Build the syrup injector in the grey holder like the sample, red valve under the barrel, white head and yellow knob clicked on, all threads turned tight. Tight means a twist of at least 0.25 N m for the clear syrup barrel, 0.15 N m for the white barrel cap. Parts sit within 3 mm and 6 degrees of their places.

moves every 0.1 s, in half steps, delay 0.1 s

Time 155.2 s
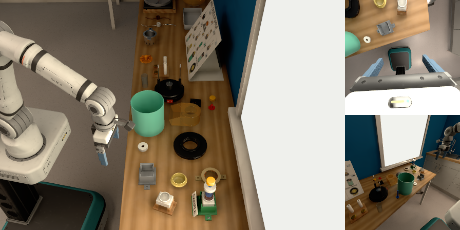C546 R449738433499600500481500402110e368648467

hold
B500500506
B500500521
B500500542
R500500503 B500500559
B500501567
R501500502 B500501562
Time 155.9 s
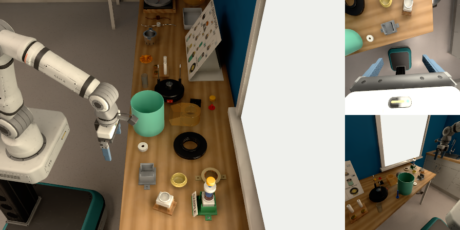C546 R452738442499600500488500401110e369648470

B501502548
B504502534
B512503533
B522503543
B532504556
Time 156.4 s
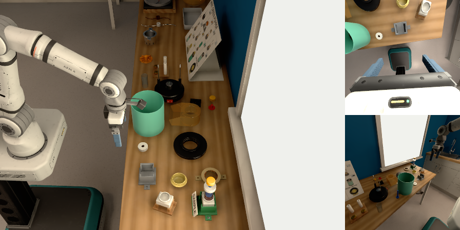C546 R458738457500600500500500400110e374648475

B540503566
B545504577
B547505583
R503502505 B543504582
R496498498 B537506573
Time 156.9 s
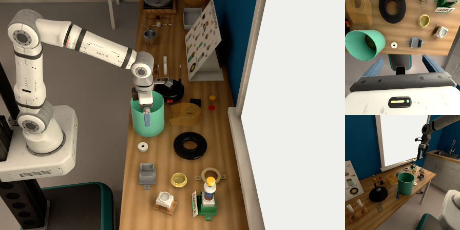C546 R480738481499600500518500402110e392648482

B529509550
B517510528
R495498493 B507512505
R497496492
R499498498
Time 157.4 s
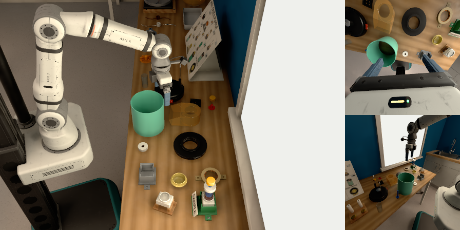C546 R491738504499600500535500406110e404648490

hold
hold
hold
hold
R501502502500500500460 B500500500
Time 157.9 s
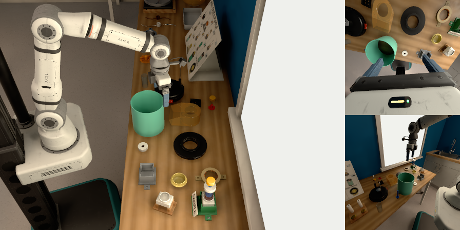C546 R490738502499600500534500406110e403648489

R506508508500502500460
R511514519500504500460
R529532541500508500500
R543550561500512500460
R548560572500514500500
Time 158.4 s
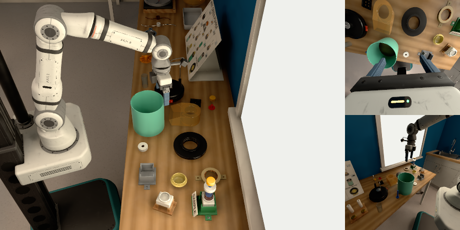C546 R494743508499600500530500405086e411650492

R552564578500516500500
R555568581502516499500
R554566580502516499500
R554564580502516499500
R555566581502516499500
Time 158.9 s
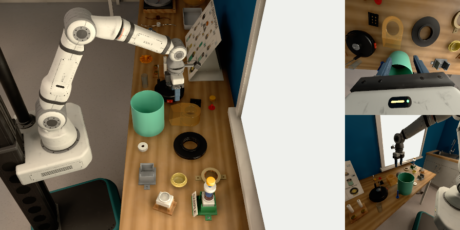C546 R507760528499600500516500401060e431660503

R555568581502516499500
R554566580502516499500
R552566578502516499500
R552568578500516500500
R551570576500516500500
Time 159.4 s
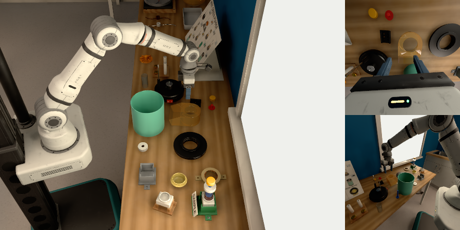C546 R521777549499600500502500400060e448677516

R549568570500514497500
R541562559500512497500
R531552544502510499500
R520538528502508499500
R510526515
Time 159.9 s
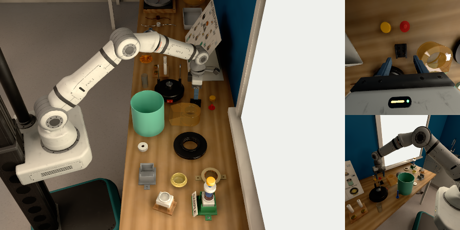C546 R531793564499600500491500400060e458694526

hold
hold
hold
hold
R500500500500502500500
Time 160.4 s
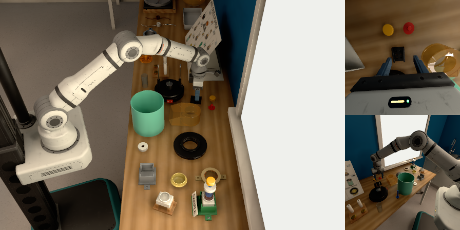C546 R532796565500600500490500401060e458695526

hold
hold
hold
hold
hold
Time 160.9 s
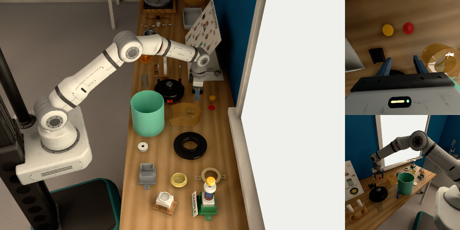C546 R532796565500600500489500401060e458695526

R500500510
R500500524498498501500
R502502545496498501500
R504504558496498501500
R506504567494498499500
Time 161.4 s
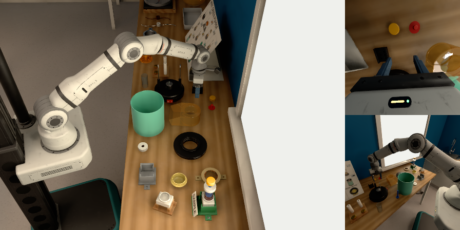C546 R532796572500600498490498401060e459698529

R506504567493496500500
R505510563
R502518552496498501500
R502532530
R500542517
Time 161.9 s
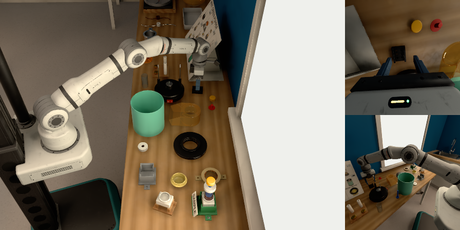C546 R533800588499600493492493401060e460715540

R502544506
R501536502
R500524500
R499514498
R499506498
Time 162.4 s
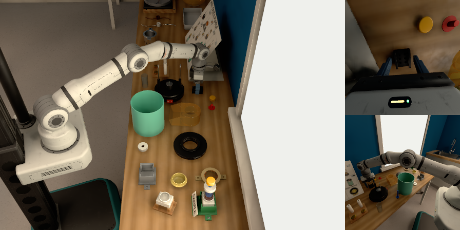C546 R533808588499600493492493401060e461720541

hold
hold
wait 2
R500500500500500500460
R500500500500500500460
R500500500500500500460
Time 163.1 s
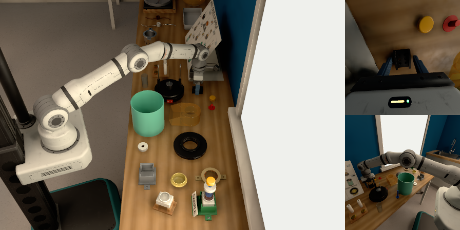C546 R533809588499600493492493401049e462720541

R500498500500500500460
R500498500500500500490
R500500500500500500490
R500500500500500500490
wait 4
R499486498
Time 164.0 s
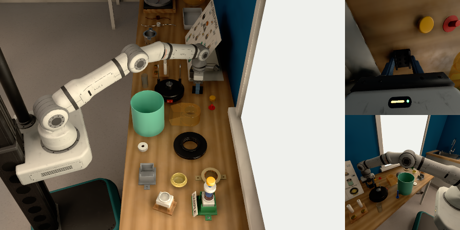C546 R534809588499600493492493401043e462721541

R499468498500502500500
R498438497500510500500
R496416491500518500500
R489398478500524500500
R482394464500528500500
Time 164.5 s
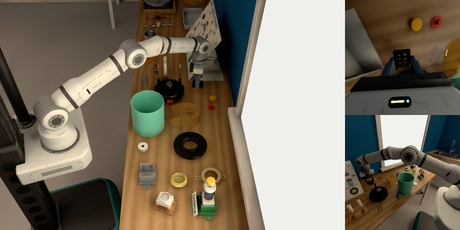C546 R533792586499600493481493402043e459710539

R475400447500528500500
R470410433500528500500
R465424422500528503500
R461434413500528503500
R458448405498528501500
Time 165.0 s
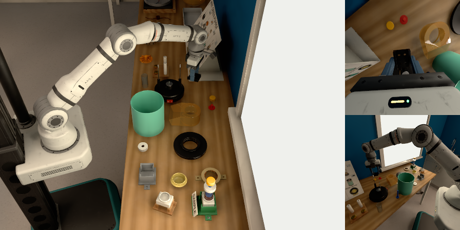C546 R525771569497600494457493410043e450685526

R456458399500528500500
R455468397500528500500
R454476396500526500500
R452484394498526501500
R452488394498528501500
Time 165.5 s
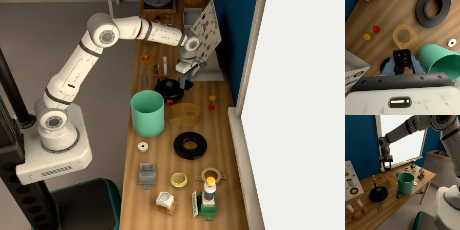C546 R513763542496600495436494423043e438666510

R452492394498528501500
R452496394500528500500
R454500393500528500500
R454504393500528500500
R452510394498528501500
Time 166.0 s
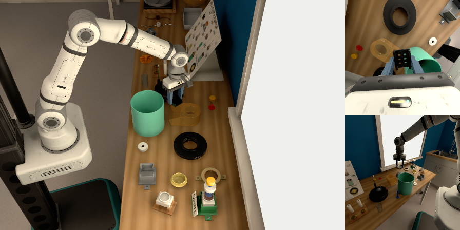C546 R502762515495600497419494442043e426657497

R452514394498528501500
R454518396498528501500
R455520395500528500500
R455526397500526500500
R456532399498526501500
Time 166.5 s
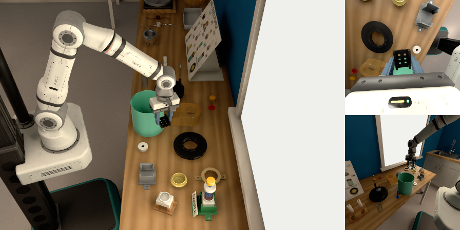C546 R490767487494600499407494463043e418653487

R457538401498528501500
R457544401498528501500
R458550405500526500500
R462552412497526500500
R468550427497522500500
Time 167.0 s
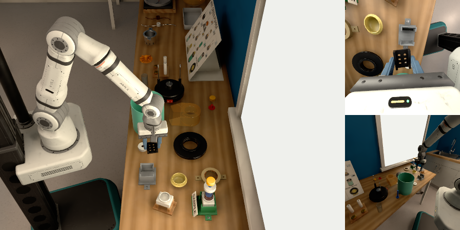C546 R479779463494600500401494487043e419653477

R474542442498518501500
R482530461500512500500
R491520477500508500500
R496510491
hold
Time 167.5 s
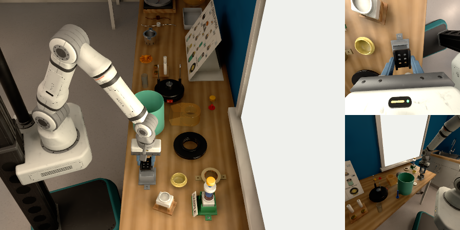C546 R475786454493600500400493497043e422655472

R500498500
hold
hold
R500500500
R500506500
R501518502
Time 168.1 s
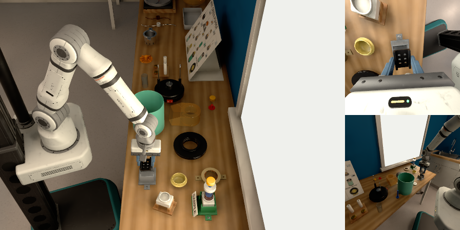C546 R475786453493600500400493497043e423655472

R502528503
R503536505
R502536503
R501530502
R500526500
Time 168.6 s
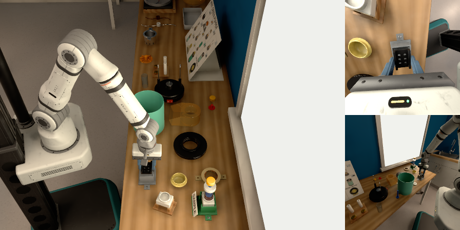C546 R476794454493600500400493497043e428658471

R499526498
R499528498
R500528500
R500526500
R500520500
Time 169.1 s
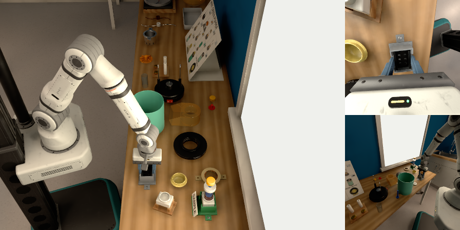C546 R475802454493600500400493497043e434662468

R500512500
hold
R500500500500498500500
hold
hold
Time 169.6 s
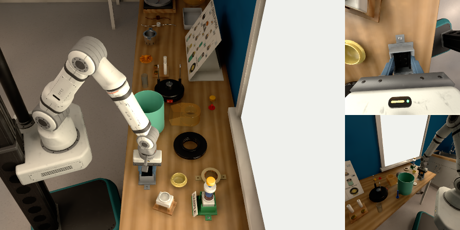C546 R475803454493600500400493496043e436663468

R500500500500500500513
hold
hold
hold
hold
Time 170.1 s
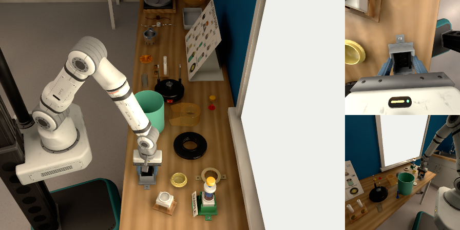C546 R475803454493600500400493496056e436663468

hold
R500488500
R500474500500500500503
R500454500500496500500
R502440496500490500500
R513436476500470497500
R524444454500448497500
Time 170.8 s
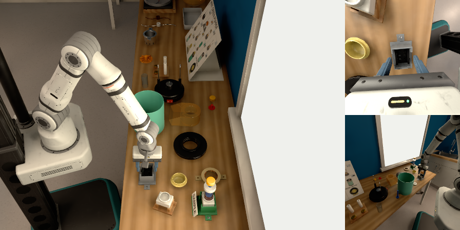C546 R476793453494600500401494491059e427658470

R536458436500436497500
R540468428500432497500
R542476424500432497500
R542480424500432497500
R542486424502432496500
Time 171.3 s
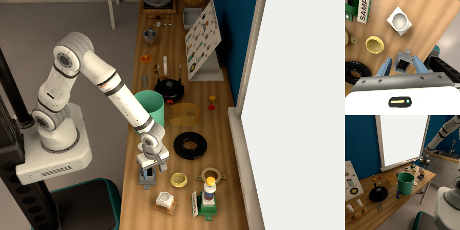C546 R486784436497600498421497438059e428659464

R540490428503436498500
R532500438502446499500
R525508453500456500500
R517512471499468498500
R508512487500480497500
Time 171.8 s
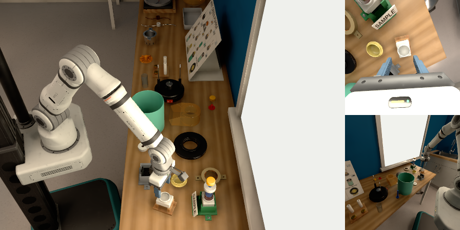C546 R494783422499600500457500410059e432664457

R502508496
R500504500500498500500
hold
hold
R500512500
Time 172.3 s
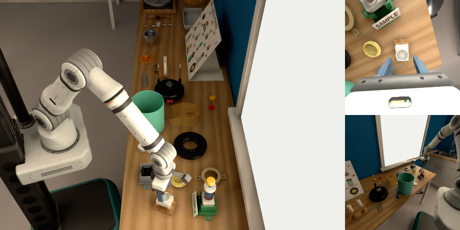C546 R495785420500600500465500406059e433666456

R500526500
R501542502
R501546502
R500546500
R500540500
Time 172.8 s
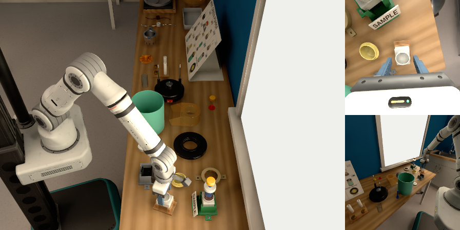C546 R495793420500600500465500406059e438670453

R500528500
R500516500
hold
R499502498
hold
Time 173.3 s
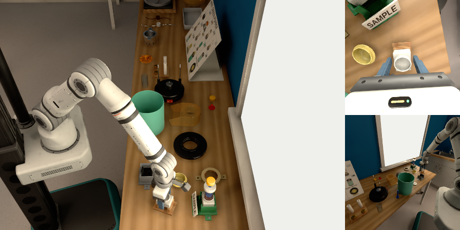C546 R495799420500600500465500406059e440672452

R500500500
R500500500500500500460
R500500500500500500460
R500500500500500500460
R500500500500500500460
R500500500500500500460
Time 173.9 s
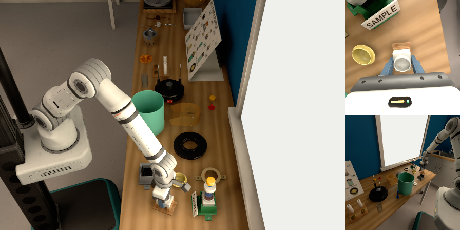C546 R495799420500600500465500406043e440672452

R500500500500500500490
R500500500500500500490
R500500500500500500490
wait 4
R500488500
R500474500
R498452501500506500500
R498436504500514500500
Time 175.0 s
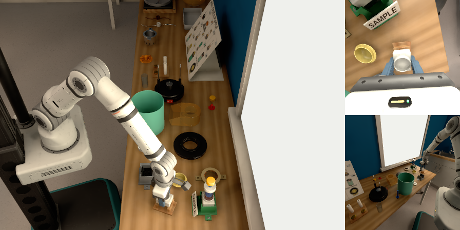C546 R495794420500600500463500407043e438669453

R491426519500534500500
R481428535500554500500
R467444557500564500500
R457468572501566502500
R454488581503568500500
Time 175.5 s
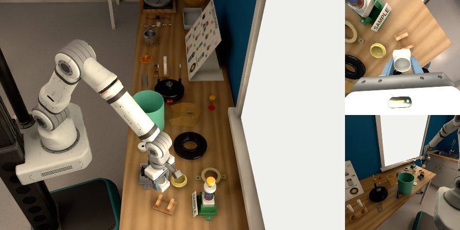C546 R490779429500600500431500428043e428661461

R454502584502568499500
R454510581500566500500
R457514574500562500500
R465520561503552500500
R473522548503542500500
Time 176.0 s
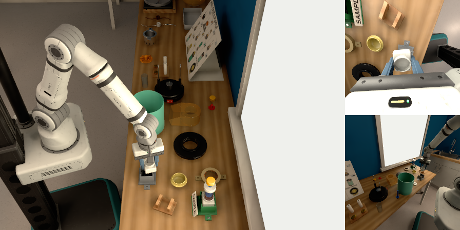C546 R478782450500600500402500481043e419654472

R485522528500530500500
R492518513500518500500
R498510504
hold
R500498500500500500500
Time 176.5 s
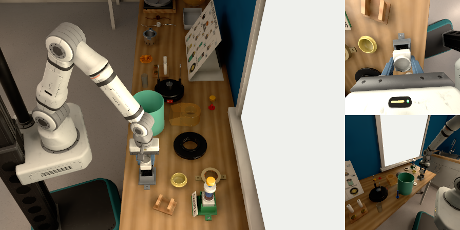C546 R475785454500600500400500496043e420654473

hold
R500500500
R500510500
R500520500
R502532499500502500500
R500536500
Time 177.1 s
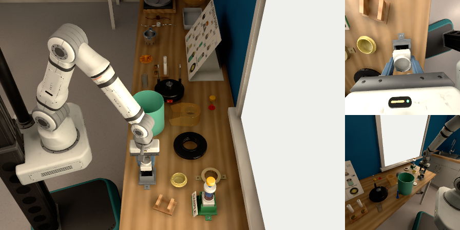C546 R475789454500600500400500496043e423655472

R500532500
R500526500
R500522500
R500526500
R500526500
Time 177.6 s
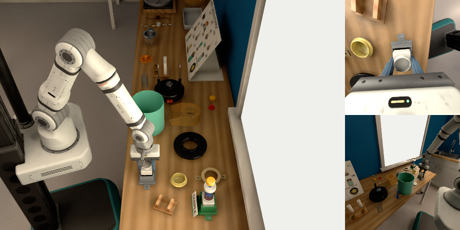C546 R476795454500600500400500497043e428658470

R500530500
R500538500
R500538500
R498532501
R498532501
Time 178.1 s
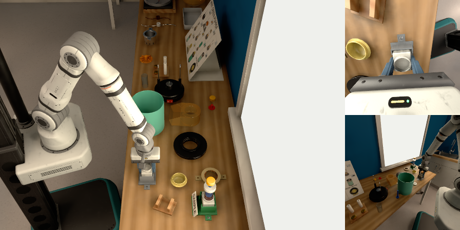C546 R476798454500600500400500497043e431660469

hold
R498530501
R498524501
R498516501
R498512501
R498508501
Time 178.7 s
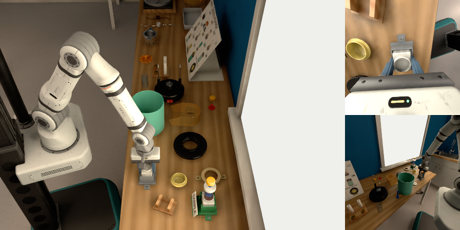C546 R476798454500600500400500497043e430660469

hold
hold
R498504501
R498500501
R498498501
hold
R498496501
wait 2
R498496501500500500514
hold
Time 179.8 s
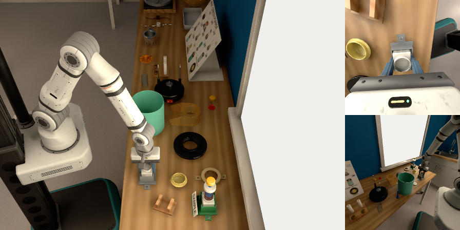C546 R476798454500600500400500497043e430660469

hold
hold
hold
hold
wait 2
R500488500
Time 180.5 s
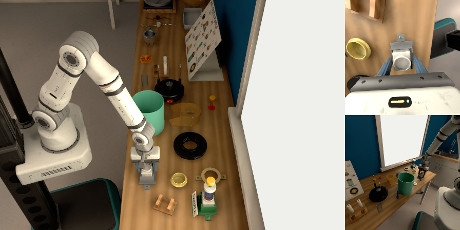C546 R475798454500600500400500497057e430659470

R500472500
R503450505
R510438515500498500500
R533446543500496500500
R553466572501492502471
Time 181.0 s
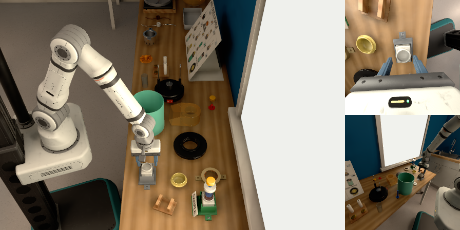C546 R478786458500600500400500496057e422655474

R567482592501492502500
R569490595500492500500
R568494597502492499500
R569498595502492499500
R569498595502492499500
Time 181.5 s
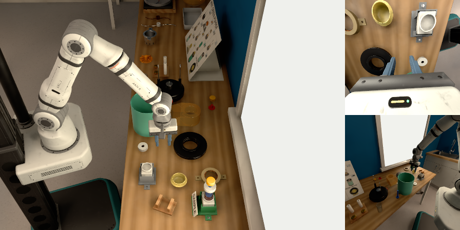C546 R496784482500600500401500488029e430658484

R569498595502492499500
R569500595502492499500
R569502595500492500500
R569502595500492500500
R569502595502492499500
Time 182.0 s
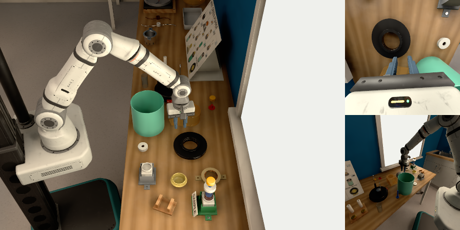C546 R512784504500600499402500482028e439664493

R571502594502492499500
R571504594502492499500
R569508595500492500500
R568510594500492500500
R568512594502492499500
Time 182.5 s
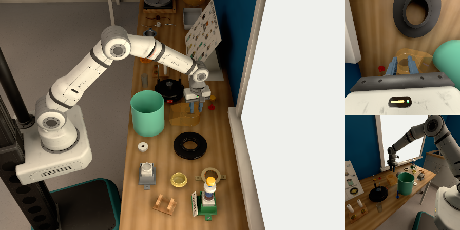C546 R530785529499600499403499475028e452677505

R568514594502492499500
R566522590502492499500
R563528586502492499500
R552536571502494499500
R540538553502494499500
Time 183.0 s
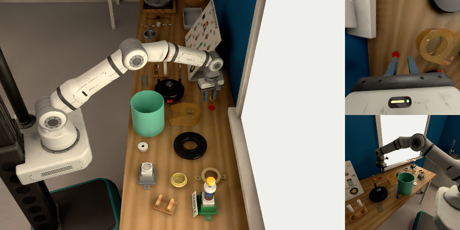C546 R547791554499600500405499468028e466703520

R523534530
R511524512
R502512503
hold
hold
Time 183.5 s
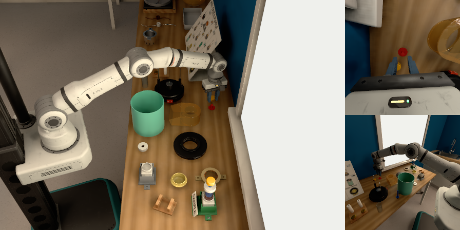C546 R550797558500600501406500466028e469711522

hold
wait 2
R500508497
R499516496
R499528496
R500534497
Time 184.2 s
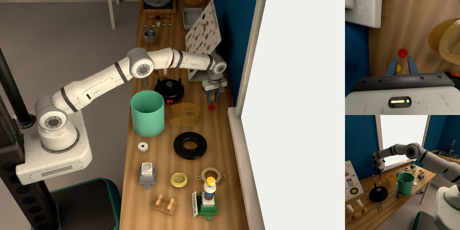C546 R550800557500600501406500466028e469712522

R499534498
R499526498
R500516500
R500510500
hold
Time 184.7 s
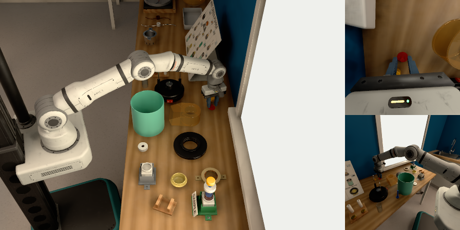C546 R550806557500600501406500466028e470715523

hold
hold
hold
R500500500500498500472
hold
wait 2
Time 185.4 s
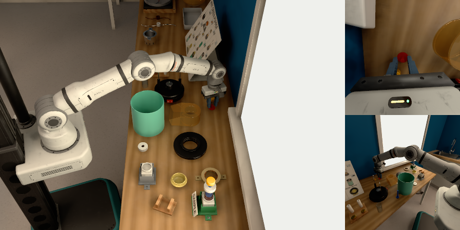C546 R550807557500600501406500466021e470716523

hold
hold
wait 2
R499486498
R498468497
R493440490499494498500
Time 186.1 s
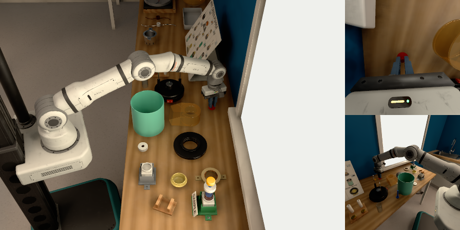C546 R550805557500600501406500465010e470714522

R485422482500488500500
R470414460500486500500
R455420439498484501500
R443434423498484501500
R437450417498484501500
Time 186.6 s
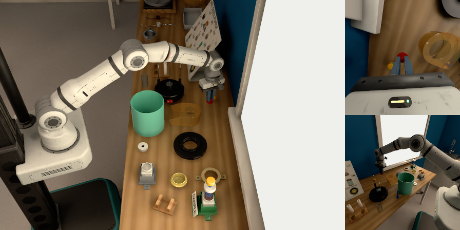C546 R545788549500600500410500457010e463697517

R435466411500482500500
R431474409500482500500
R430482407498484501500
R432488406498484501500
R432492406498482501500
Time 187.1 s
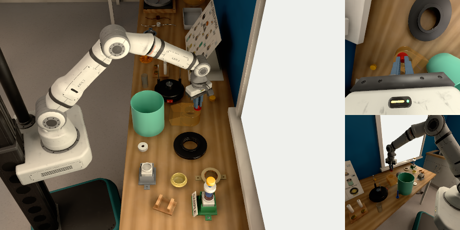C546 R526779524501600500418501442010e447671502

R431494405500482503500
R429496406498484501500
R432500406500484500500
R432500406500482500500
R432498406498482501500
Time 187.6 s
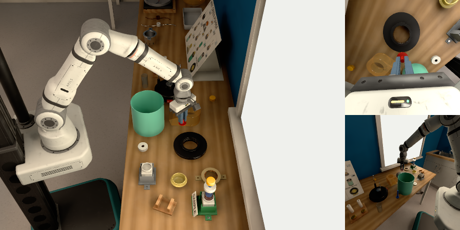C546 R509778500501600501428501430010e434661490

R432498406498484501500
R430500407498484501500
R431502405498484501500
R431504405498482501500
R433506408498482501500
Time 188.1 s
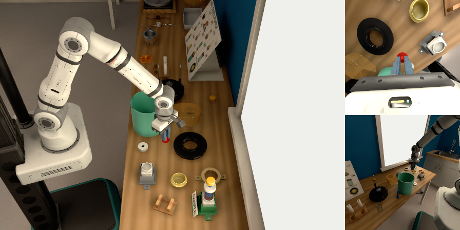C546 R491778475500600500440500420010e422654481

R435506411500484500500
R444508424500488500500
R455512439498490501500
R472514461498492501500
R484514477498494501500
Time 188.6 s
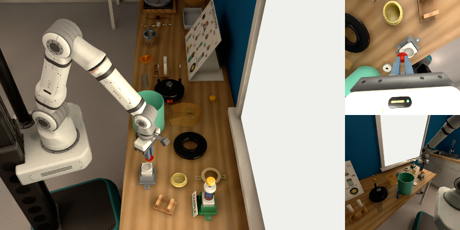C546 R477780456500600501450500413010e417653474

hold
hold
R500500500
hold
R500502500
R500510500
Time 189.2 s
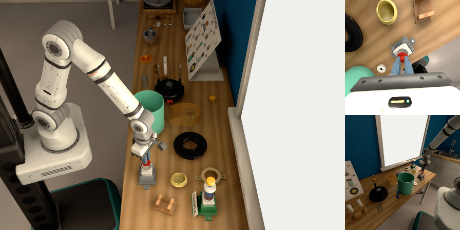C546 R475782454500600500451500413010e417653474

R500520500
R500528500
R500528500
R500526500
R500522500
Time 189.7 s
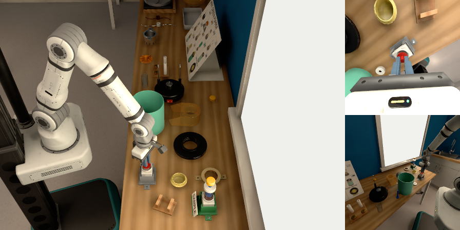C546 R476787454500600500451500413010e422655472

R500518500
R500512500
R500506500
R500502500
hold
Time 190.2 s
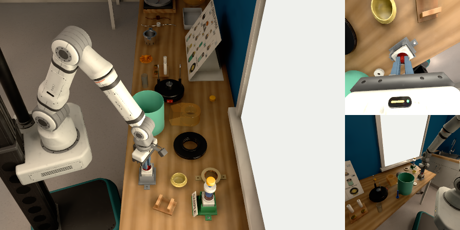C546 R476791454500600500451500413010e424656471

hold
R500502500500500500513
hold
hold
hold
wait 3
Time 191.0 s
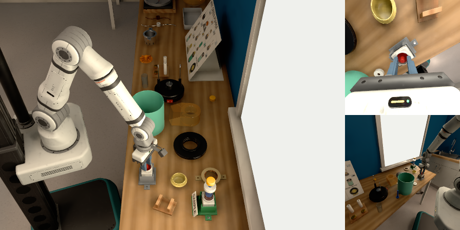C546 R476791454500600500451500413023e424656471

hold
R500486500
R500468500500500500527
R500440507500496500500
R501420522500492500500
R503414549500488500500
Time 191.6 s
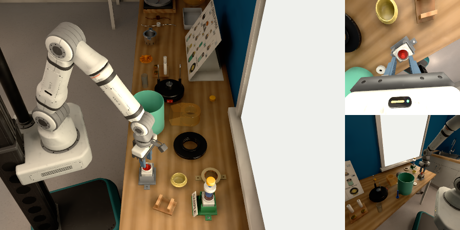C546 R476782455500600500453500412038e419654473

R505422577500486500500
R506438596500484500500
R506452606500484500500
R505466611501486502500
R506474616503486500500
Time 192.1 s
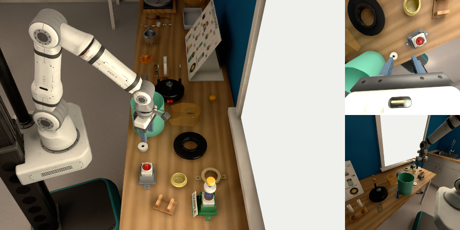C546 R477765480500600499465499406050e404648485

R502480618503484500500
R501484619502484499500
R499490620500486500500
R499494620501486502500
R496498620503484500500
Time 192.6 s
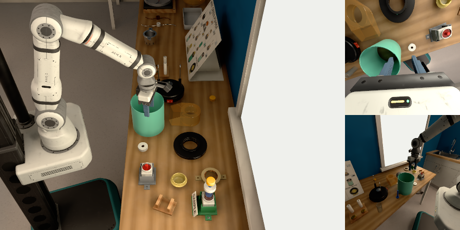C546 R477761507500600499477499403050e402648490

R495498618502484499500
R493500619502486499500
R492502621503486500500
R489506620501484502500
R488508618501484502500
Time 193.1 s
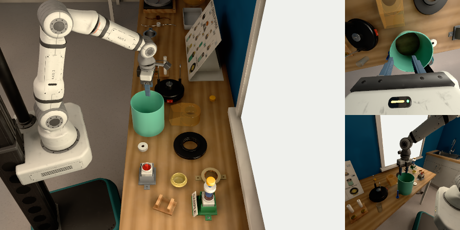C546 R475761537500600500490500400050e406649499

R486510620503486500500
R485512618503486500500
R482516618502484499500
R481522616500484500500
R480528614500486500500
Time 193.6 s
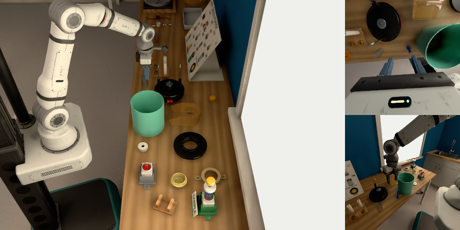C546 R470764570500600499505499400050e413655516

R478534611501486502500
R478546604503484500500
R480558593503486500500
R485564569502488499500
R489562544502490499500
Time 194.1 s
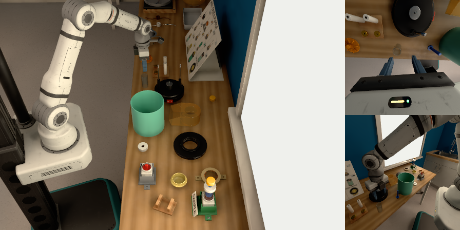C546 R465776594500600500517500402050e418665533

R495548521
R499532508501496502500
hold
R500504500
hold
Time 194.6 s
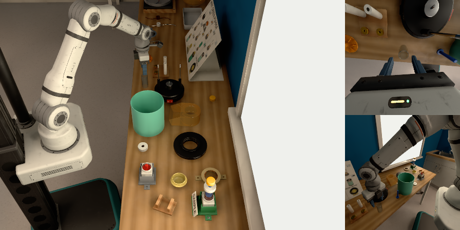C546 R464784597499600500521500402050e420669537

hold
R500514497
R499528496
R499542496
R499548496
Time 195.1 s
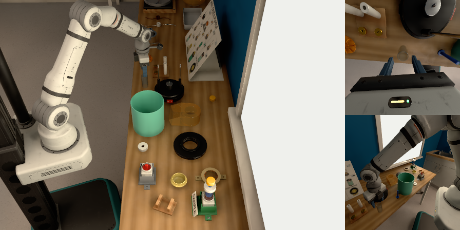C546 R464787597499600500521500402050e421669538

R499548498
R500540500
R500528500
R500518500
hold
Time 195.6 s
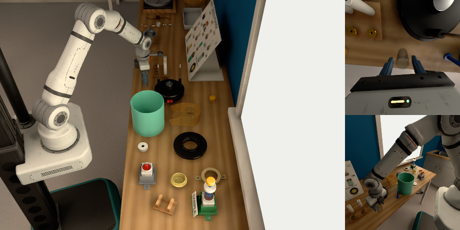C546 R464798596499600500521500402050e424674542

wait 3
R500500500
R500500500500500500460
R500500500500500500460
R500500500500500500460
R500500500500500500460
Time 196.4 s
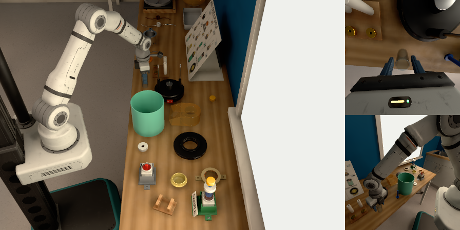C546 R464798597499600500521500402043e424675542

R500500500500500500461
hold
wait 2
R500486500
R499468498500496500500
R499438498502484499500
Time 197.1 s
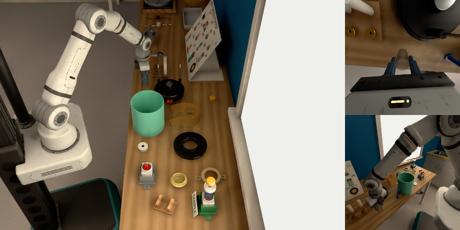C546 R464798597499600500521500402034e424674542

R500414497499472498500
R501394494499464498500
R501388492500460500500
R503386483500458500500
R506386477498456501500
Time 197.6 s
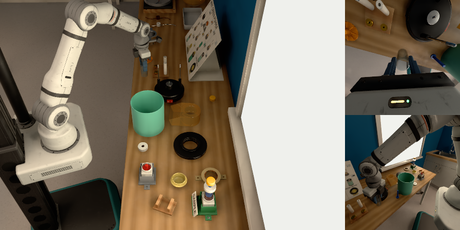C546 R464773595500600501548500412034e416663531

R510394459498456501500
R513410439500458500500
R520446413500458500500
R522480396499458498500
R524498388497458500500
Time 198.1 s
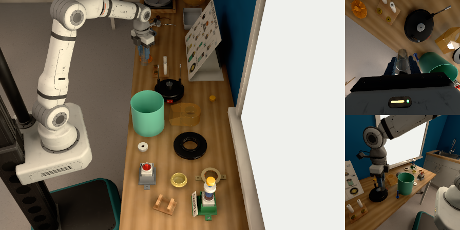C546 R467751583500600501575501434034e411655518

R522500385499458498500
R519500384500458500500
R519500384500458500500
R516500384497456500500
R513500383497456500500
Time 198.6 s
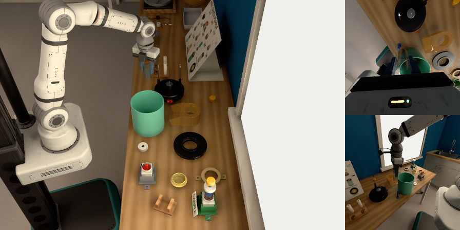C546 R473751551500600501595501469034e405649501

R513500383497456500500
R513502383499458498500
R510502383499458498500
R508500382497458500500
R505502382497456500500
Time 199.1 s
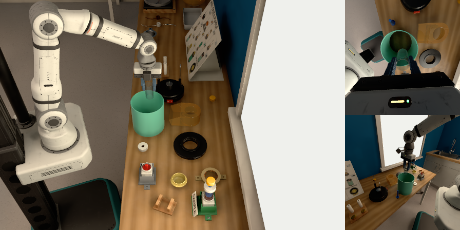C546 R476752524500600501600500503034e400648493

R505506382497456500500
R503508383497458500500
R503510383497458500500
R502514384499458498500
R499518384500456500500
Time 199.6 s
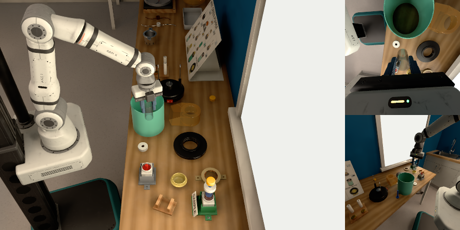C546 R477753491500600500590500544034e397647486

R497526385498456501500
R497532387497458500500
R496544393497458500500
R495554403497460500500
R497562429497464500500
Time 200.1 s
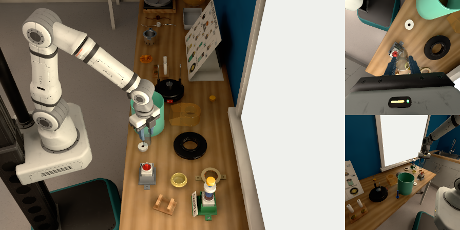C546 R476760465500600501570499572034e402648481

R498560455497472500500
R499548478500480500500
R501532492500488500500
hold
R500504500
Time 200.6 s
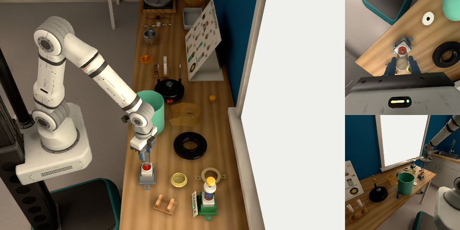C546 R476773454500600500552500585034e411651476

hold
R500500500500500500500
R500500500
R500510500
R502522499
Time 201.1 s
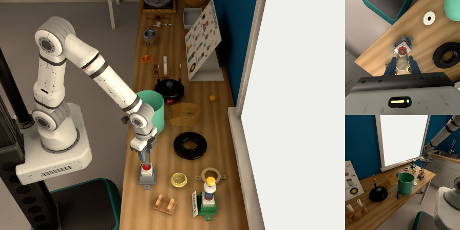C546 R476774454500600500551500586034e412651475

R502528499
R500526500
R498520501
R500514500
R500508500
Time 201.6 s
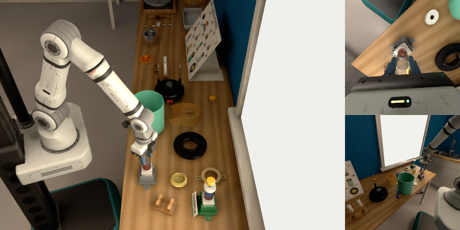C546 R476780454500600500551500586034e416652474

hold
hold
R502504499500524500500
R500504500500550500500
R500504500500578500500
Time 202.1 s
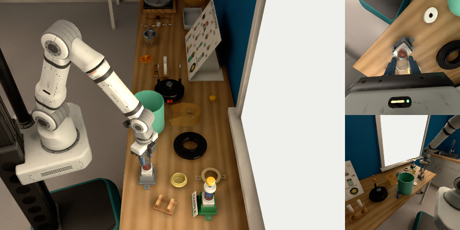C546 R476780454500600500565500576034e417653474

R500504500500598500500
R500504500500610500500
R500504500500612500500
R500504500500612500500
R500504500500612500500
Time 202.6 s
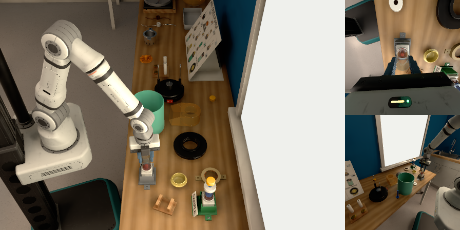C546 R476780454500600500600500495034e417653474

R500504500500612500500
R500504500500612500500
R500504500500612500500
R500504500500612500500
R500504500500610500500
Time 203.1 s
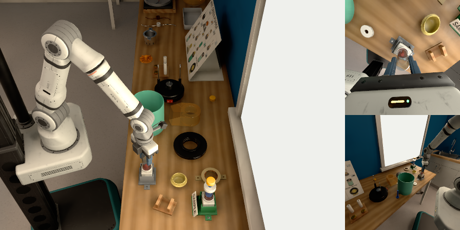C546 R476781454500600500551501414034e417653474

R500504500500610500500
R500504500500612500500
R500504500500612500500
R500504500500612500500
R500504500500612500500
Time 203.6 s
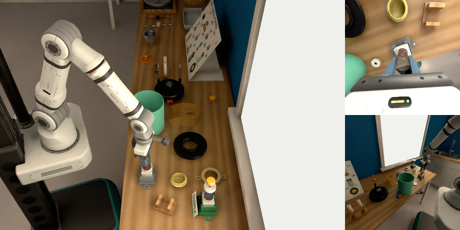C546 R476781454500600500457500410034e417653474

R501504502500612500500
R501504502500612500500
R500504500500612500500
R500504500500612500500
R500504500500612500500
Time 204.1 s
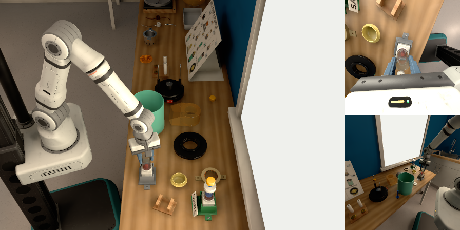C546 R476781454500600500401500485034e417653474

R500502500500610500500
R502502499500610500500
R502502499500612500500
R502502499500612500500
R500502500500612500500
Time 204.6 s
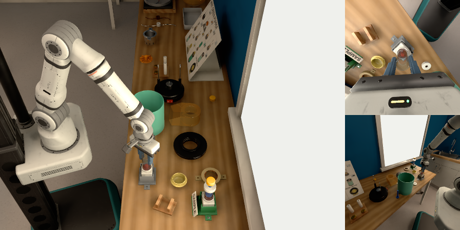C546 R476781454500600500432500574034e417653474

R500502500500612500500
R500502500500608500500
R500502500500588500500
R500502500500562500500
R500502500500534500500
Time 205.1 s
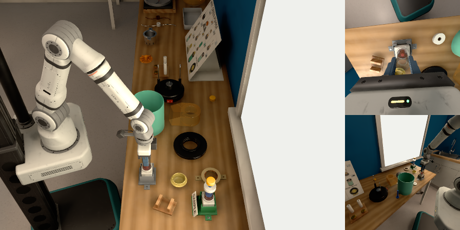C546 R476781454500600500507500600034e417653474

hold
hold
hold
R500502500500500500511
hold
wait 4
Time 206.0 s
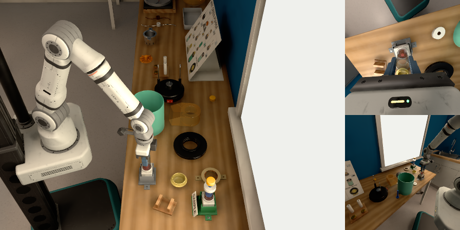C546 R476781454500600500513500599040e417653474

hold
hold
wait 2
R500500500500478500500
R500500500500450500500
R500500500500422500500
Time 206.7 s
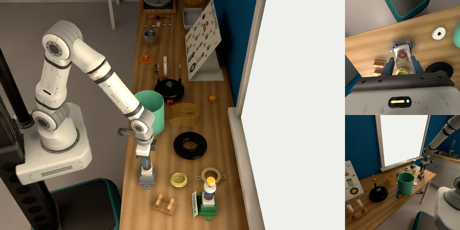C546 R476781454500600500502500600045e417653474

R500500500500404500500
R500500500500396500500
R500500500500394500500
R500498500500392500500
R500498500500392500500
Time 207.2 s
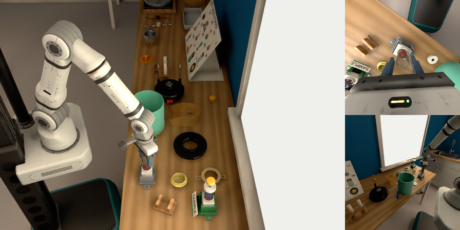C546 R476781454500600500432500574045e417653474

R500500500500392500500
R500500500500392500500
R500500500500392500500
R500498500500392500500
R499500498500392500500
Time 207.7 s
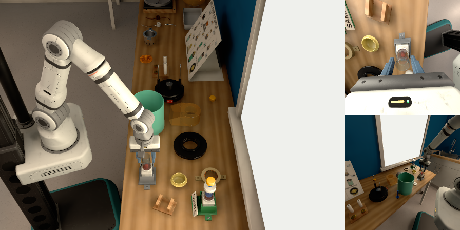C546 R476781454500600500401500486045e417653474

R499500498500392500500
R498500501500394500500
R500498500498394501500
R500500500497392500500
R500500500500392500500
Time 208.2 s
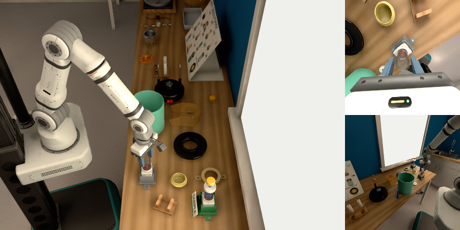C546 R476781454500600500454500411045e417653474

R498500501500392500500
R500498500500392500500
R500500500500392500500
R500500500500392500500
R500500500500392500500
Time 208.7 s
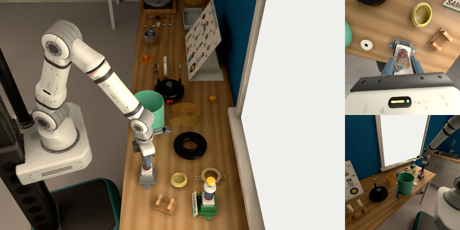C546 R476781454500600500546500411045e417653474

R500498500499394498500
R500498500499394498500
R499500498498396501500
R500500500498416501500
R500500500500440500500
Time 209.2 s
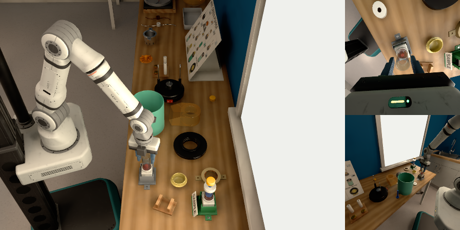C546 R476781454500600500600500493045e417653474

R500498500500468500500
hold
hold
R500500500500500500485
hold
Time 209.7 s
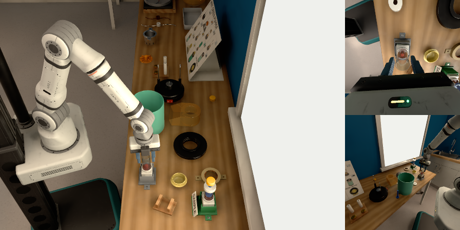C546 R476781454500600500599500513045e417653474

hold
hold
hold
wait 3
R500500500500524500500
R500502500500550500500
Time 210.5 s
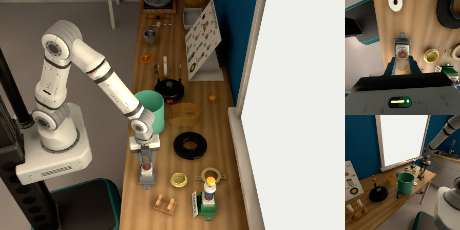C546 R476781454500600500599500514034e417653474

R500502500502578499500
R500502500502596499500
R500502500500606500500
R500502500500608500500
R500502500500608500500
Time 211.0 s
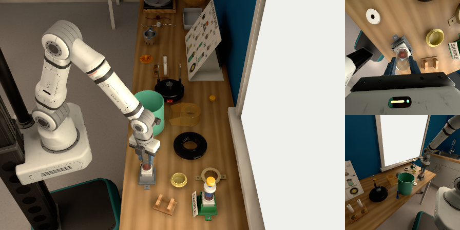C546 R476781454499600500580500440034e417653474

R500502500500608500500
R500502500500608500500
R500502500500608500500
R500502500500608500500
R500502500500608500500
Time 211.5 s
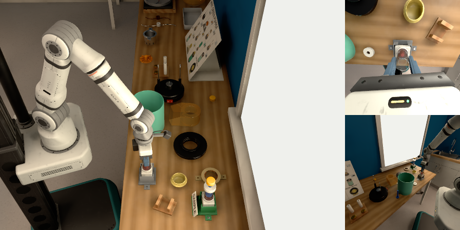C546 R476781454499600500497500400034e417653474

R500502500500608500500
R500502500500608500500
R500502500500608500500
R500502500500608500500
R500502500500608500500
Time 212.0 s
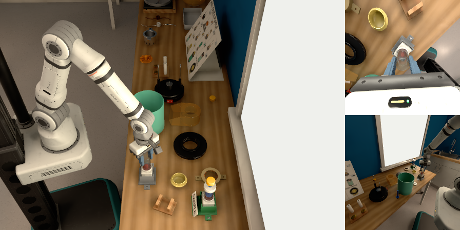C546 R476781454500600500416500445034e417653474

R500502500500608500500
R500502500500606500500
R500502500500606500500
R500502500500608500500
R500502500500608500500
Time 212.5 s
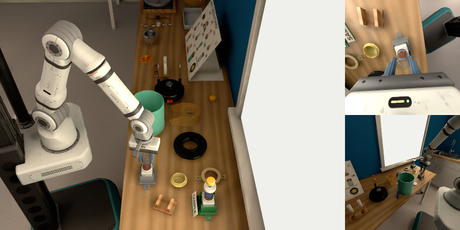C546 R476781454500600500407500536034e417653474

R500502500500608500500
R500502500500608500500
R500502500500608500500
R500502500500604500500
R500502500500584500500
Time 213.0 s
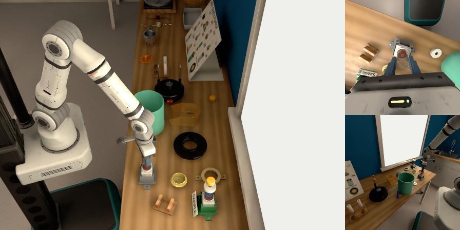C546 R476781454500600500476500597034e417653474

R500502500500560500510
R500502500500532500500
hold
hold
hold
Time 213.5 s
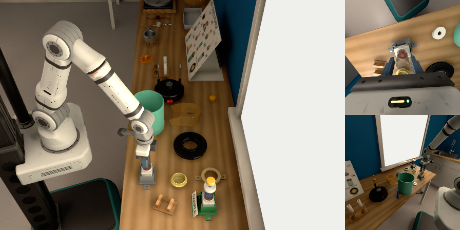C546 R476782454500600500513500599044e417653474

hold
R500500500500478500500
R500500500500452500500
R500500500500426500500
R500500500500408500500
R500500500500398500500
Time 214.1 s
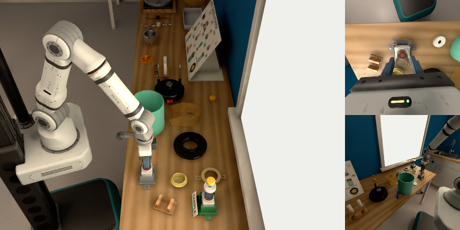C546 R476782454500600500483500599044e418653474

R500498500500396500500
R500498500500398500500
R500500500500398500500
R500500500500396500500
R500500500500396500500
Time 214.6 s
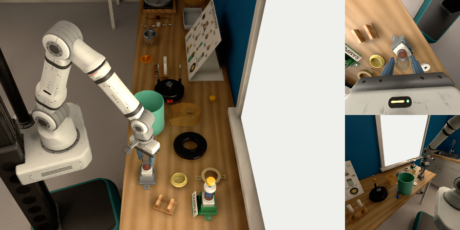C546 R476782454500600500408500539044e418653474

R500498500500398500500
R499500498500398500500
R500500500500396500500
R498500501500400500500
R500498500500418500500
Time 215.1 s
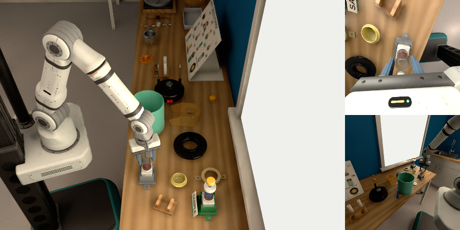C546 R476782454500600501413500450044e417653474

R500498500499442498500
R500500500499470498500
hold
hold
R500500500500500500483
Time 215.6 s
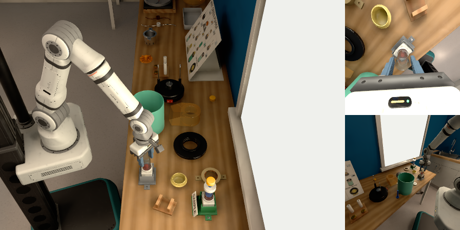C546 R476782454500600500436500423044e417653474

hold
hold
hold
hold
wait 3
R500500500500524500500
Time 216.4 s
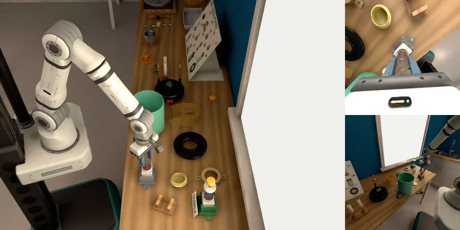C546 R476782454500600500436500423034e417653474

R500500500501552502500
R500500500501582502500
R500500500500600500500
R500500500500610500500
R500500500502612499500
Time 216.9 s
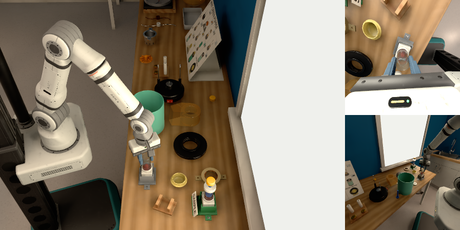C546 R476782454500600500403500474034e417653474

R500500500502612499500
R500500500502610499500
R500500500503602500500
R500500500502590499500
R500500500502574499500
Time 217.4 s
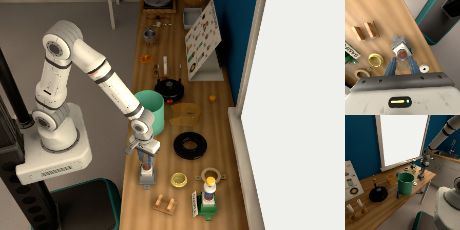C546 R476782454500600499423500563034e417653474

R500500500502562499500
R500500500502550499500
R500502500502546499500
R502502499502540499500
R502500499500532500500
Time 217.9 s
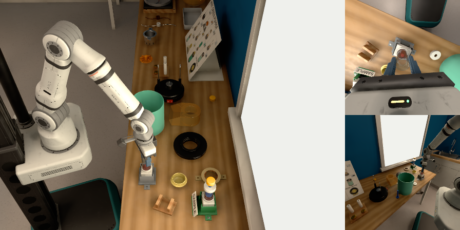C546 R476782454500600500460500592034e418653474

R500500500500520500500
hold
hold
R500500500500524500504
R500500500500542500500
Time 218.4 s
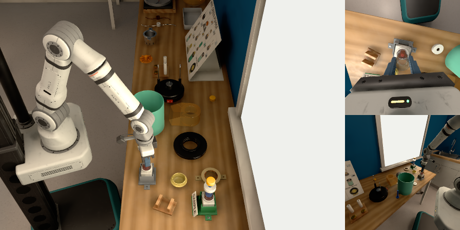C546 R476782454500600500471500596034e418653474

R500500500500534500500
hold
hold
hold
hold
hold
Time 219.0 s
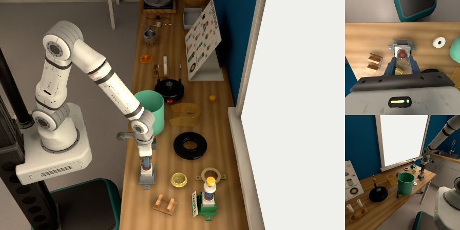C546 R476782454500600500489500599034e418653474

R500500500500502500513
hold
hold
hold
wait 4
R500486500
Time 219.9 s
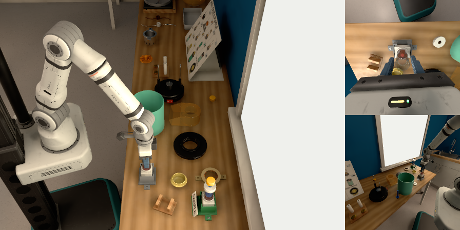C546 R476782454500600500490500599047e418653474

R500470500
R498448501
R499436508500494500500
R503438542500480503500
R506448579497466507481
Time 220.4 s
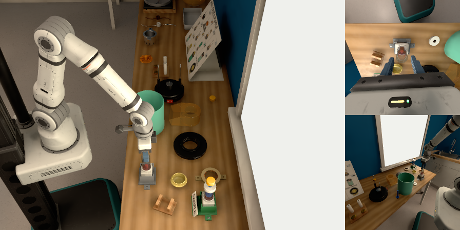C546 R476771455500600500487500599047e411651476

R506462603497458510500
R504470610497456510500
R501476612499454508500
R500480615499454508500
R497482614496456508500
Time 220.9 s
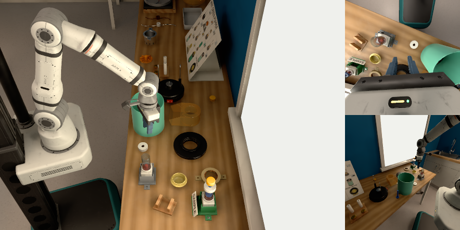C546 R477762482493600495451501587028e406649485

R494484614496456508500
R490484615496454508500
R488484616496454508500
R487486614495454506500
R486486612493454505500
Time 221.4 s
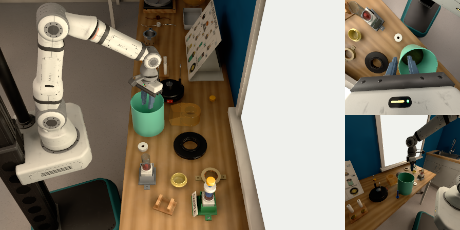C546 R474758511490599487421500561028e406649493

R482486613493456505500
R479486613493456505500
R478486611493454505500
R475490608492454503500
R476510598492456503500
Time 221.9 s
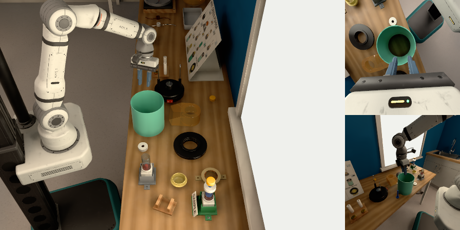C546 R469754539494597476403500524028e407651504

R478538584491456501500
R489572554493456500500
R495594528493458500500
R500592507494464499500
R501576502494470499500
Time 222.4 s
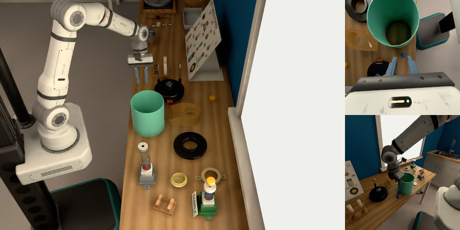C546 R466771555505595468401500483028e413657520

R500552500497480500500
R500532500499488498500
R502514499500494500500
hold
hold
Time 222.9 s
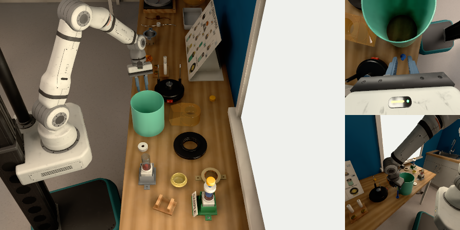C546 R466779555509594467404500472028e416659524

hold
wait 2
R500512500
R499526498
R500540497
R500544497
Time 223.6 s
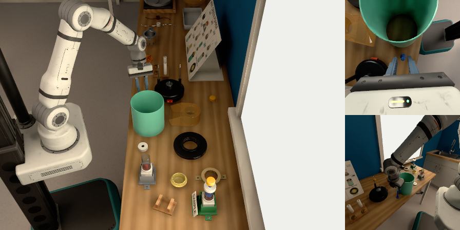C546 R466782554509594467404500473028e417660525

R500544500
R500538500
R500526500
R499516498
hold
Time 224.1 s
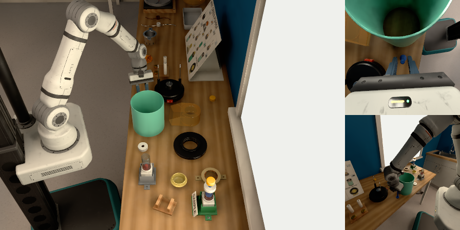C546 R466791554509594467404499473028e421664529

hold
hold
R500500500500500500472
hold
hold
hold
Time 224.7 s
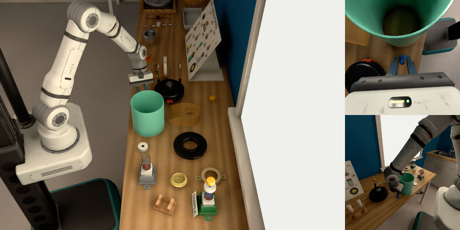C546 R466793554509594467404500473017e421665530

hold
hold
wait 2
R500486500
R500468500
R500438500
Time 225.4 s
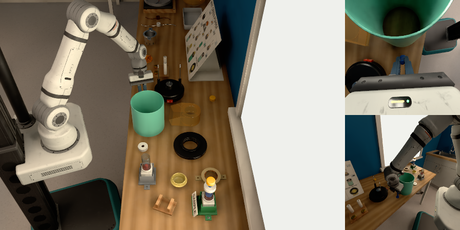C546 R466791554509594467404500473010e421664529

R499416498
R500396497
R499388496500498500500
R502382496500494500500
R503382493500486500500
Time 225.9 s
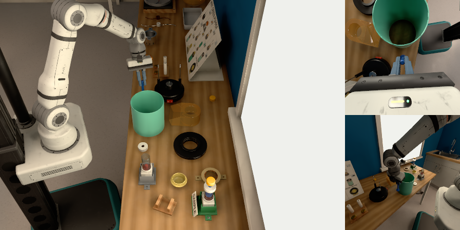C546 R466764554510594468404500471010e409654516

R506384488499472498500
R509390479497460500500
R518416456498454501500
R527450430498452501500
R532482407499452498500
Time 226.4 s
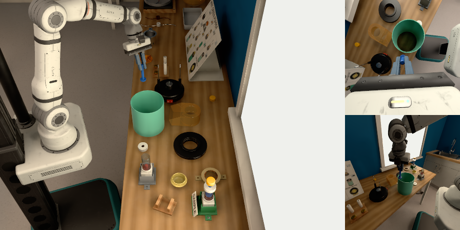C546 R470740545520594473420500441010e397648501

R531500395499452498500
R529508389499452498500
R527510388500452500500
R521510387500452500500
R517510388499452498500
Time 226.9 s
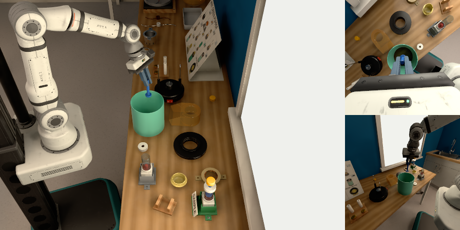C546 R477741520529594483448500415010e388646490

R514510388497454500500
R509510388497454500500
R507512388499452498500
R502512388499454498500
R498512386497466500500
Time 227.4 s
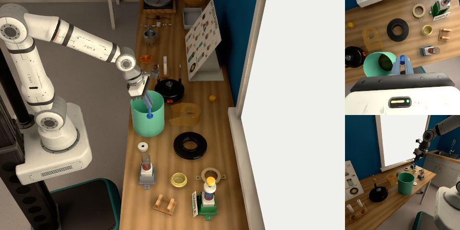C546 R479744488534594498492501400010e377646486

R497514385498482501500
R493518385498492501500
R489520390
R488522406
R490524426
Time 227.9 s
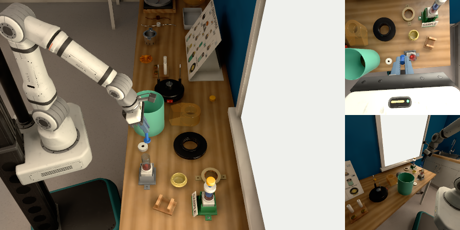C546 R478748463534594501501500400010e380646487

R494522453
R496518473
R498510490
hold
hold
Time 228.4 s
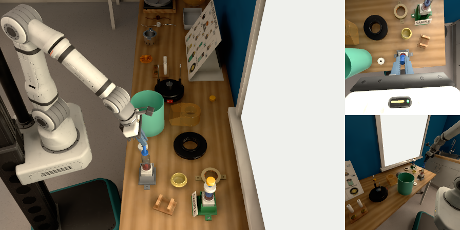C546 R476752454534594500501500400010e385646485

R500510500
R500520500
R500526500
R498524501
R498520501
R500514500
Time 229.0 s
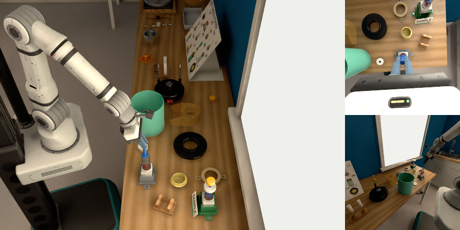C546 R476757454534594500501500400010e388646483

hold
R500504500
hold
hold
R500510500
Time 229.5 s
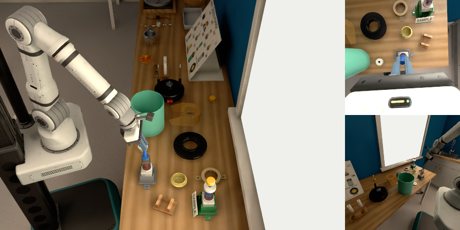C546 R476759454534594500501500400010e389646483

R500524500
R500538500
R500546500
R500542500
R499534498
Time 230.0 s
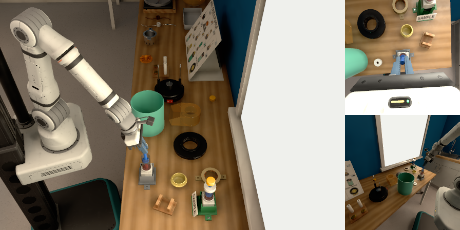C546 R476767454534594500501500400010e396647480

R499524498
R500514500
R500506500
hold
hold
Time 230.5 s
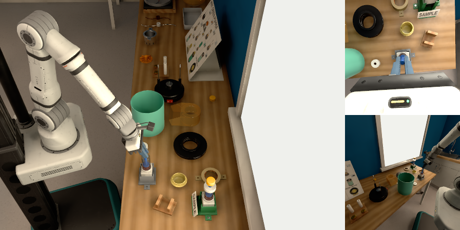C546 R476772454534594500501500400010e399647479

R500500500500500500514
hold
hold
hold
hold
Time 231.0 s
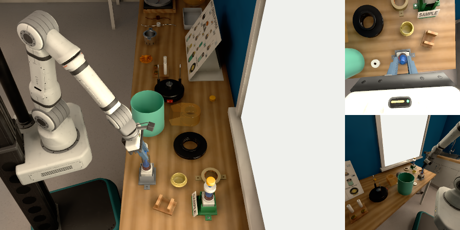C546 R476772454534594500501500400024e399647479

hold
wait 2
R500488500
R498472501501500502535
R498452504501496502500
R496442512500488503500
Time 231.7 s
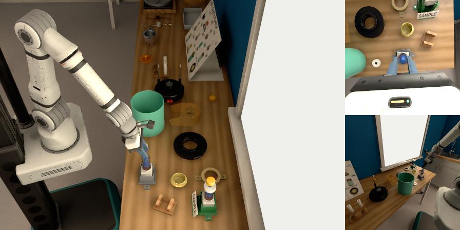C546 R476766454534594501502500400034e395647480

R492456545499470508500
R487480582498450514500
R483506605497440517500
R481522606496436515500
R480542600493436515500
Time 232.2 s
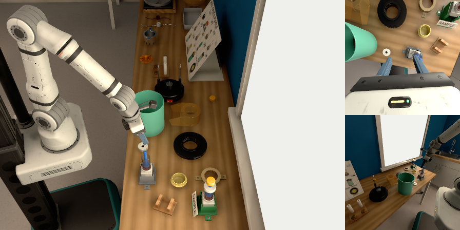C546 R473762474521597509542500409059e390646484

R483560590493436515500
R486580574490436514500
R489592554489436512500
R491600536488438511500
R493598522489442508500
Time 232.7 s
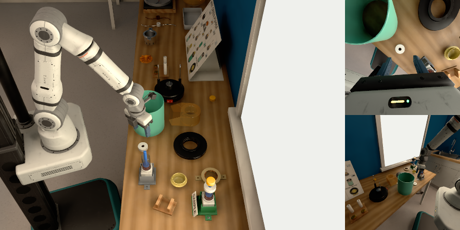C546 R469783490504600507584500446059e410650486

R496584512489450505500
R498566504491460504500
R498546501494474502500
R500528500497484500500
R500512500
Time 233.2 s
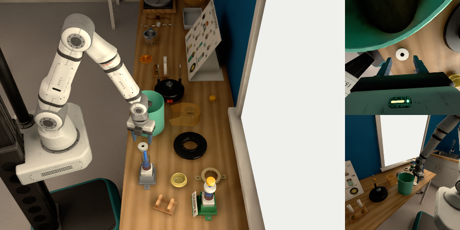C546 R468798492500600501597500475059e427656489

hold
hold
hold
R500508500
R500518500
R500528500498500501500
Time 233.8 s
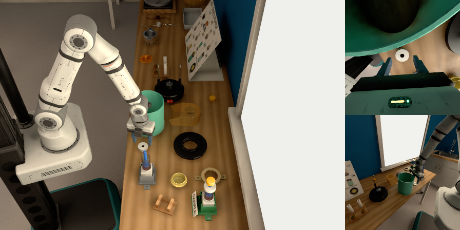C546 R468801492500600501597500476059e429657489

R498534501
R498534501
R498528501
R500518500
R502510499
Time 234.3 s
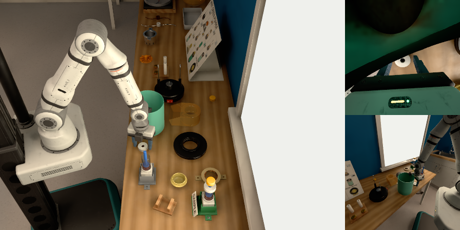C546 R468808492500600500597500476059e436662490

hold
R500502500
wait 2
R500498500500500500460
R500498500500500500460
R500500500500500500460
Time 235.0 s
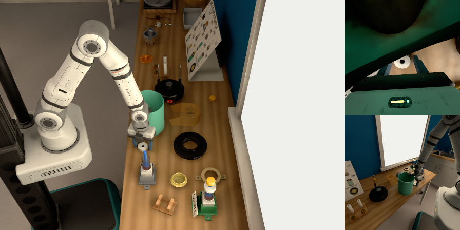C546 R468808492500600500597500476059e437662490

hold
R499500498500500500460
R499500498500500500490
R500500500500500500490
R500500500500500500490
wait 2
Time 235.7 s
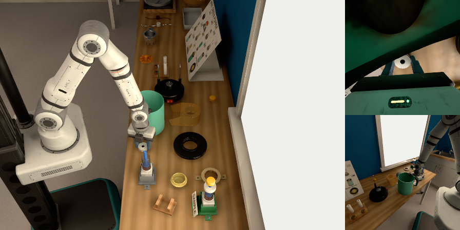C546 R468809492500600500597500476043e437662490

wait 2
R500486500
R500468500500494500500
R499440498500476500500
R501416494500458500500
R502396486500446500500
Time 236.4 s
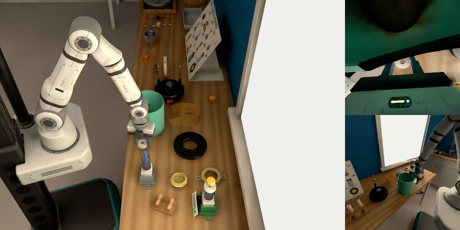C546 R468800492500600500599500487043e430658489

R504390475500440500500
R507392458500438500500
R510400441500438500500
R513414425498438501500
R517428412498436501500
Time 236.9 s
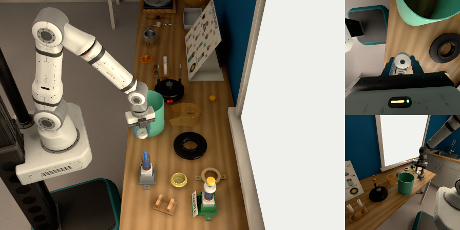C546 R470773482500600501592500539043e406649485

R518442404498436501500
R517452402500440500500
R517466412499448498500
R515480428497458500500
R508498453497470500500
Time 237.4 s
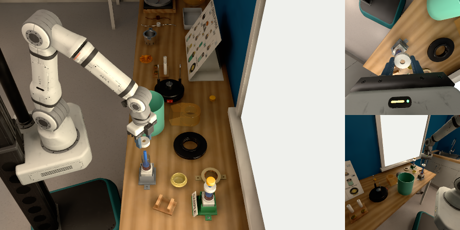C546 R475760457500600501558500581043e402648480

R504510475498482501500
R501510492500492500500
hold
hold
hold
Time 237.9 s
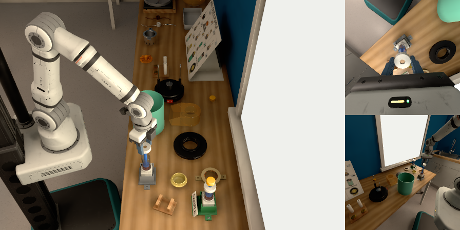C546 R476762454500600500551500586043e404648478

R500510500
R500520500
R500526500
R500526500
R500526500
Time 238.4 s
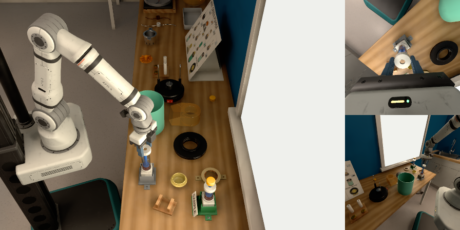C546 R476766454500600500551500586043e407649477

R500526500
R500526500
R498526501
R500522500
R500518500
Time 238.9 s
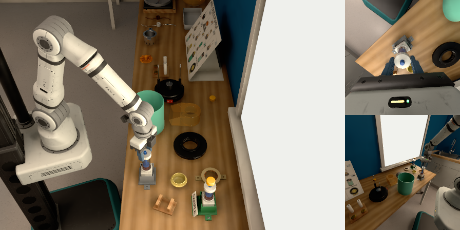C546 R476773454500600500552500586043e411651476

R500514500
R500512500
hold
hold
R500504500500524500500
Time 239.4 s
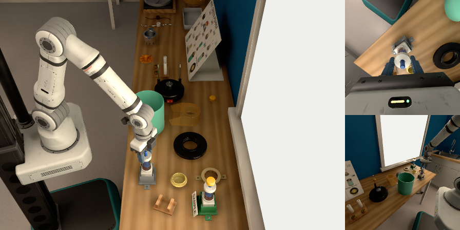C546 R476775454500600500552500586043e412651475

R500504500500550500500
R500504500500578500500
R500504500500598500500
R500504500500610500500
R500504500500612500500
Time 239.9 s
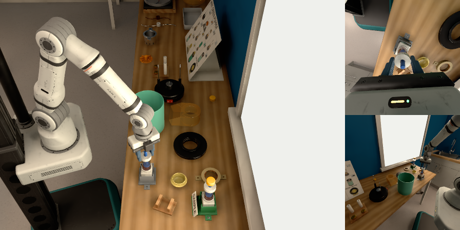C546 R476775454500600500591500542043e412651475

R500504500500612500500
R502504499500612500500
R502504499500612500500
R502504499500610500500
R500504500502610499500
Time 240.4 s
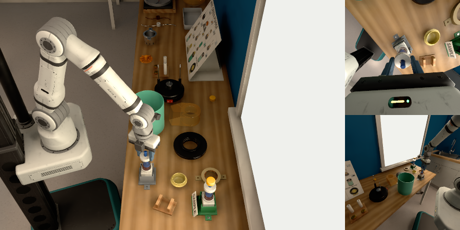C546 R476775454500600500585500448043e413651475

R500504500502612499500
R500504500500612500500
R500504500500612500500
R500504500502612499500
R500504500502612499500
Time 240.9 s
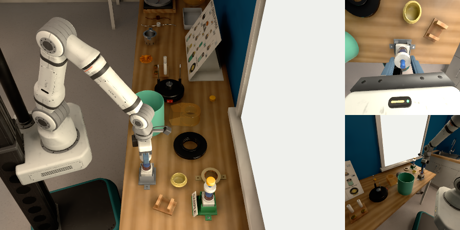C546 R476775454500600500505500400043e413651475

R500504500500612500500
R500504500500612500500
R500504500502612499500
R500504500499612498500
R500504500499610498500
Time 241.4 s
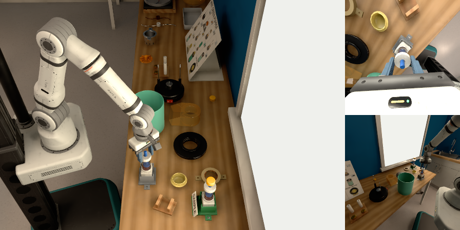C546 R476775454499600500420500440043e413651475

R500504500502610499500
R500504500502612499500
R500504500500612500500
R500504500500612500500
R501504502499612498500
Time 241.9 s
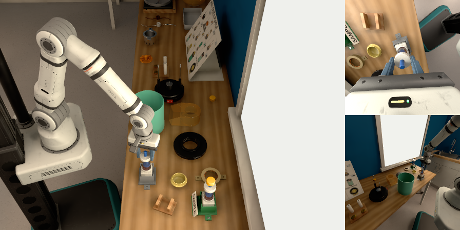C546 R475775454499600500409499542043e413651475

R501504502499612498500
R500504500499612498500
R500504500499612498500
R500504500499608498500
R502504499499588498500
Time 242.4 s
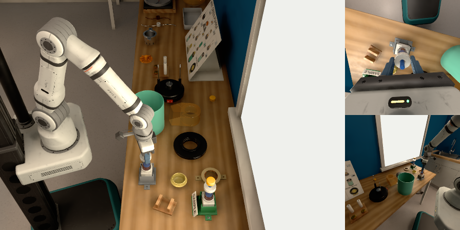C546 R475775454499600500484500599043e413651475

R502504499499562498500
R502504499499534498500
hold
hold
hold
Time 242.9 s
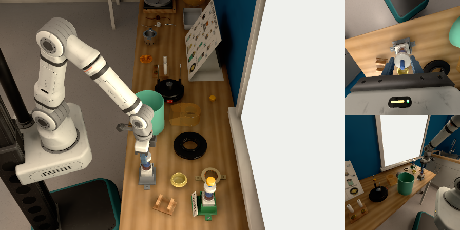C546 R475776454500600500513500599043e413651475

R502504499500500500511
hold
hold
R500498500499500498500
R498498501
hold
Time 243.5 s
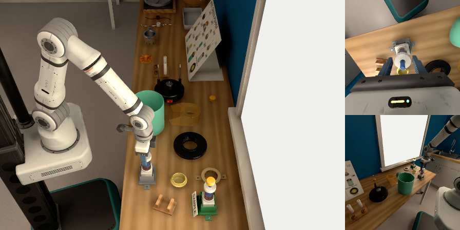C546 R476776454500600500513500599054e413651475

hold
hold
R500500500500478500500
R500500500500450500500
R500500500500422500500
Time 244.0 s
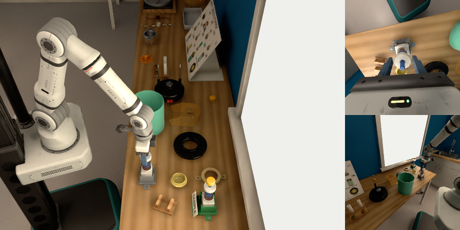C546 R476776454500600500496500600054e413651475

R500498500500404500500
R500498500500396500500
R500500500500394500500
R500500500500392500500
R500500500500392500500
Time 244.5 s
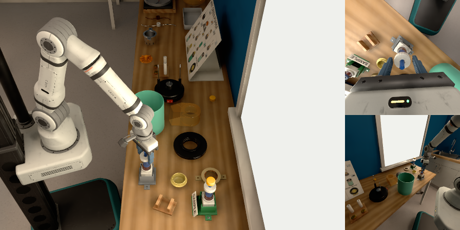C546 R476776454500600500425500567054e413651475

R500498500500392500500
R500500500500392500500
R500500500499392498500
R500500500499392498500
R500498500498392501500
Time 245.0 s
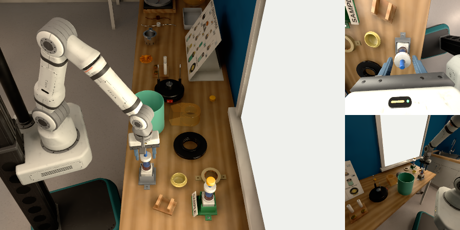C546 R476776454500600500405501468054e413651475

R500498500498394501500
R500500500500394500500
R499500498500392500500
R499500498500392500500
R500500500498392501500
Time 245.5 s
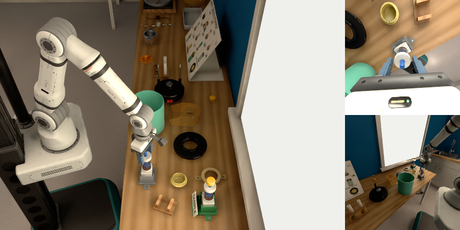C546 R476776454500600500472500404054e413651475

R500500500498392501500
R500498500500392500500
R500498500500394500500
R500500500500394500500
R500500500500392500500
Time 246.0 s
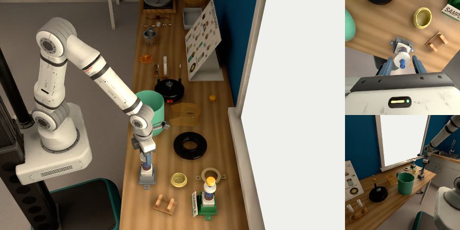C546 R476775454500600500562500421054e413651475

R500500500500392500500
R500498500499392498500
R500500500499396498500
R500500500500416500500
R500500500498440501500
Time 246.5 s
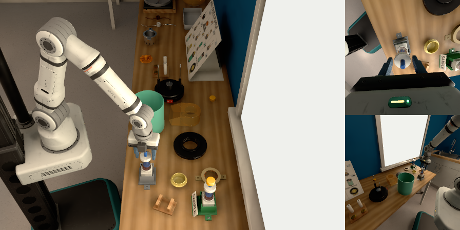C546 R476776454500600500600500499054e413651475

R500498500500468500500
hold
hold
R500500500500500500486
hold
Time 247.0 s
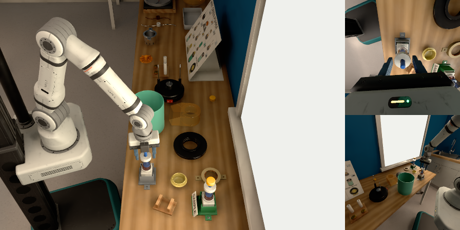C546 R476775454500600500599500514054e413651475

hold
hold
hold
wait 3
R500502500500524500500
R500502500500550500500
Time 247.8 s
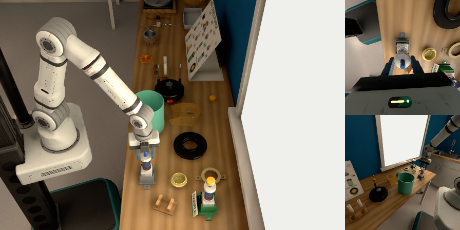C546 R476775454500600500600500508044e413651475

R500502500500578500500
R500502500500596500500
R500502500500606500500
R500502500500608500500
R500502500500608500500
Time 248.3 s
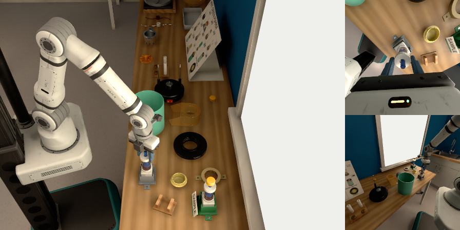C546 R476775454500600500574500433044e413651475

R500502500500608500500
R500502500502608499500
R500502500502608499500
R500502500502608499500
R500502500503608500500
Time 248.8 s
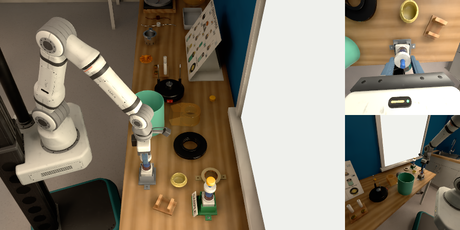C546 R476776454500600500487500401044e413651475

R500502500503608500500
R500502500502608499500
R500502500502608499500
R500502500502608499500
R500502500502608499500
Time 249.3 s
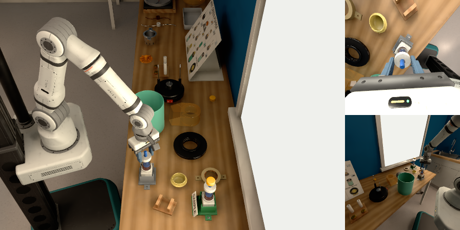C546 R476776454500600500417500445044e413651475

R502502499502608499500
R502502499502608499500
R502502499502608499500
R500502500500608500500
R500502500499608498500
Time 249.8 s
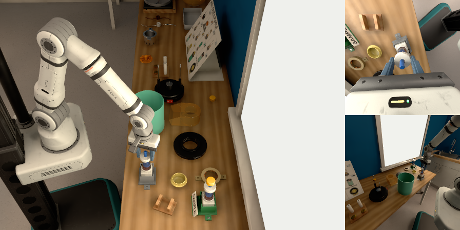C546 R476776454499600500411499545044e413651475

R502502499499608498500
R502502499500608500500
R502502499500608500500
R500502500499604498500
R500502500499584498500
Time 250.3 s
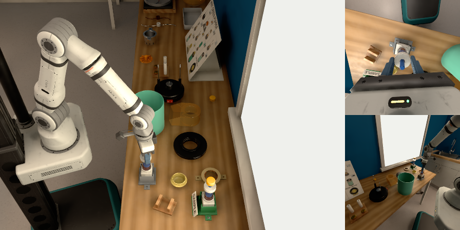C546 R476776454500600500485500599044e413651475

R500502500500560500510
R500502500500532500500
hold
hold
hold
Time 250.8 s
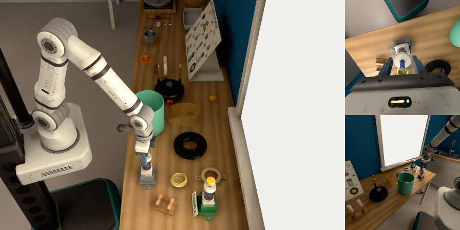C546 R476776454500600500513500599054e413651475

hold
R500500500500476500500
R500500500500448500500
R500500500500418500500
R500498500500400500500
R500498500500390500500
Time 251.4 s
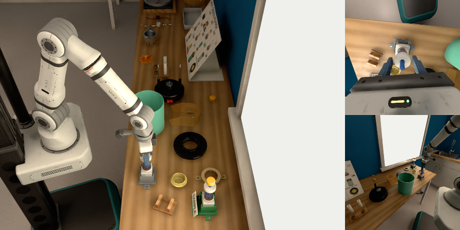C546 R476776454500600500462500592054e413651475

R500500500500386500500
R500500500500386500500
R500500500500386500500
R500498500500388500500
R500500500500388500500
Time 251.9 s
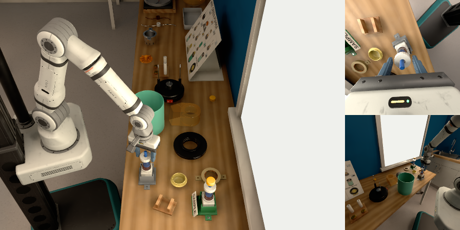C546 R476776454500600500404500527054e413651475

R500500500500386500500
R500500500500390500500
R500498500500412500500
R500498500500438500500
R499500498500466500500
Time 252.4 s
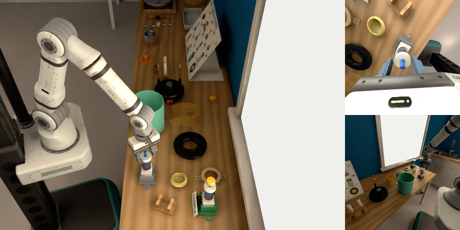C546 R476776454500600500419500442054e413651475

hold
R500500500
R500500500500500500486
hold
R500500500
hold
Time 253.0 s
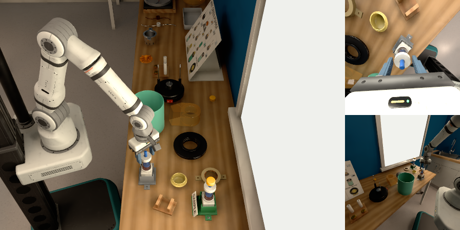C546 R476776454500600501425500434044e413651475

hold
hold
R500500500500500500496
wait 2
R500500500500522500500
R500500500500548500500
R500500500500576500500
R500500500500594500500
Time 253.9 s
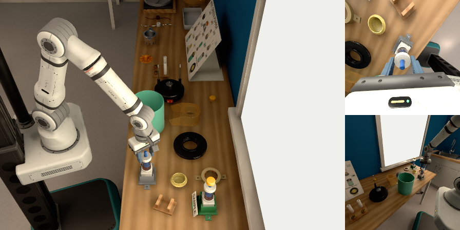C546 R476776454500600500412500452044e413651475

R500500500500602500500
R500500500500604500500
R501500502500604500500
R501502502500602500500
R501502502500594500500
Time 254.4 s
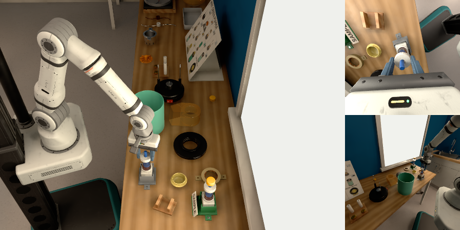C546 R476776454500600500408500539044e414651475

R501502502500582500500
R501502502500570500500
R501502502500558500500
R501502502502548499500
R503502500502540499500
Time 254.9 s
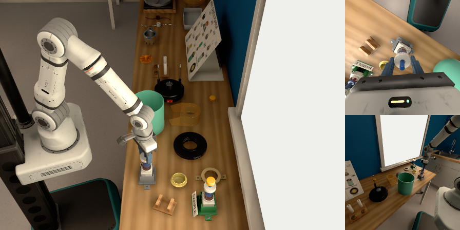C546 R475776454499600500446500584044e414651475

R500502500500536500500
R500500500500530500500
R500500500500518500500
hold
hold
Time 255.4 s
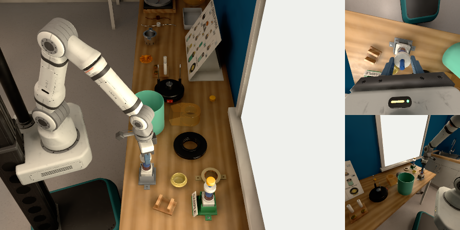C546 R476776454500600500471500596044e414651475

R500500500500522500500
R500500500500540500500
R500500500500532500500
R499500498500516500500
hold
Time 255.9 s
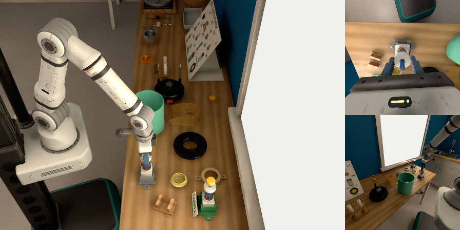C546 R476776454500600500488500599044e414651475

hold
R500500500500502500513
hold
hold
hold
hold
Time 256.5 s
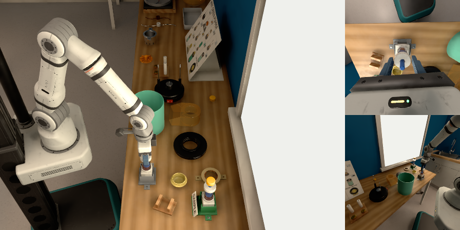C546 R476776454500600500490500599057e414651475

hold
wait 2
R500486500
R500470500
R500450500
R501438504
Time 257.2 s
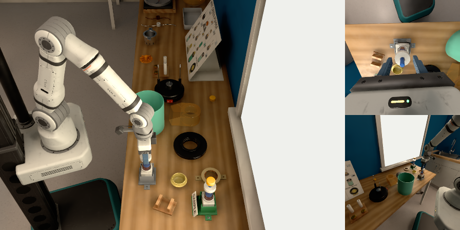C546 R476773454500600500490500600057e412651476

R516440523500494500500
R532456549499488498500
R550482575500484497500
R559500591500482497491
R563512597500480497500
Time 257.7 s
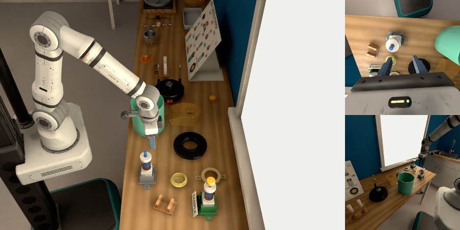C546 R483762465501600500482500598057e407649480

R565516596502480496500
R563518597503480498500
R565518596502480496500
R565522596502480496500
R563522597502480496500
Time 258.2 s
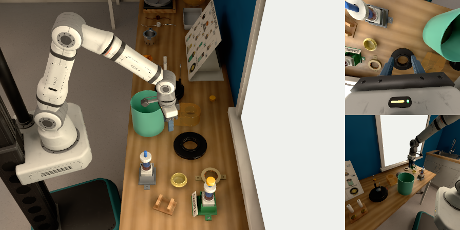C546 R499766490504600501464501593048e419653486

R563522597502480496500
R563522597502480496500
R564522594503480498500
R564524594503480498500
R564524594504480495500
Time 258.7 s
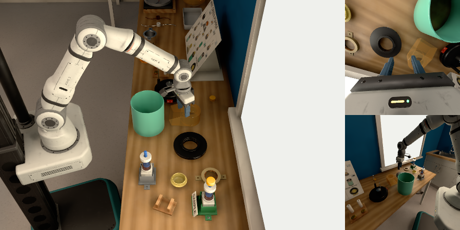C546 R517772517505600503447500585048e437663498

R562524596504480495500
R562524596502480496500
R562528596503480498500
R562530596503480498500
R561530594503480498500
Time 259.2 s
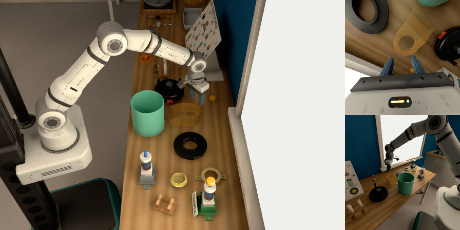C546 R533779542507600507433500574048e451678510

R560534592502480496500
R559538591502480496500
R558542589505480497500
R555546581505482497500
R544548567503484498500
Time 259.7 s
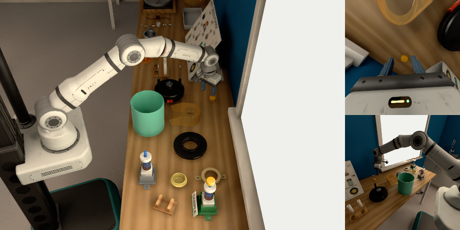C546 R546788564507599510422499562048e461695521

R532546549502486499500
R518536526502490499500
R508526511
R502512503500498497500
R500504500
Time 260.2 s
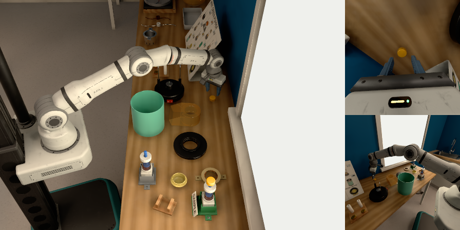C546 R552798573507599511416500555048e467713527

hold
hold
hold
R500508500
R500518500
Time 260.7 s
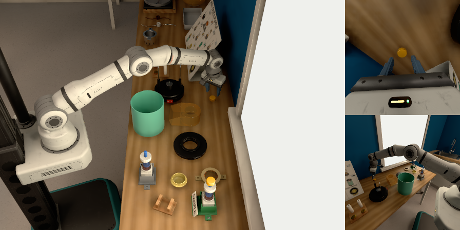C546 R552799573508599511416500554048e467713527

R503530500
R503536500
R503536500
R500530500
R500520500
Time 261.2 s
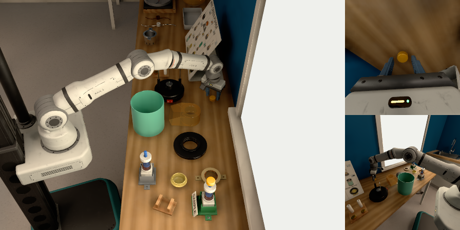C546 R553806573508599511416500555048e469718527

R500510500
R500504500
hold
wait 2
R500500500500500500460
R500500500500500500460
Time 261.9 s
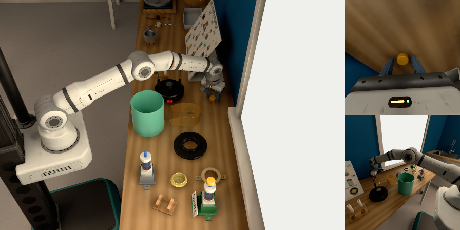C546 R553809573508599511416500555048e469719528

R499500498500500500460
R499498498500500500461
hold
hold
hold
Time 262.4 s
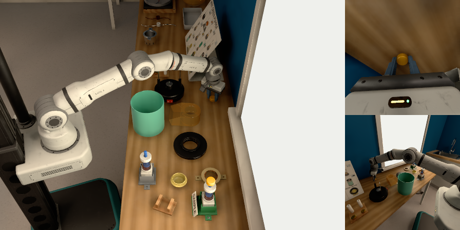C546 R553808573508599511416500555030e469719528

R498500501
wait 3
R500486500
R499470498
R493446490
R486428476
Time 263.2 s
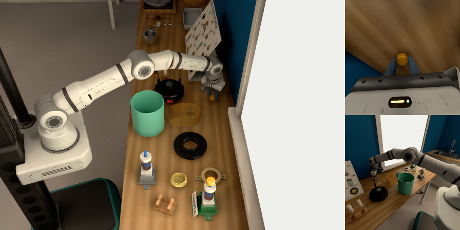C546 R552806573508599511416500554030e469718527

R472418456
R460422440
R451430427
R446440420
R444448417501502502500
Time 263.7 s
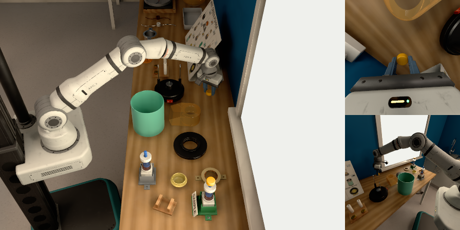C546 R544786559508599512416500555030e458689517

R445454414
R443458413
R442460411498500501500
R440464410
R440468410
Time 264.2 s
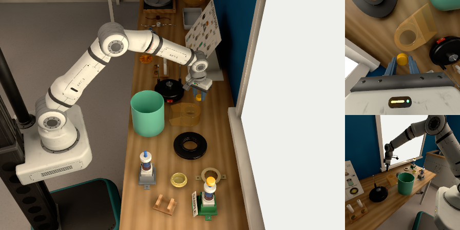C546 R529775536508599512417500555030e445670504

R441470409
R441470409
R441472409
R441472409
R440474408498502501500
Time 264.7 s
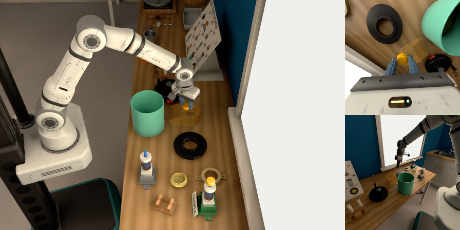C546 R514767513508599512417500555030e430658492

R440474408
R438474409
R440474410
R440476408
R440476408
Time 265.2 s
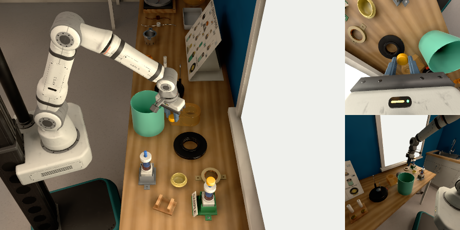C546 R500761492508599512417500556030e417652485

R440476408
R440478408
R441482409
R445484414
R453490426
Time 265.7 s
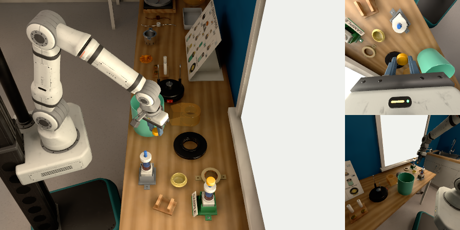C546 R483755466508599512417500556030e401648480

R462494439
R476502458498502501500
R487506478
R494506492
hold
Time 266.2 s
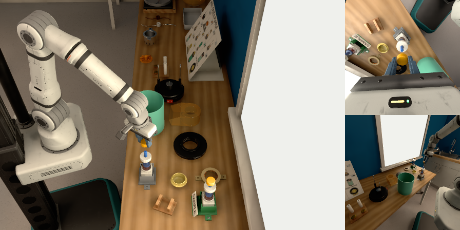C546 R476755455508599512418500557030e399647479

hold
hold
R502512499
R502524499
R502534499
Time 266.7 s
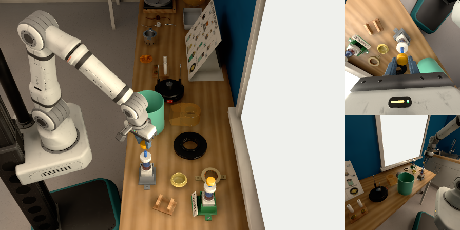C546 R476757454508599511418500557030e399647478

R501538502
R500534500
R500528500
R500524500
R500524500
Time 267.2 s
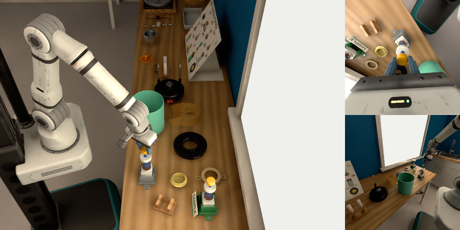C546 R476766454508599511418500557030e405649476

R500522500
R498524501
R500530500
R500534500
hold
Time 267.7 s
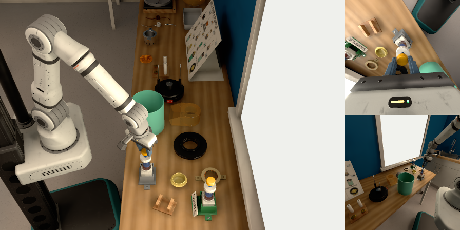C546 R476768454509599512418500557031e406649475

R500526500
R500514500
R500506500
R500494500
R500484500
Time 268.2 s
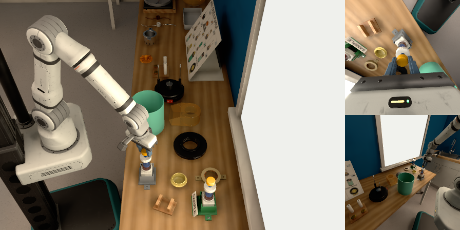C546 R476768454508599512418500557030e406649475

R500480500
R500484500
hold
hold
hold
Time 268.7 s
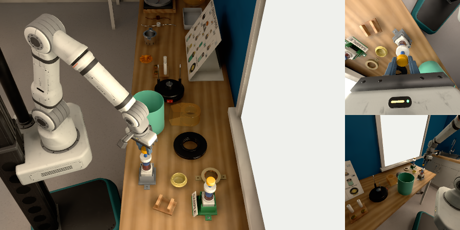C546 R476765454508599511418500557030e404649476

R500508500
R498516501
R498518501
R500514500500500500517
hold
hold
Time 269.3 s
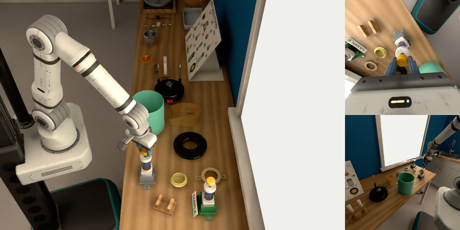C546 R476768454508599512418500557031e406649475

hold
hold
hold
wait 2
R500488500
R500472500
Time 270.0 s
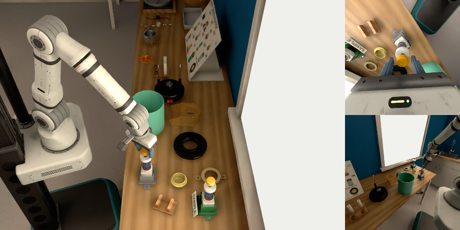C546 R476768454507599512418500557047e406649475

R498450501
R498434501499500498532
R490426502497500502500
R477426506493500505500
R462436509489500508500
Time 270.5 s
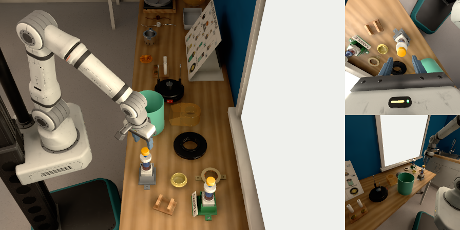C546 R474751455506599509418500557062e395647480

R456450511485500510500
R462466509488500511500
R475480506493500507500
hold
R496498501498500501500
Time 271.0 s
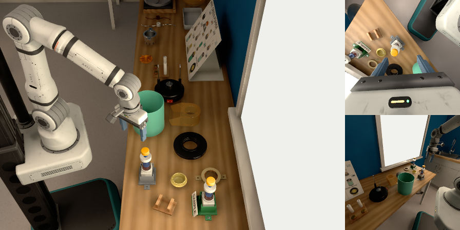C546 R466743457500600501418500557079e386646484

hold
hold
hold
hold
hold
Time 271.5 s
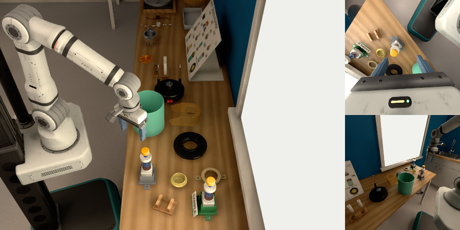C546 R466743457500600500418500557079e386646485

hold
hold
hold
hold
hold
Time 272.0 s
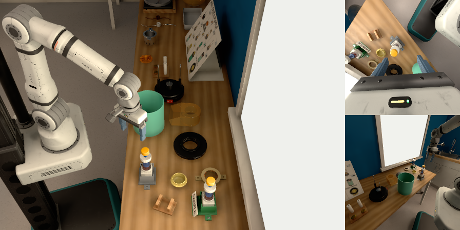C546 R466743457500600500418500557079e386646485

done
